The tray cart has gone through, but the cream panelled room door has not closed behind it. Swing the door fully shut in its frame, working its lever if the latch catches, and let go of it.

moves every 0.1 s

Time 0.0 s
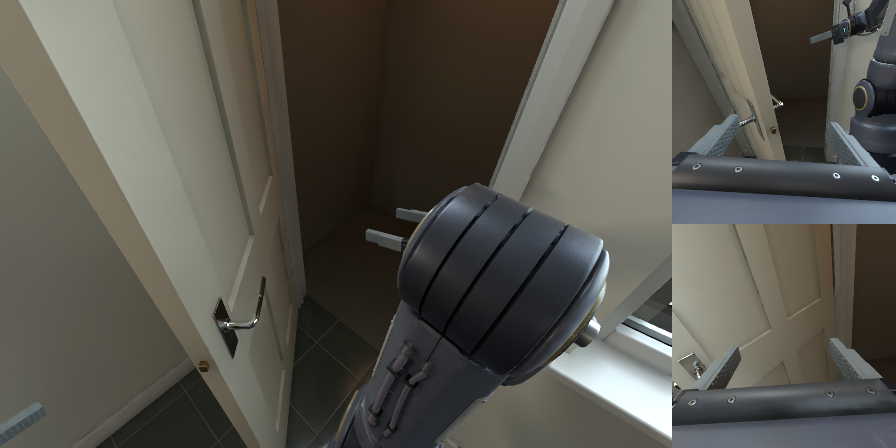C538 R525586360420519557560516578110e527533279 L436587269547525585582522448110e450545159

L500500500500500500460
R504505498499501499500 L496502507498499499460
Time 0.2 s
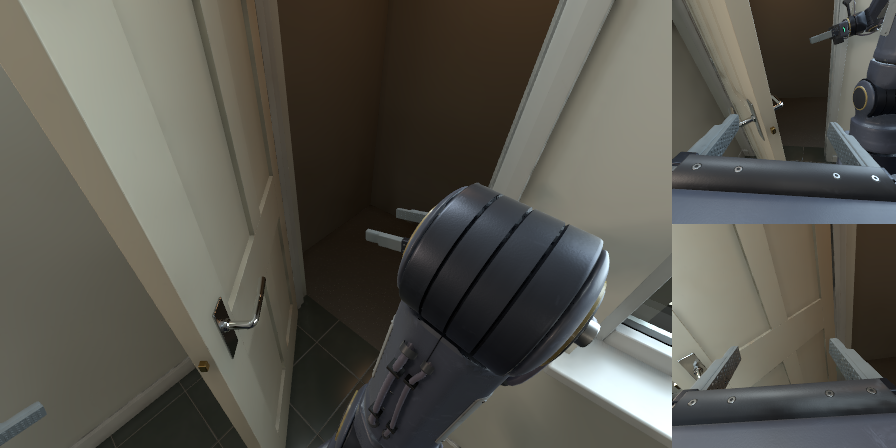C538 R525586360420519557560516578110e527533279 L436587269547525585582522448110e449545159

R509512496497503497500 L489506517494498497460
R515520494495505495500 L482510528490496495500
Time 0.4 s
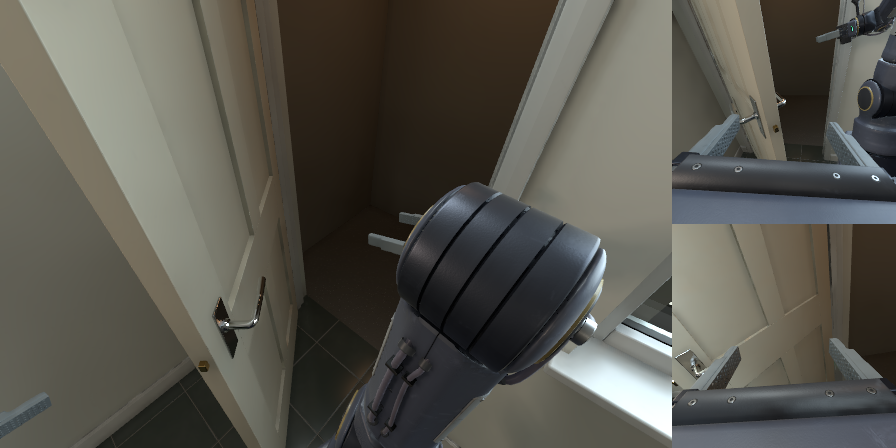C538 R527589359422523559563516576110e526532279 L433589273546528584584517448101e447543162

R519526492493507494500 L478513536487495493460
R522530490492508493500 L478514540485494492461
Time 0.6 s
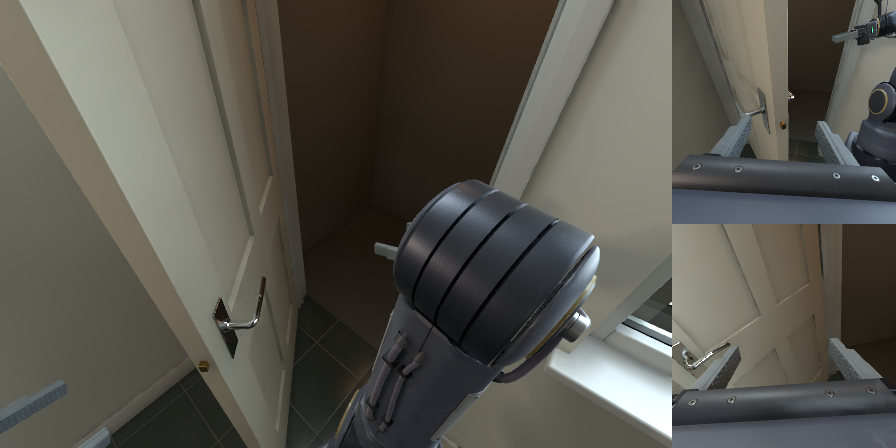C538 R531595357427529562567517572110e526532280 L429592281545534583586508450072e441540170

R524532489492508493500 L479515540484494492500
R524532489492508493500 L482515539484494493500
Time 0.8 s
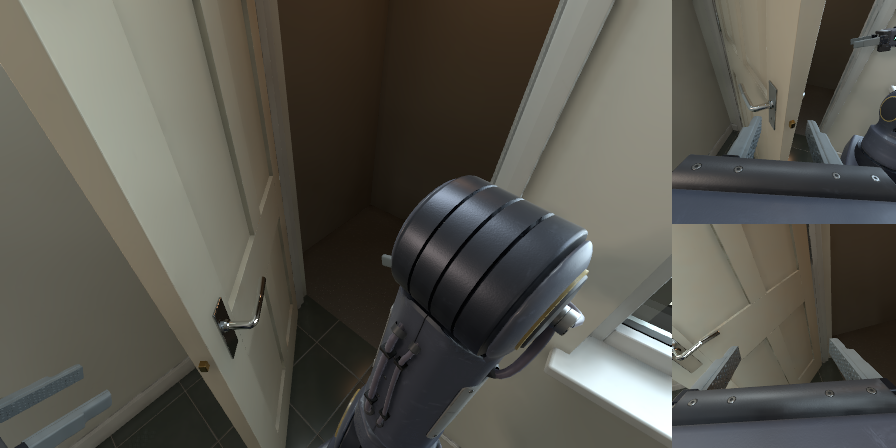C538 R537602355432536564572518567110e526532281 L425595289544541580588497453055e435538179

R525533489492508493500 L484516539484494492500
R524532489492508492500 L487516537484493492500
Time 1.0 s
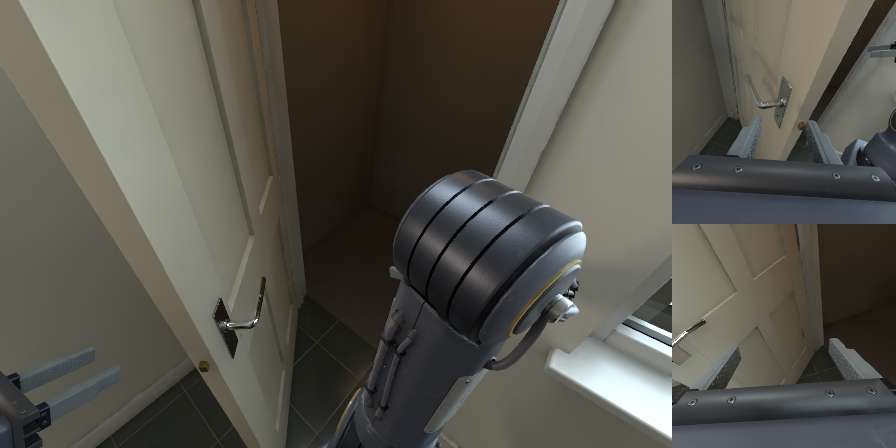C538 R541608353437542565577518562110e527533284 L421598297543547577590487458055e430537187

R524532488492508492500 L489516536484493492500
R525532488492508492500 L492515536484494493500
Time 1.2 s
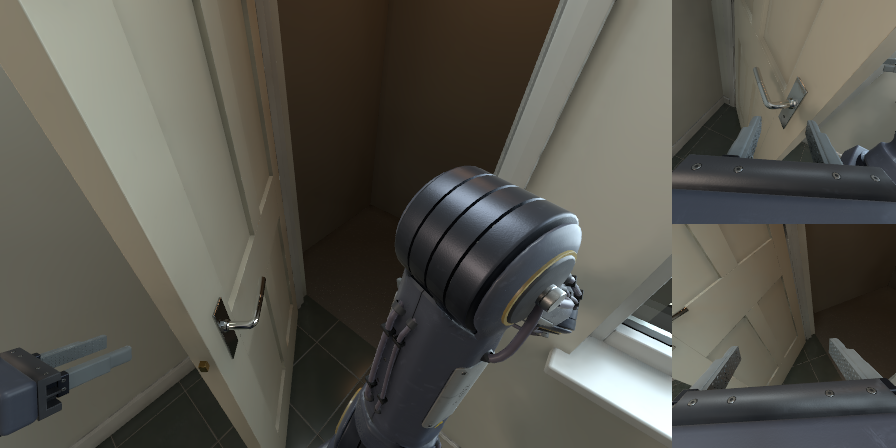C538 R546615350444550566581516556110e528533286 L419602305543554573590477464055e426537196

R525532488492508493500 L494515536485494493500
R525531488492508493500 L496514536485493492500
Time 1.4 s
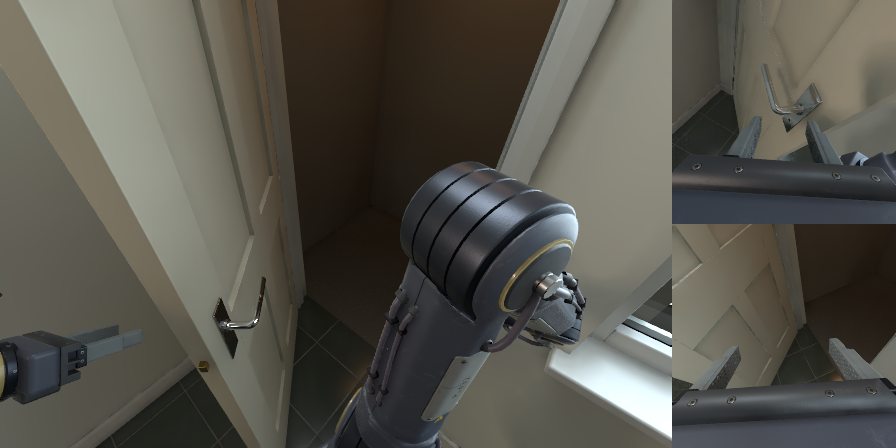C538 R551622348450556566585515551110e529533288 L418605312543559568590469470055e423537205

R525531487492508492500 L498514536484493492500
R525531487492508492500 L500513536484494492500
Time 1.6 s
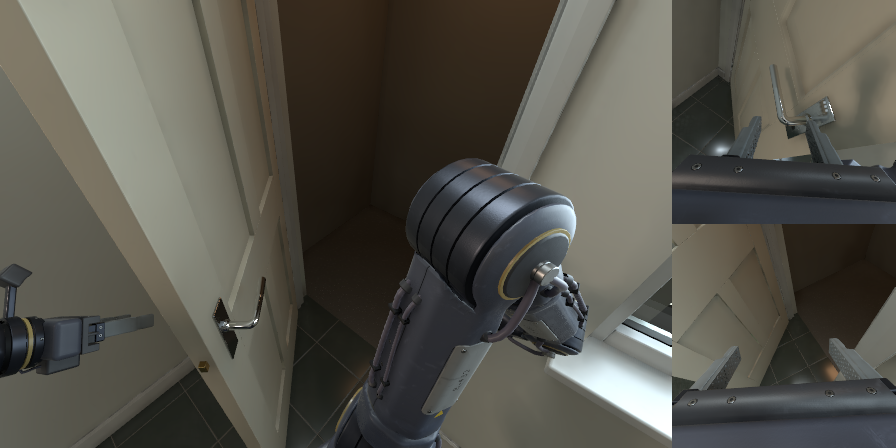C538 R557628346457562566588513545110e531534291 L418608320544564563589460479055e422539215

R524531487492509493500 L502513536484494492500
R524531487492509493500 L503512536485494492500
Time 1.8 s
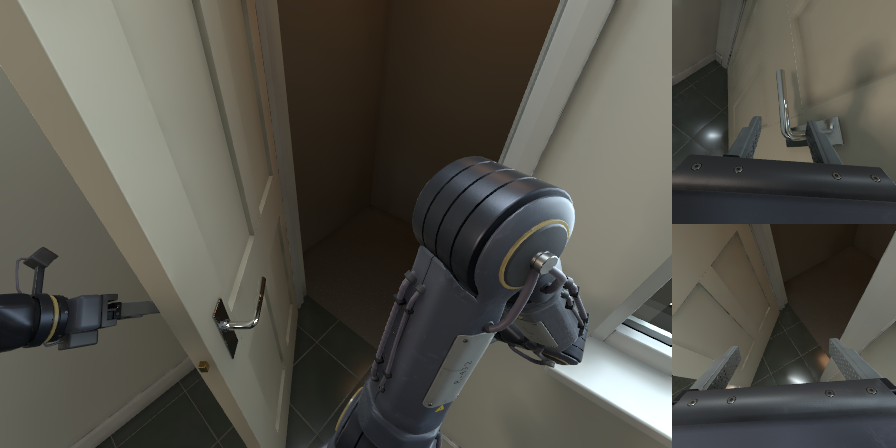C538 R561635343465568565592511539110e533535294 L418611327545568557587453487055e421541224

R524529487492508493500 L504511535485494493500
R521525489493507494500 L504509531487494494500
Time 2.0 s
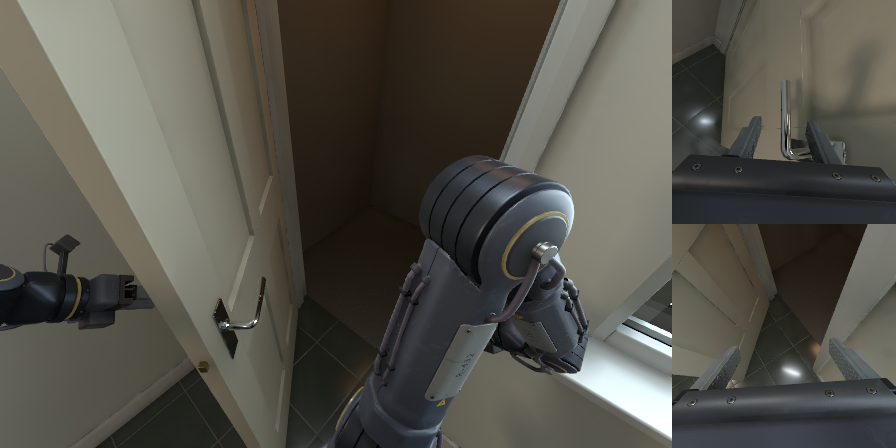C538 R566641341471573563594508533110e535536297 L419613335546572552585448496055e421545234

R517521491494505495500 L505506526490495495500
R511513493496503496500 L504503516494497496500
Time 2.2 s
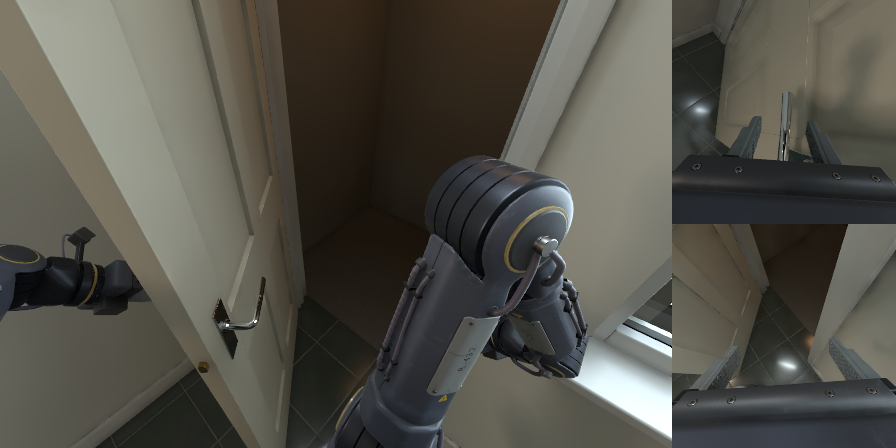C538 R569645339476576560595507530110e537537300 L420614340547574548583445502055e422548241

R505505496 L502501506497499498500
hold
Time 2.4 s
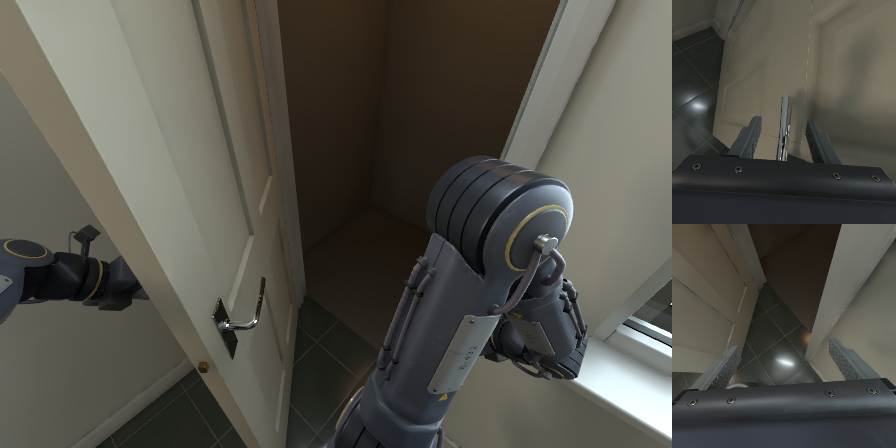C538 R570646339477577560596506529110e538537300 L420615341548574547583444504055e422550244

hold
hold
L500499499
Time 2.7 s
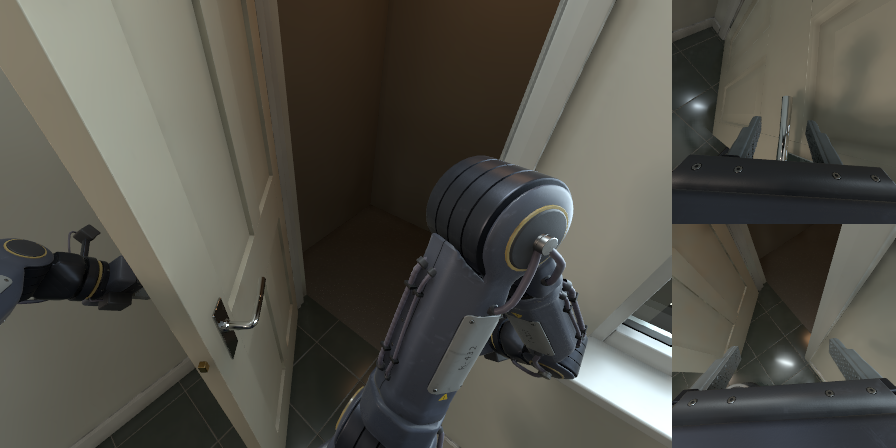C538 R570646339477577560595506529110e538537300 L420615341548574547583444503055e422550244

R500499498
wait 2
R500498498 L501500499
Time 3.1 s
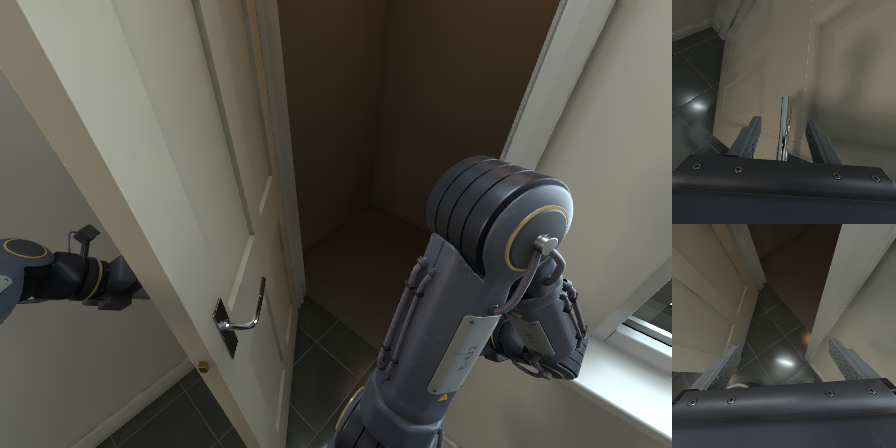C538 R570646339477577560595506529110e538537300 L420615341548574547583444503055e422550244

L505507504
L511515509500501500500
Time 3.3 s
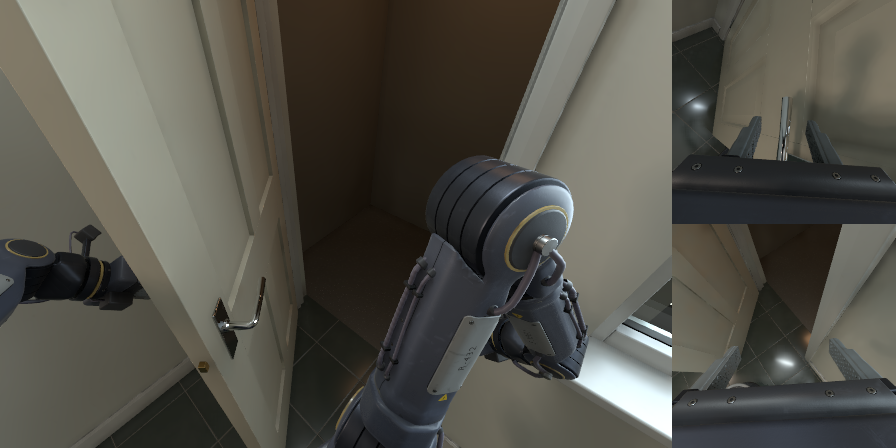C538 R570645339477577560595506529110e538537300 L421616342548574547583444503055e422550245

R500500499 L514520513
L514520513501500500460
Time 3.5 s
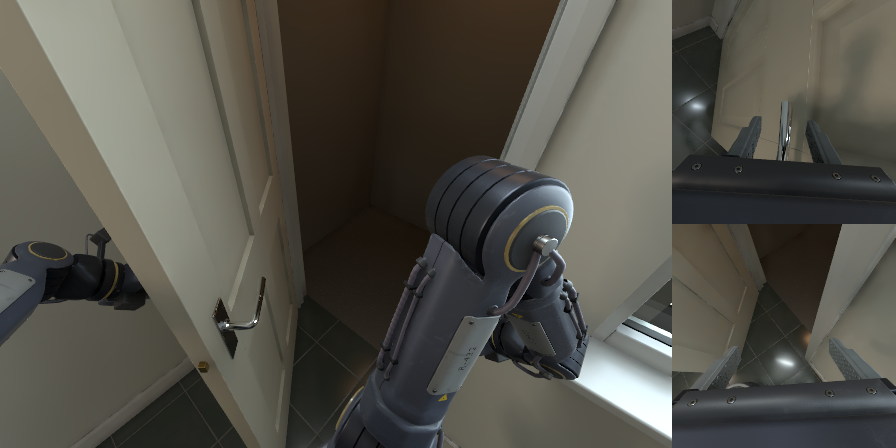C538 R570645339477577560595506529110e538537300 L423620345549574547583444503055e423552248

L512518511501500500460
L509513507500500500460
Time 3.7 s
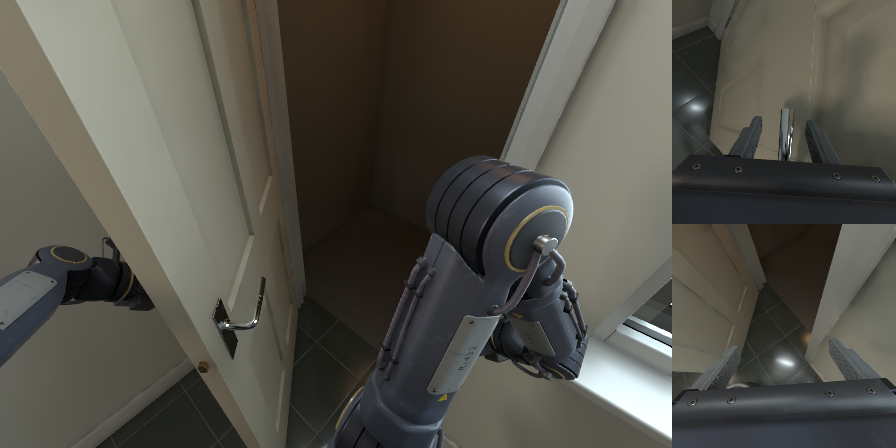C538 R570645339477577560595506529110e538537300 L426624347548574547583444502046e423554250

L505507503500500500460
L502502500500500500469
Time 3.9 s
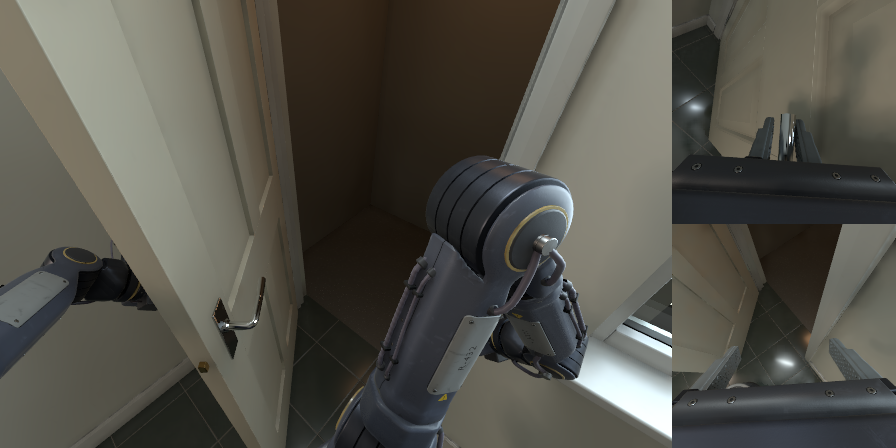C538 R570645339477577560595506529110e538537300 L428626349549574547583444502019e423554252

hold
hold
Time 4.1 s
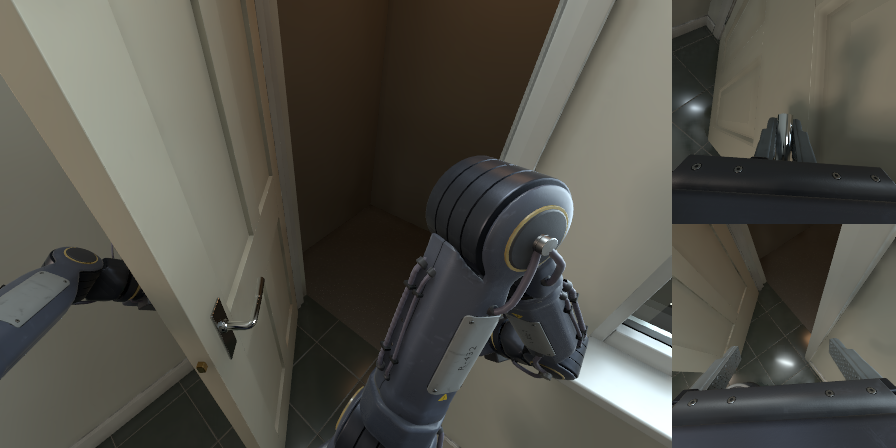C538 R570645339477577560595506529110e538537300 L427626349549574547583444502016e423555252

hold
hold
L506501498499498499500
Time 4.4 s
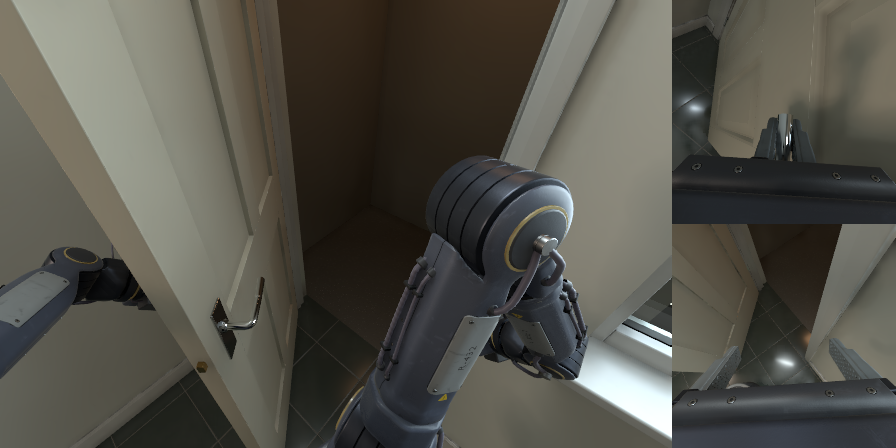C538 R570645339477577560595506529110e538537300 L427626349549574547583444502016e423555252

L512500498499498498500
L521500497499497496500
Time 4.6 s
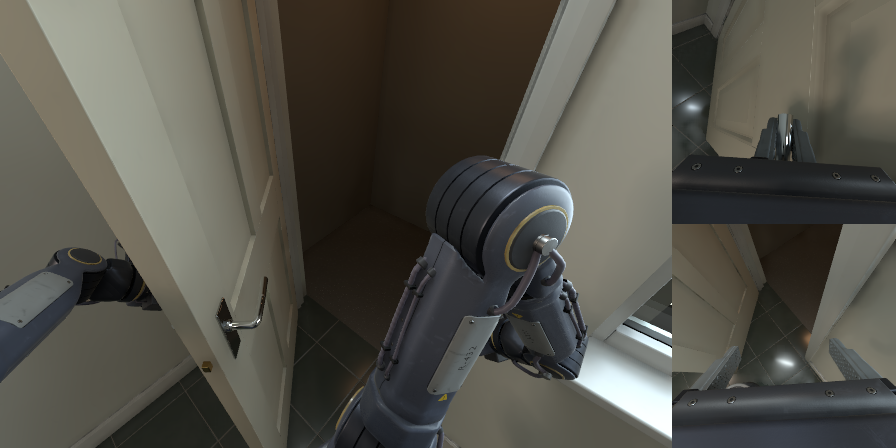C538 R570645339477577560595506529110e538537300 L430626349549573547582442503016e424554252

L527500498499496495500
L534500498498495494500
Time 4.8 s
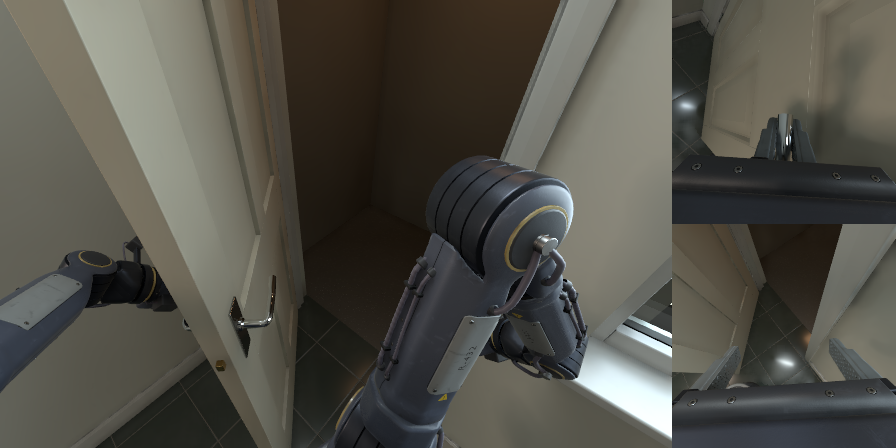C538 R570645339477577560595506529110e538537300 L436625349550572549580440506016e425553251

L539500499498495493500
L546499500498495491500
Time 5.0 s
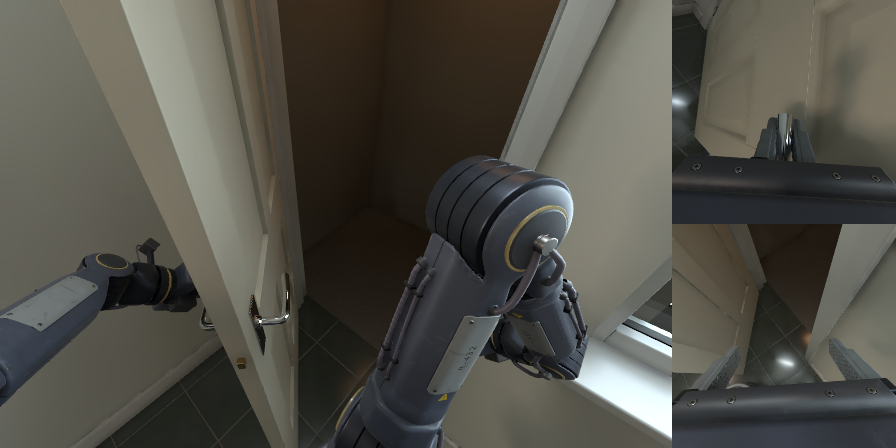C538 R570645339477577560595506529110e538537300 L443625349551570550576436511016e428551251

L551499502498495490500
L556498505499495489500
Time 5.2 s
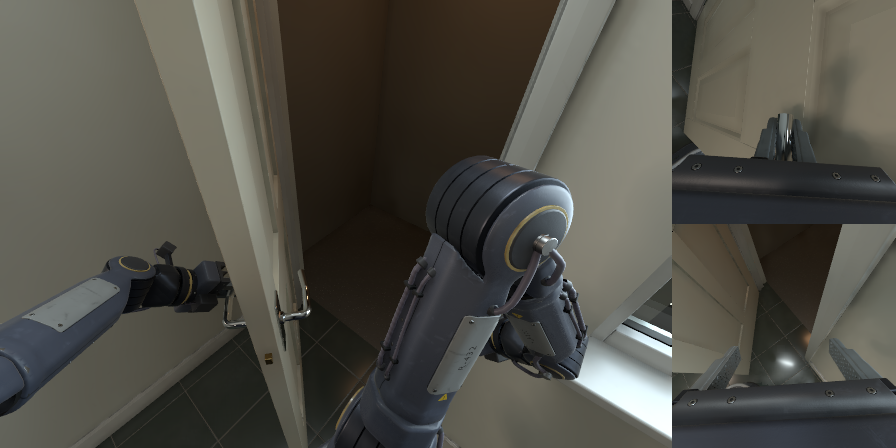C538 R570645339477577560595506529110e538537300 L454625350554567551571431515016e431550251

L559498507500495489500
L561497510501494488500
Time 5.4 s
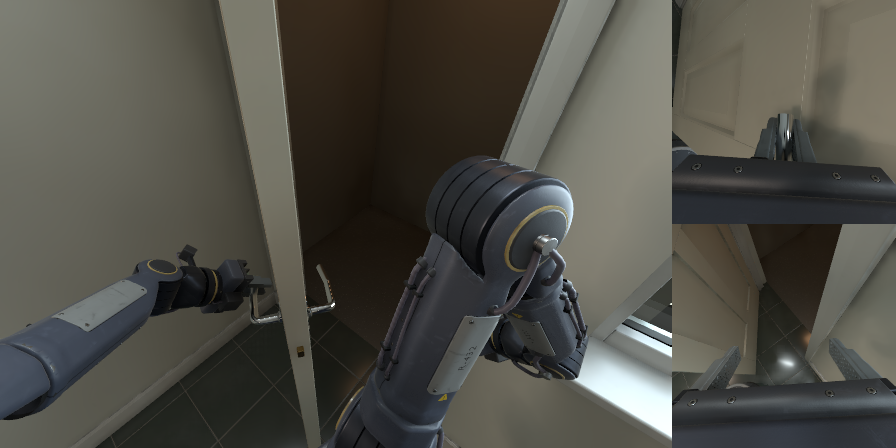C538 R570645339477577560595506529110e538537300 L466625352556563554564426519016e434550251

L559497512501495488500
L557496514502495488500
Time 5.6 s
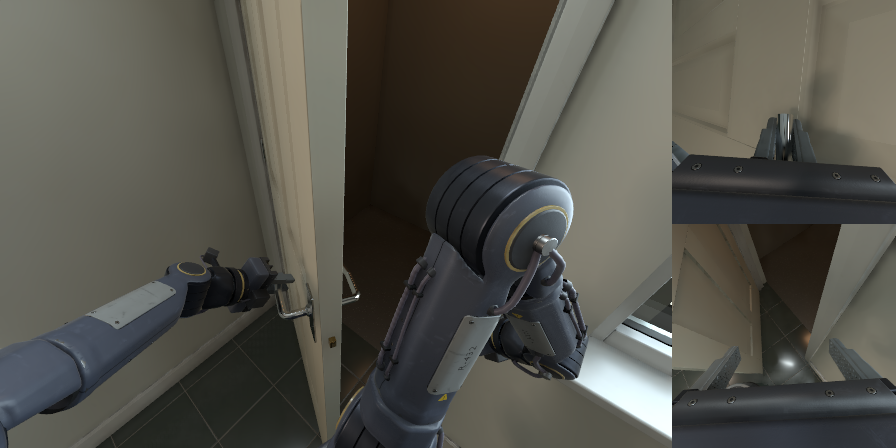C538 R570645339477577560595506529110e537537300 L478625355558558557557421522017e437551253

L556496516503495489500
L556495519504494489500e512512517
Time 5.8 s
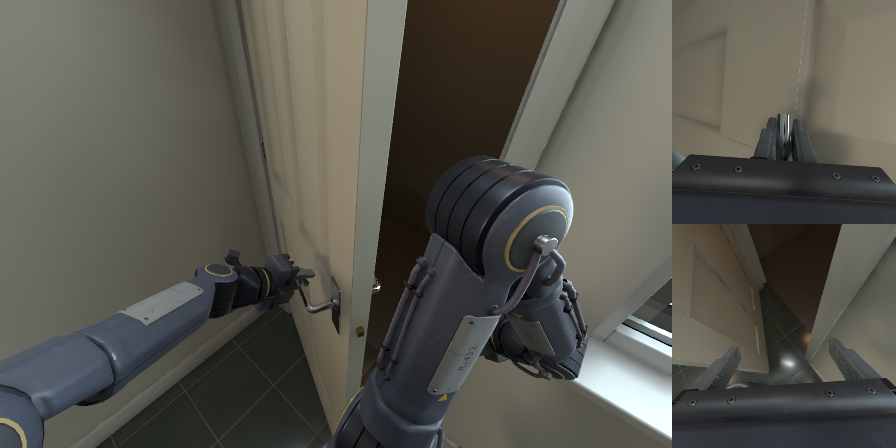C538 R570645339477577560595506529110e538537300 L489624359559553561550417524017e440552256

L556495521504494489500e511516520
L554495522505495489500e507521523
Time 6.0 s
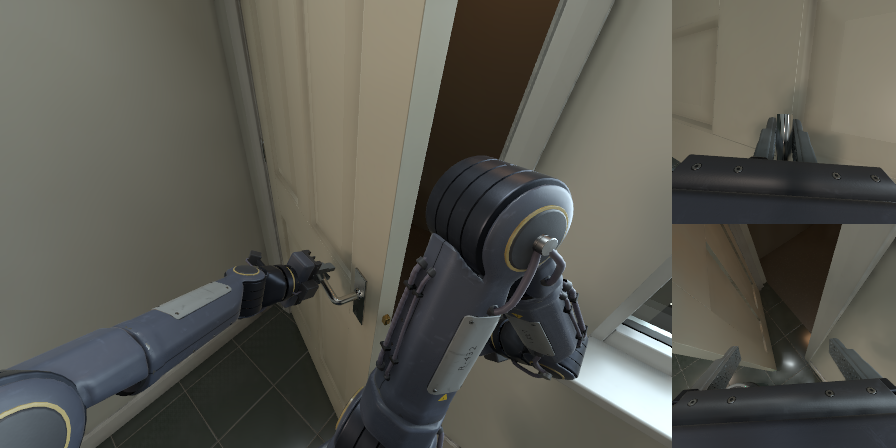C538 R570646339477577560595506529110e537537300 L500624363560547565542413525017e443555260

L552495524505495489500
L548497524503495488500
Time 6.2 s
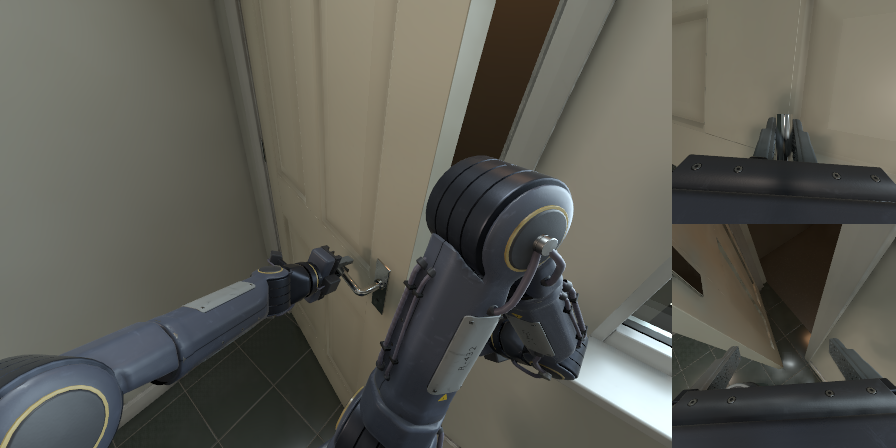C538 R570646339477577560595506529110e537537300 L511623369560541569534409524018e445560265

L544501523500494486500
L534507518496494485500
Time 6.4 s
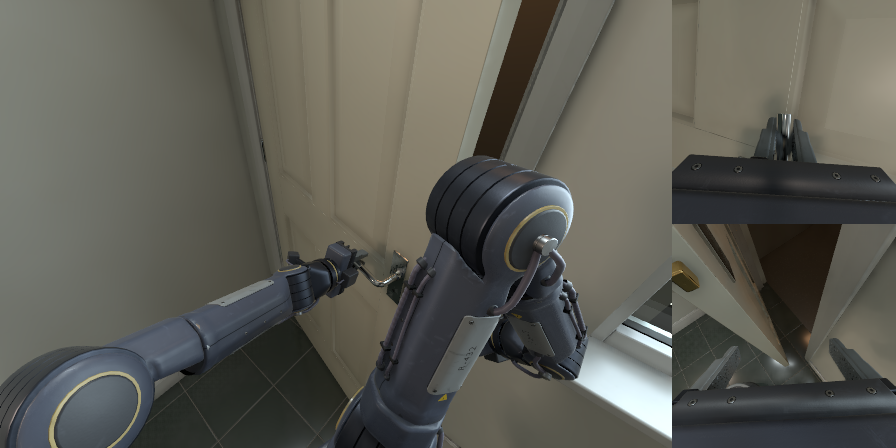C538 R570646339477577560595506529110e537537300 L520623374561535571523406527016e446567271

L527513513492495485500
L522517509490496485500
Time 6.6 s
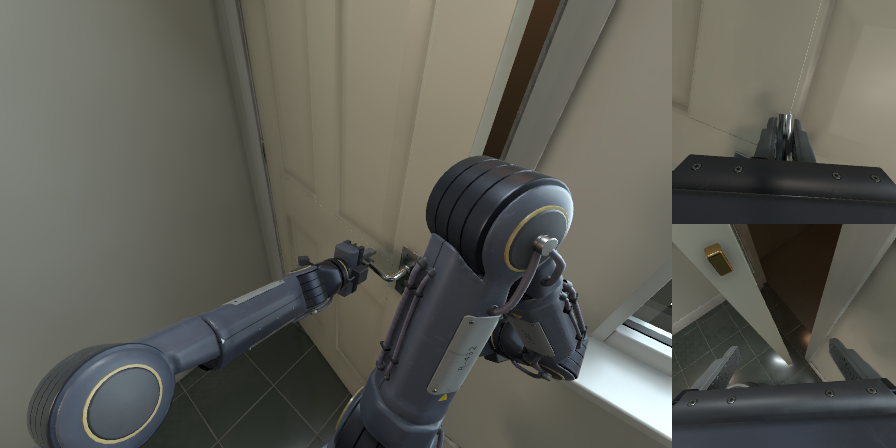C538 R570646339477577560595506529110e538537300 L525625376562534571511407534016e448573275

L521517508490496485500
L521517507490495484500
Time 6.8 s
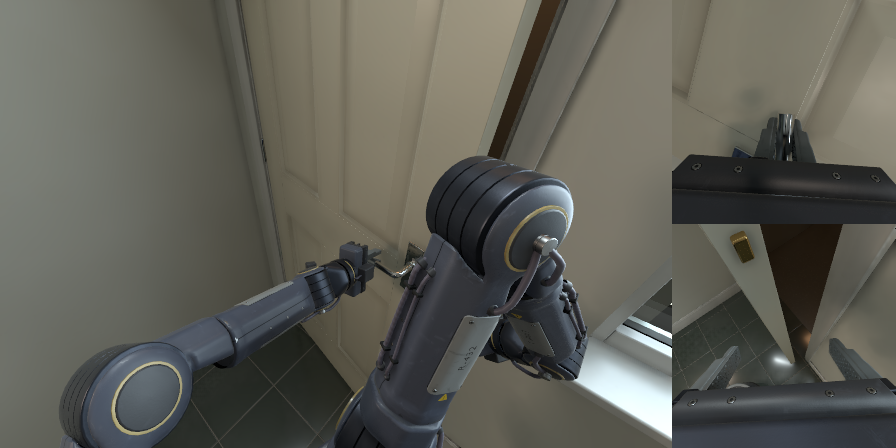C538 R570646339477577560595506529110e538537300 L529628378563532571499409541016e450577277

L522517506490495485500
L522516505491496486500
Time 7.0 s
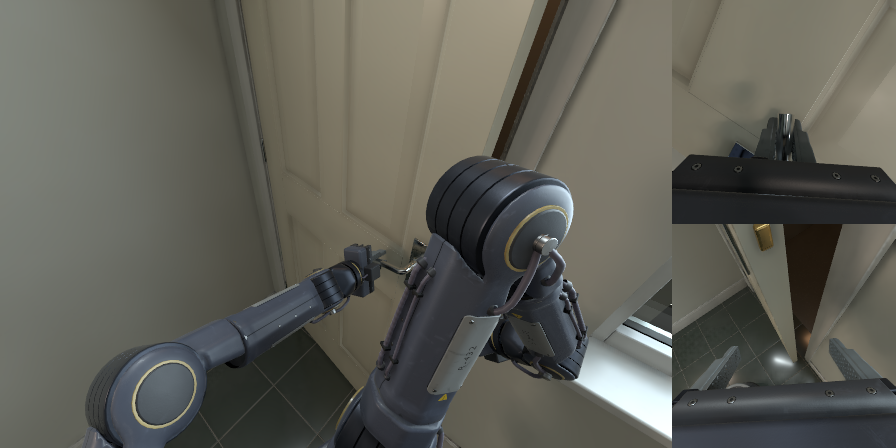C538 R570646339477577560595506529110e538537300 L533630380563530572488413548016e452582279

R500499499 L522515504492496487500
L522515504493496487500
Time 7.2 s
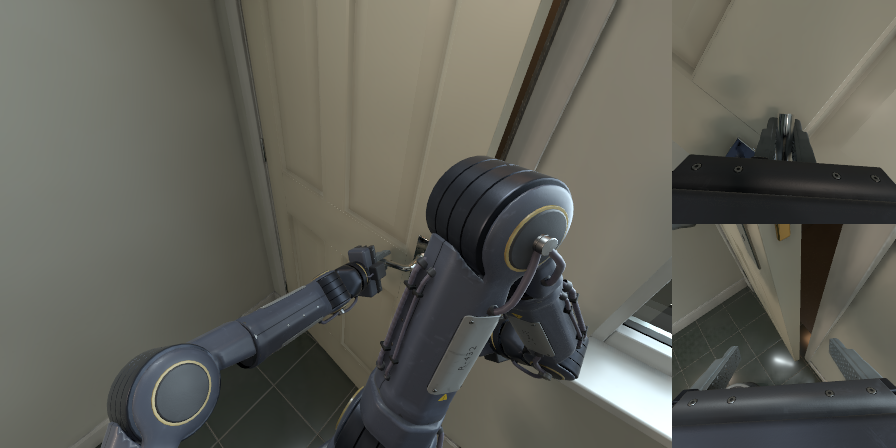C538 R570646339477577560596506529110e538537300 L536632382563528572477418552016e454586281

L522513505494496488500
L523512506495497489500
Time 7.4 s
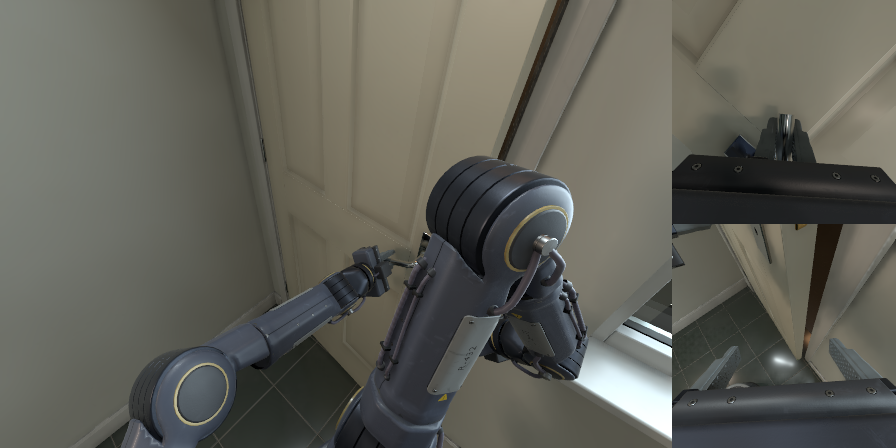C538 R570646339477577560595506529110e538537300 L540633384563526573469422554016e458589282

L524510507497496490500
L524508510499496492500
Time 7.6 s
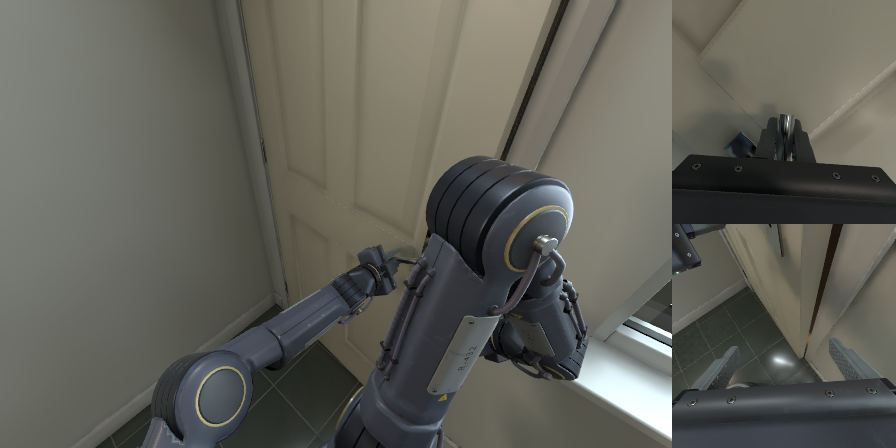C538 R570645339477577560596506529110e538537300 L544634386562523575462426555016e462593283

L524506512502496495500
L522506511503497496500e526530501
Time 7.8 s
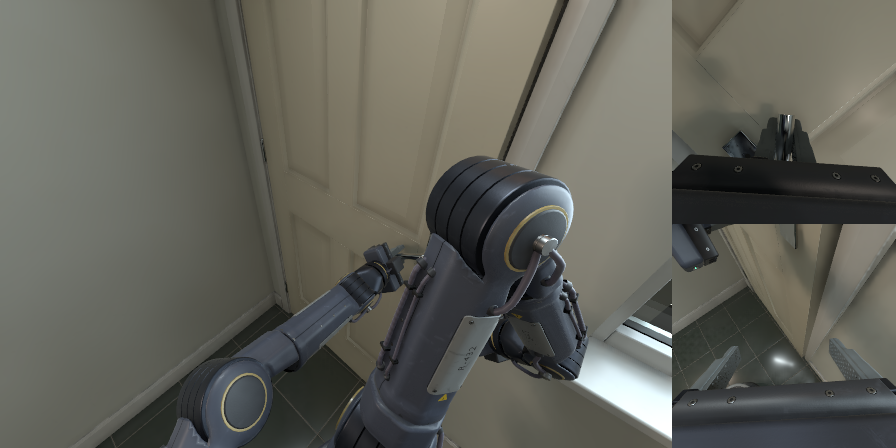C538 R570646339477577560596506529110e538537300 L548634390561520577457426552016e467598283

L520505507503498497500e518532502
L522505501e511535503
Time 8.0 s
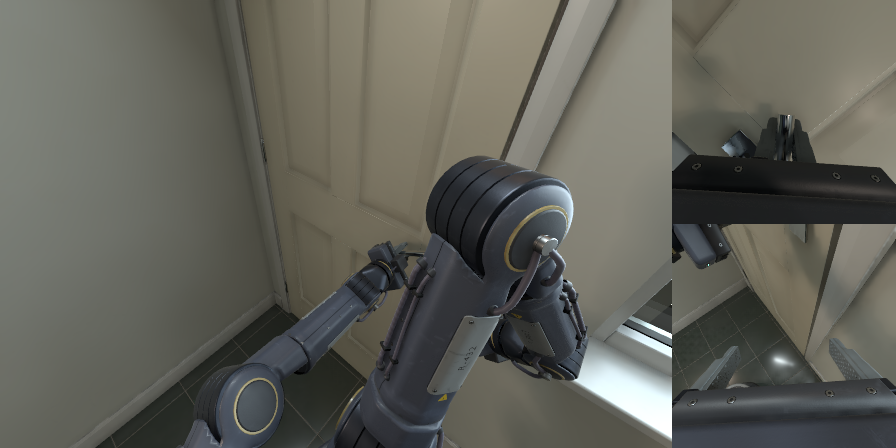C538 R570645339477577560595506529110e538537300 L550634392560517579455426550016e471603284

Re499500499 L520504498e506539503
Re500499500 L512505499501500501500e503539502
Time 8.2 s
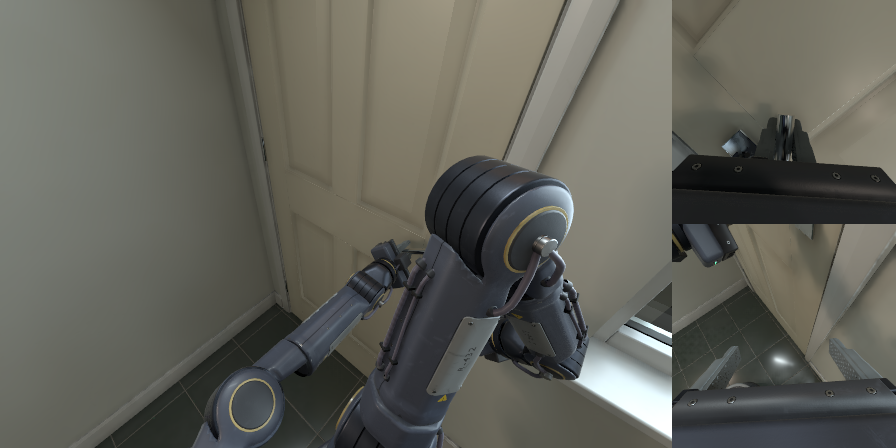C538 R570645338477577560595506529110e538537299 L552633393559517579454427550016e471610284

Re501499501 L506504500503500503500e505529500
L504503499504500505500
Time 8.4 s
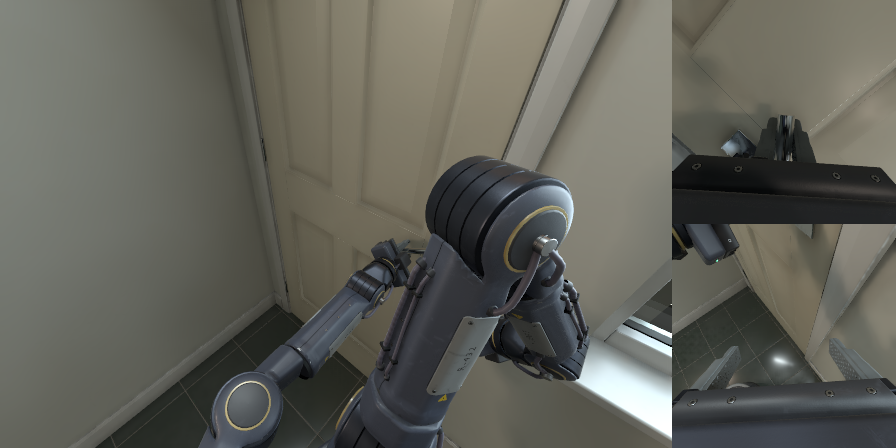C538 R570645339477577560596506529110e538537300 L552633394559517579456425549016e471616286

L503501500506501507500
L502500500507501510500
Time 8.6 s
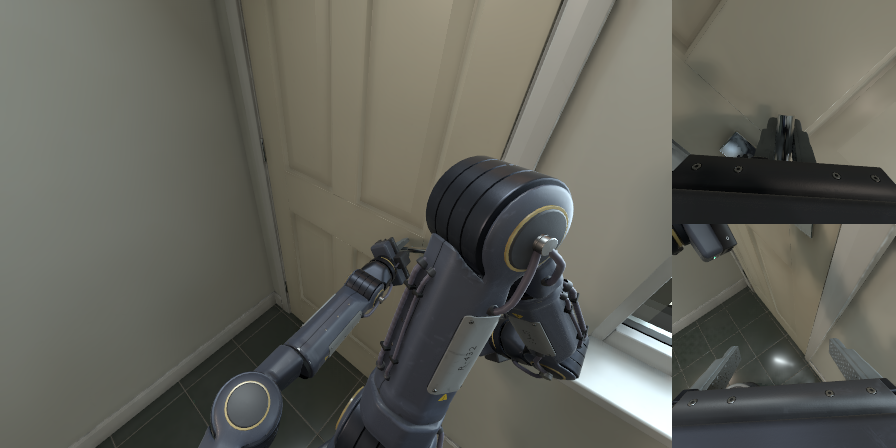C538 R570645339477577560595506529110e538537300 L551632395558516580459421546016e471616286

L501499501508501511500
L501498501508501511500
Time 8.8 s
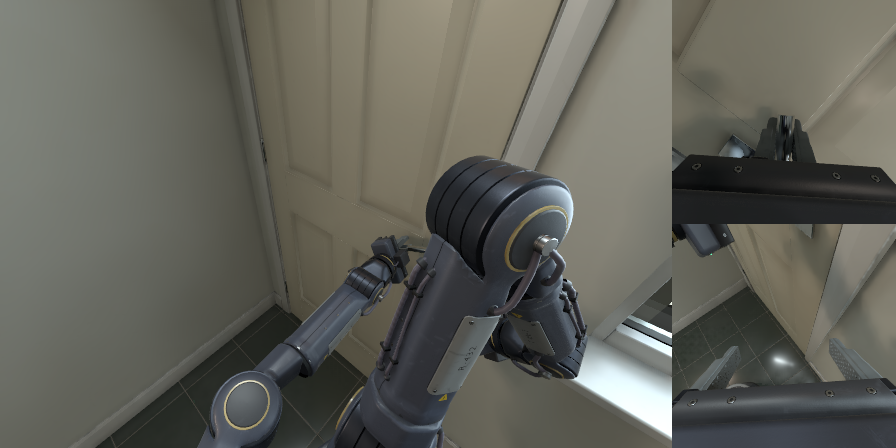C538 R570645339477577560595506529110e538537300 L550630396558516580465416542016e470615286

R501499498 L501498501508501511500
L501498501509502511500
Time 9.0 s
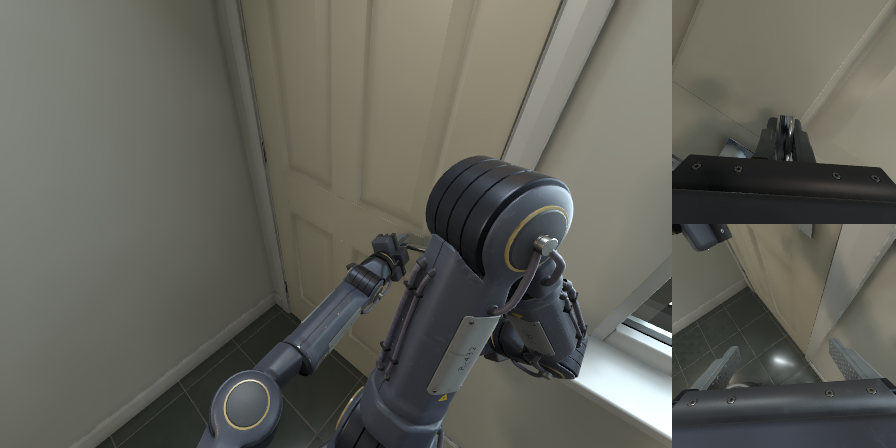C538 R570645339477577560595506529110e538537300 L550629396557515581471412537016e471615286

L501498501509502511500
R500500500 L500497501509501512500
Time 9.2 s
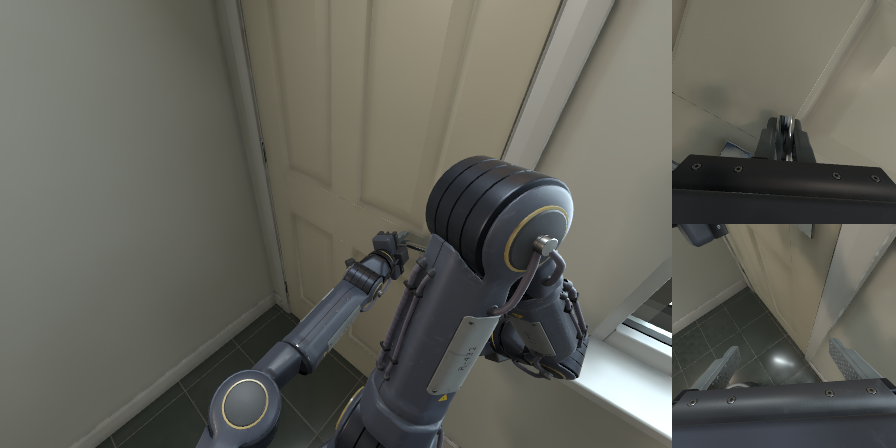C538 R570645339477577560595506529110e538537300 L549627397557515581477408533016e470615286

L500497501509501512500
L499497501509501512500
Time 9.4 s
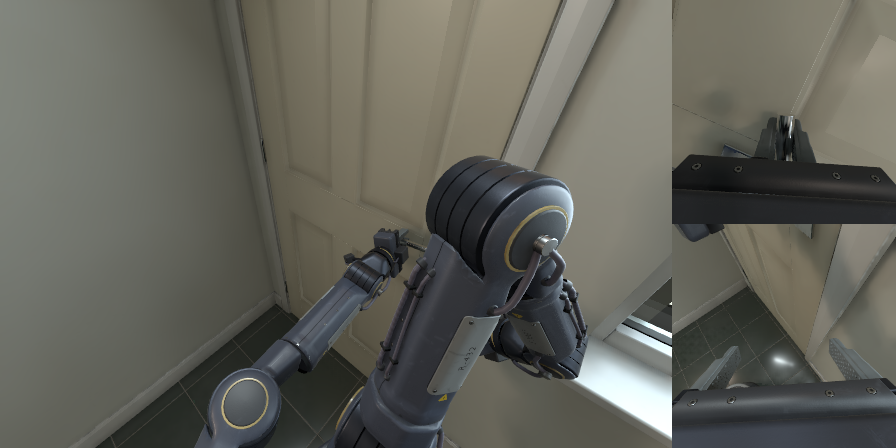C538 R570645339477577560595506529110e538537300 L549625397556514581484405528016e470613286

L499497500509501511500
L499496500509501512500
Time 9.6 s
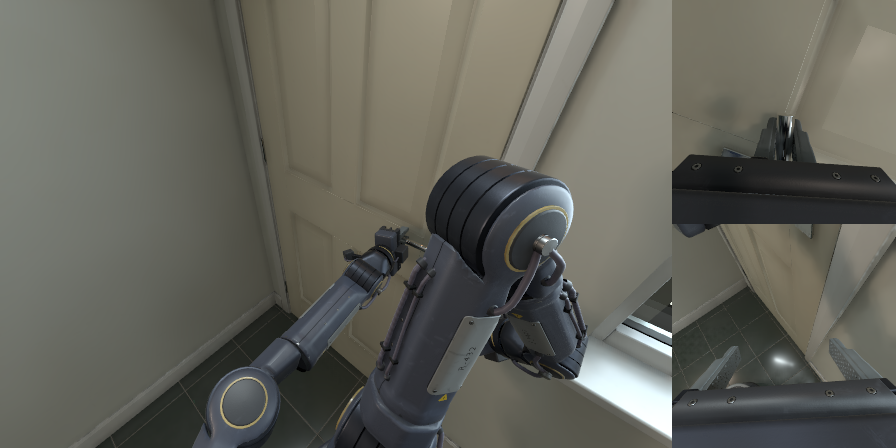C538 R570645339477577560595506529110e537537300 L548623397556514582491403523016e470612285

L499497500508500511500
L499498500507500509500
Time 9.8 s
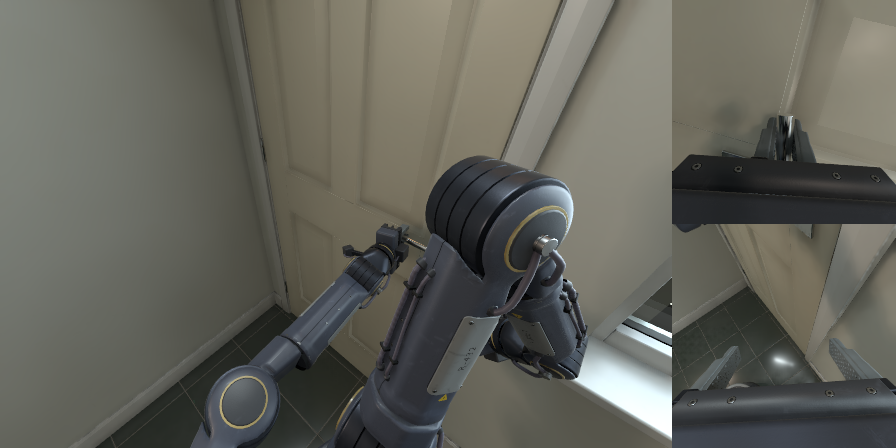C538 R570645339477577560595506529110e537537300 L548622397555514582497402519016e470610285

L499500500505500506500
hold
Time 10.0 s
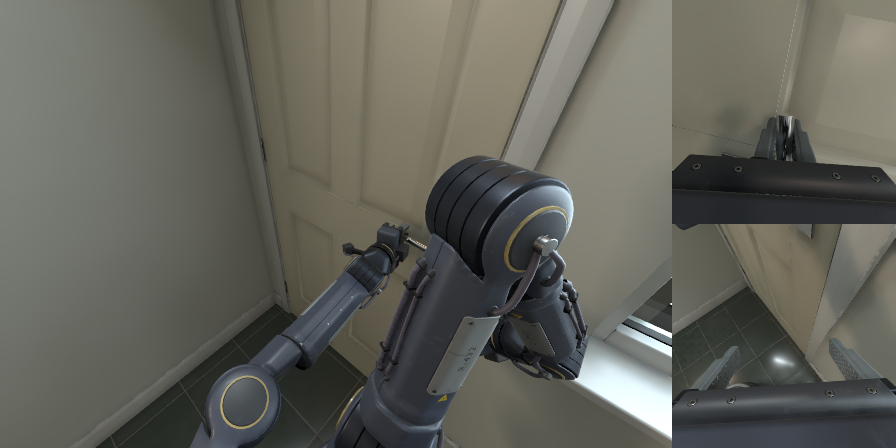C538 R570645339477577560595506529110e537537300 L548621397555513582499401516016e470609285

hold
L499504499502500502500
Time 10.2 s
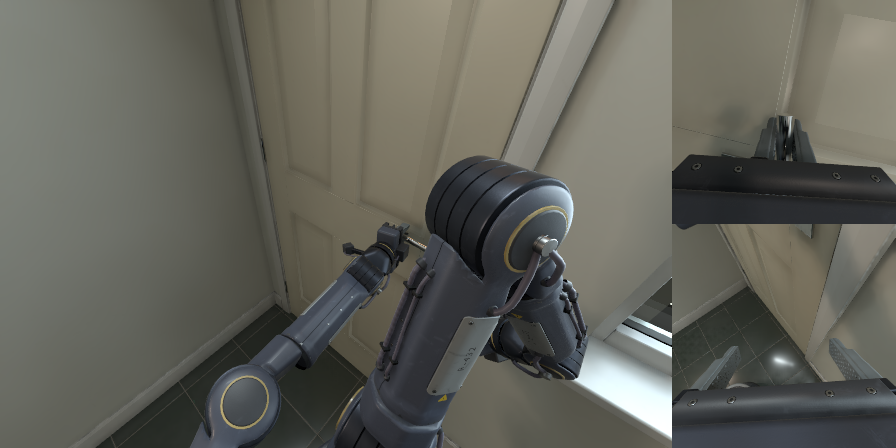C538 R570645339477577560595506529110e537537300 L548621397555513582499401516016e470609285

hold
hold
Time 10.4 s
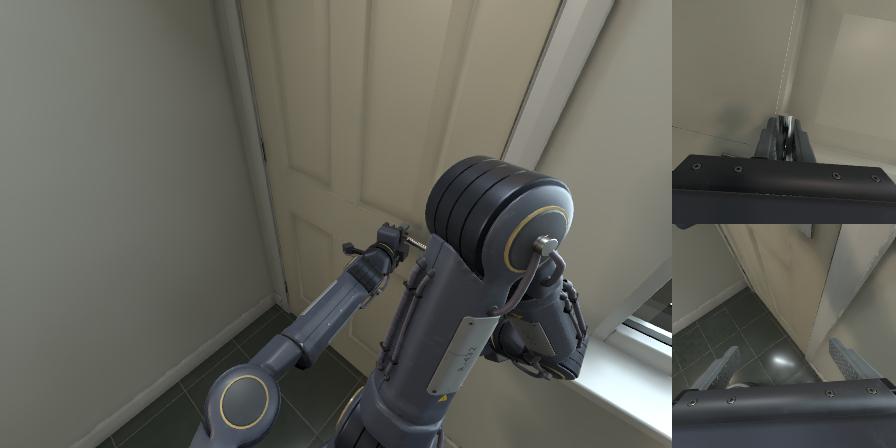C538 R570645339477577560595506529110e537537300 L548621397555513582500401516016e470609285

L499504499502500503529
L499504499503500504500
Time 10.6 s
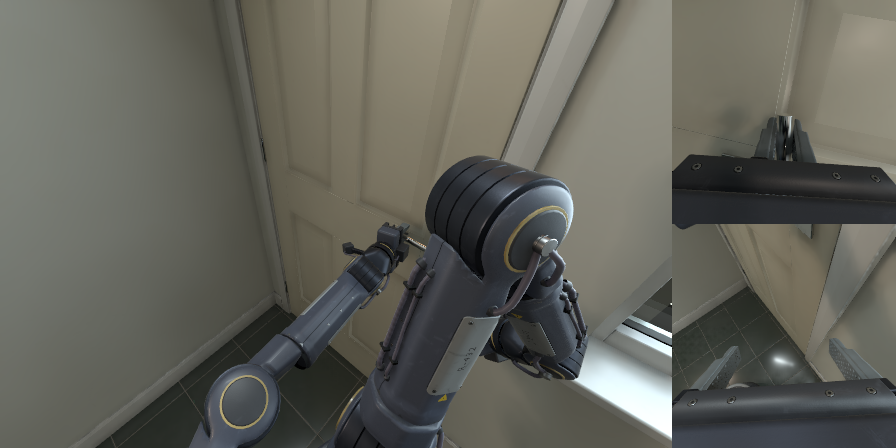C538 R570645339477577560595506529110e537537300 L548621397555514582501401516016e470609285

L499503499505500506500
L498503498505500506500
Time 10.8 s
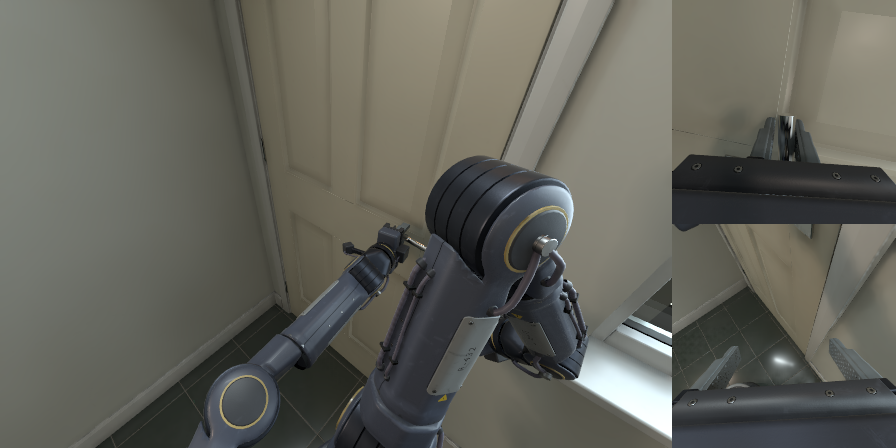C538 R570645339477577560595506529110e537537300 L548622397555514582505401514029e469608285

L495503493503500505500
L490497488502500502500
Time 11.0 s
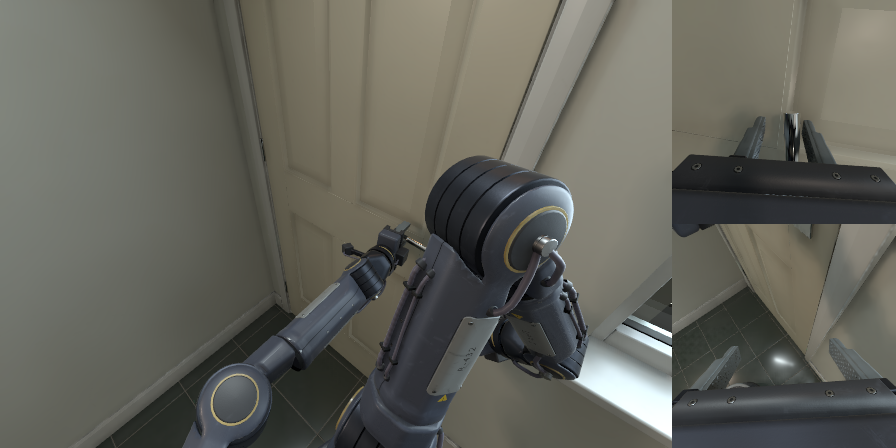C538 R570645339477577560595506529110e537537299 L547623395554515583507401513045e467610285

L487492485502500500540
L483492478502500500540
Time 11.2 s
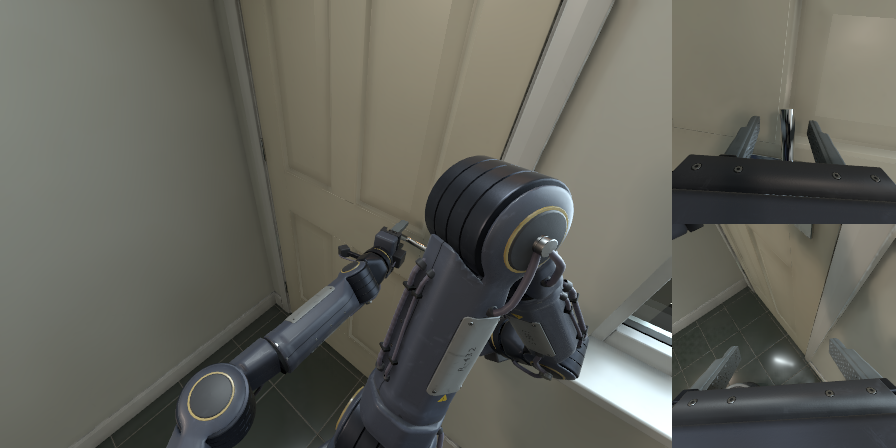C538 R570645339477577560595506529110e537537299 L544621392554513583507401512066e460613287

L478493470502500501540
L472492462502500501537
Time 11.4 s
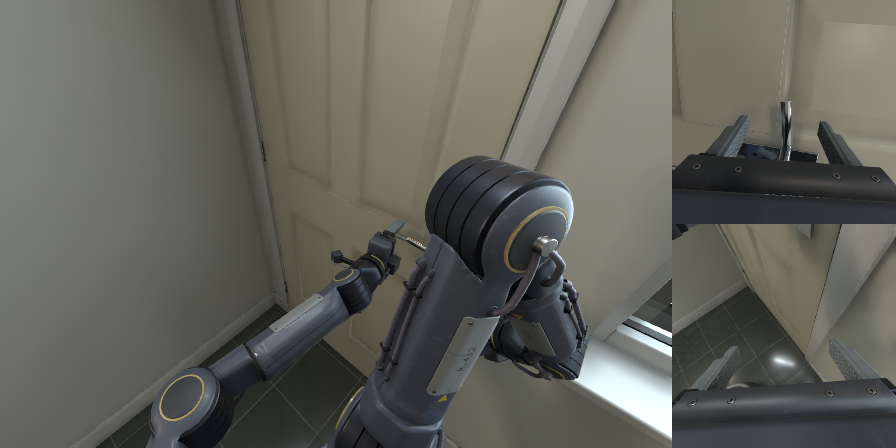C538 R570645339477577560595506529110e537537299 L540620385554513583507401510085e450617287

L470492459
L471494459
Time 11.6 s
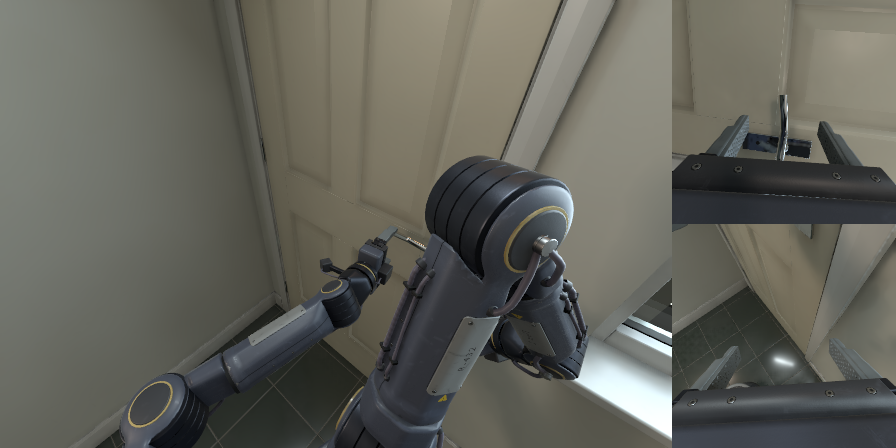C538 R570645339477577560595506529110e537537299 L533618377554512583507401510090e439620286

L474496463
L479497469
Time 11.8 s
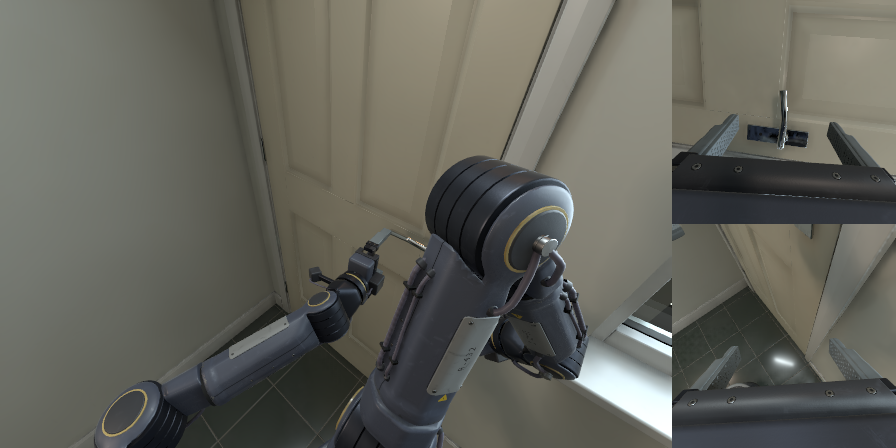C538 R570645339477577560595506529110e537537300 L528617370554512583507401510110e431623284

L483498476
L490499485
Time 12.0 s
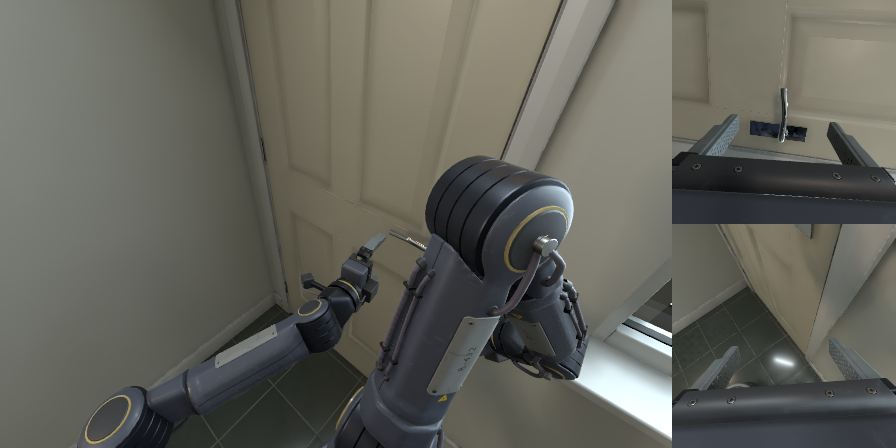C538 R570645339477577560595506529110e537537300 L525617366554512583507401510110e425624282

L496500493
hold
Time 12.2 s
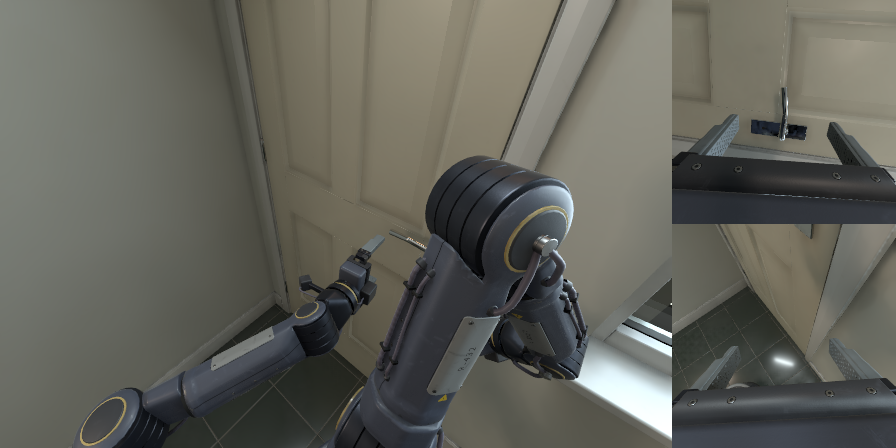C538 R570645339477577560595506529110e537537300 L525617365554512583508401510110e424624282

hold
hold
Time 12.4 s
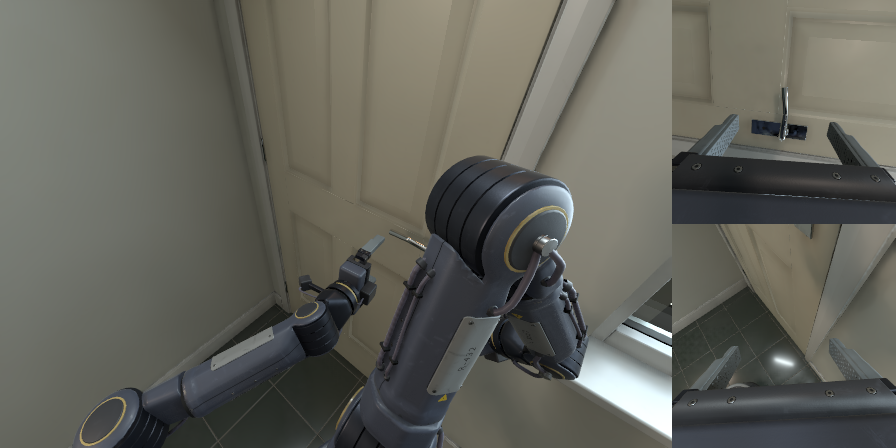C538 R570645339477577560595506529110e537537300 L525617365554513583508401510110e424624282

hold
hold
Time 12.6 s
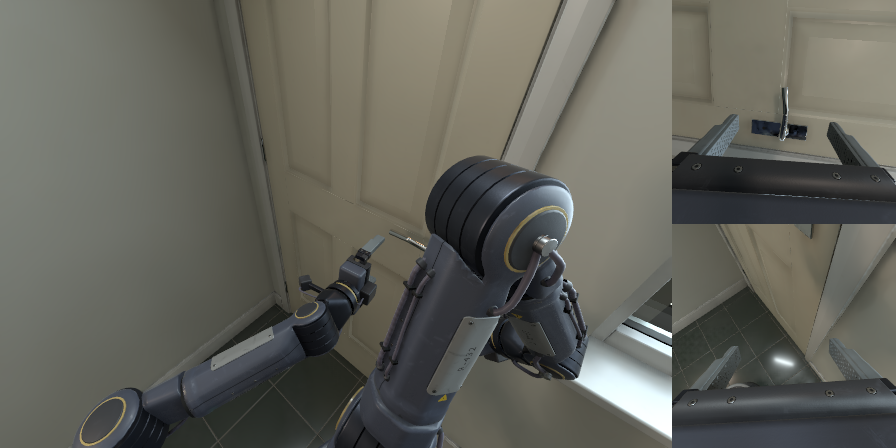C538 R570645339477577560595506529110e537537300 L525617365554513583508401510110e424624282

L500499498
hold
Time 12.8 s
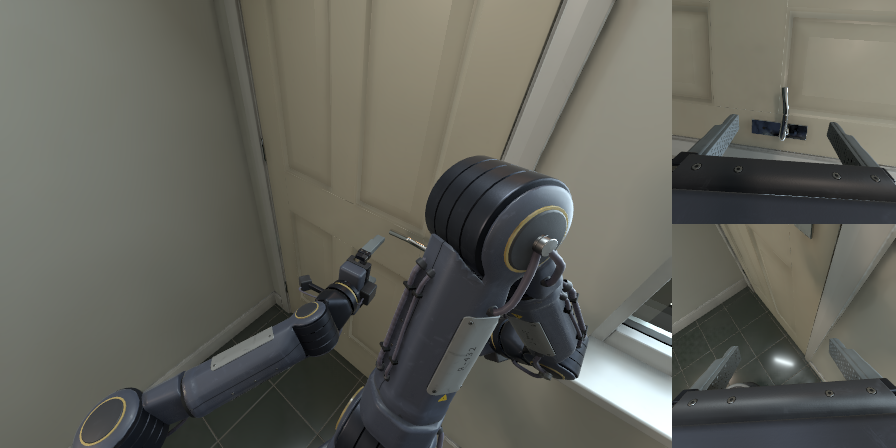C538 R570645339477577560595506529110e537537300 L525617365554513583508401510110e424624282

hold
hold
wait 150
done
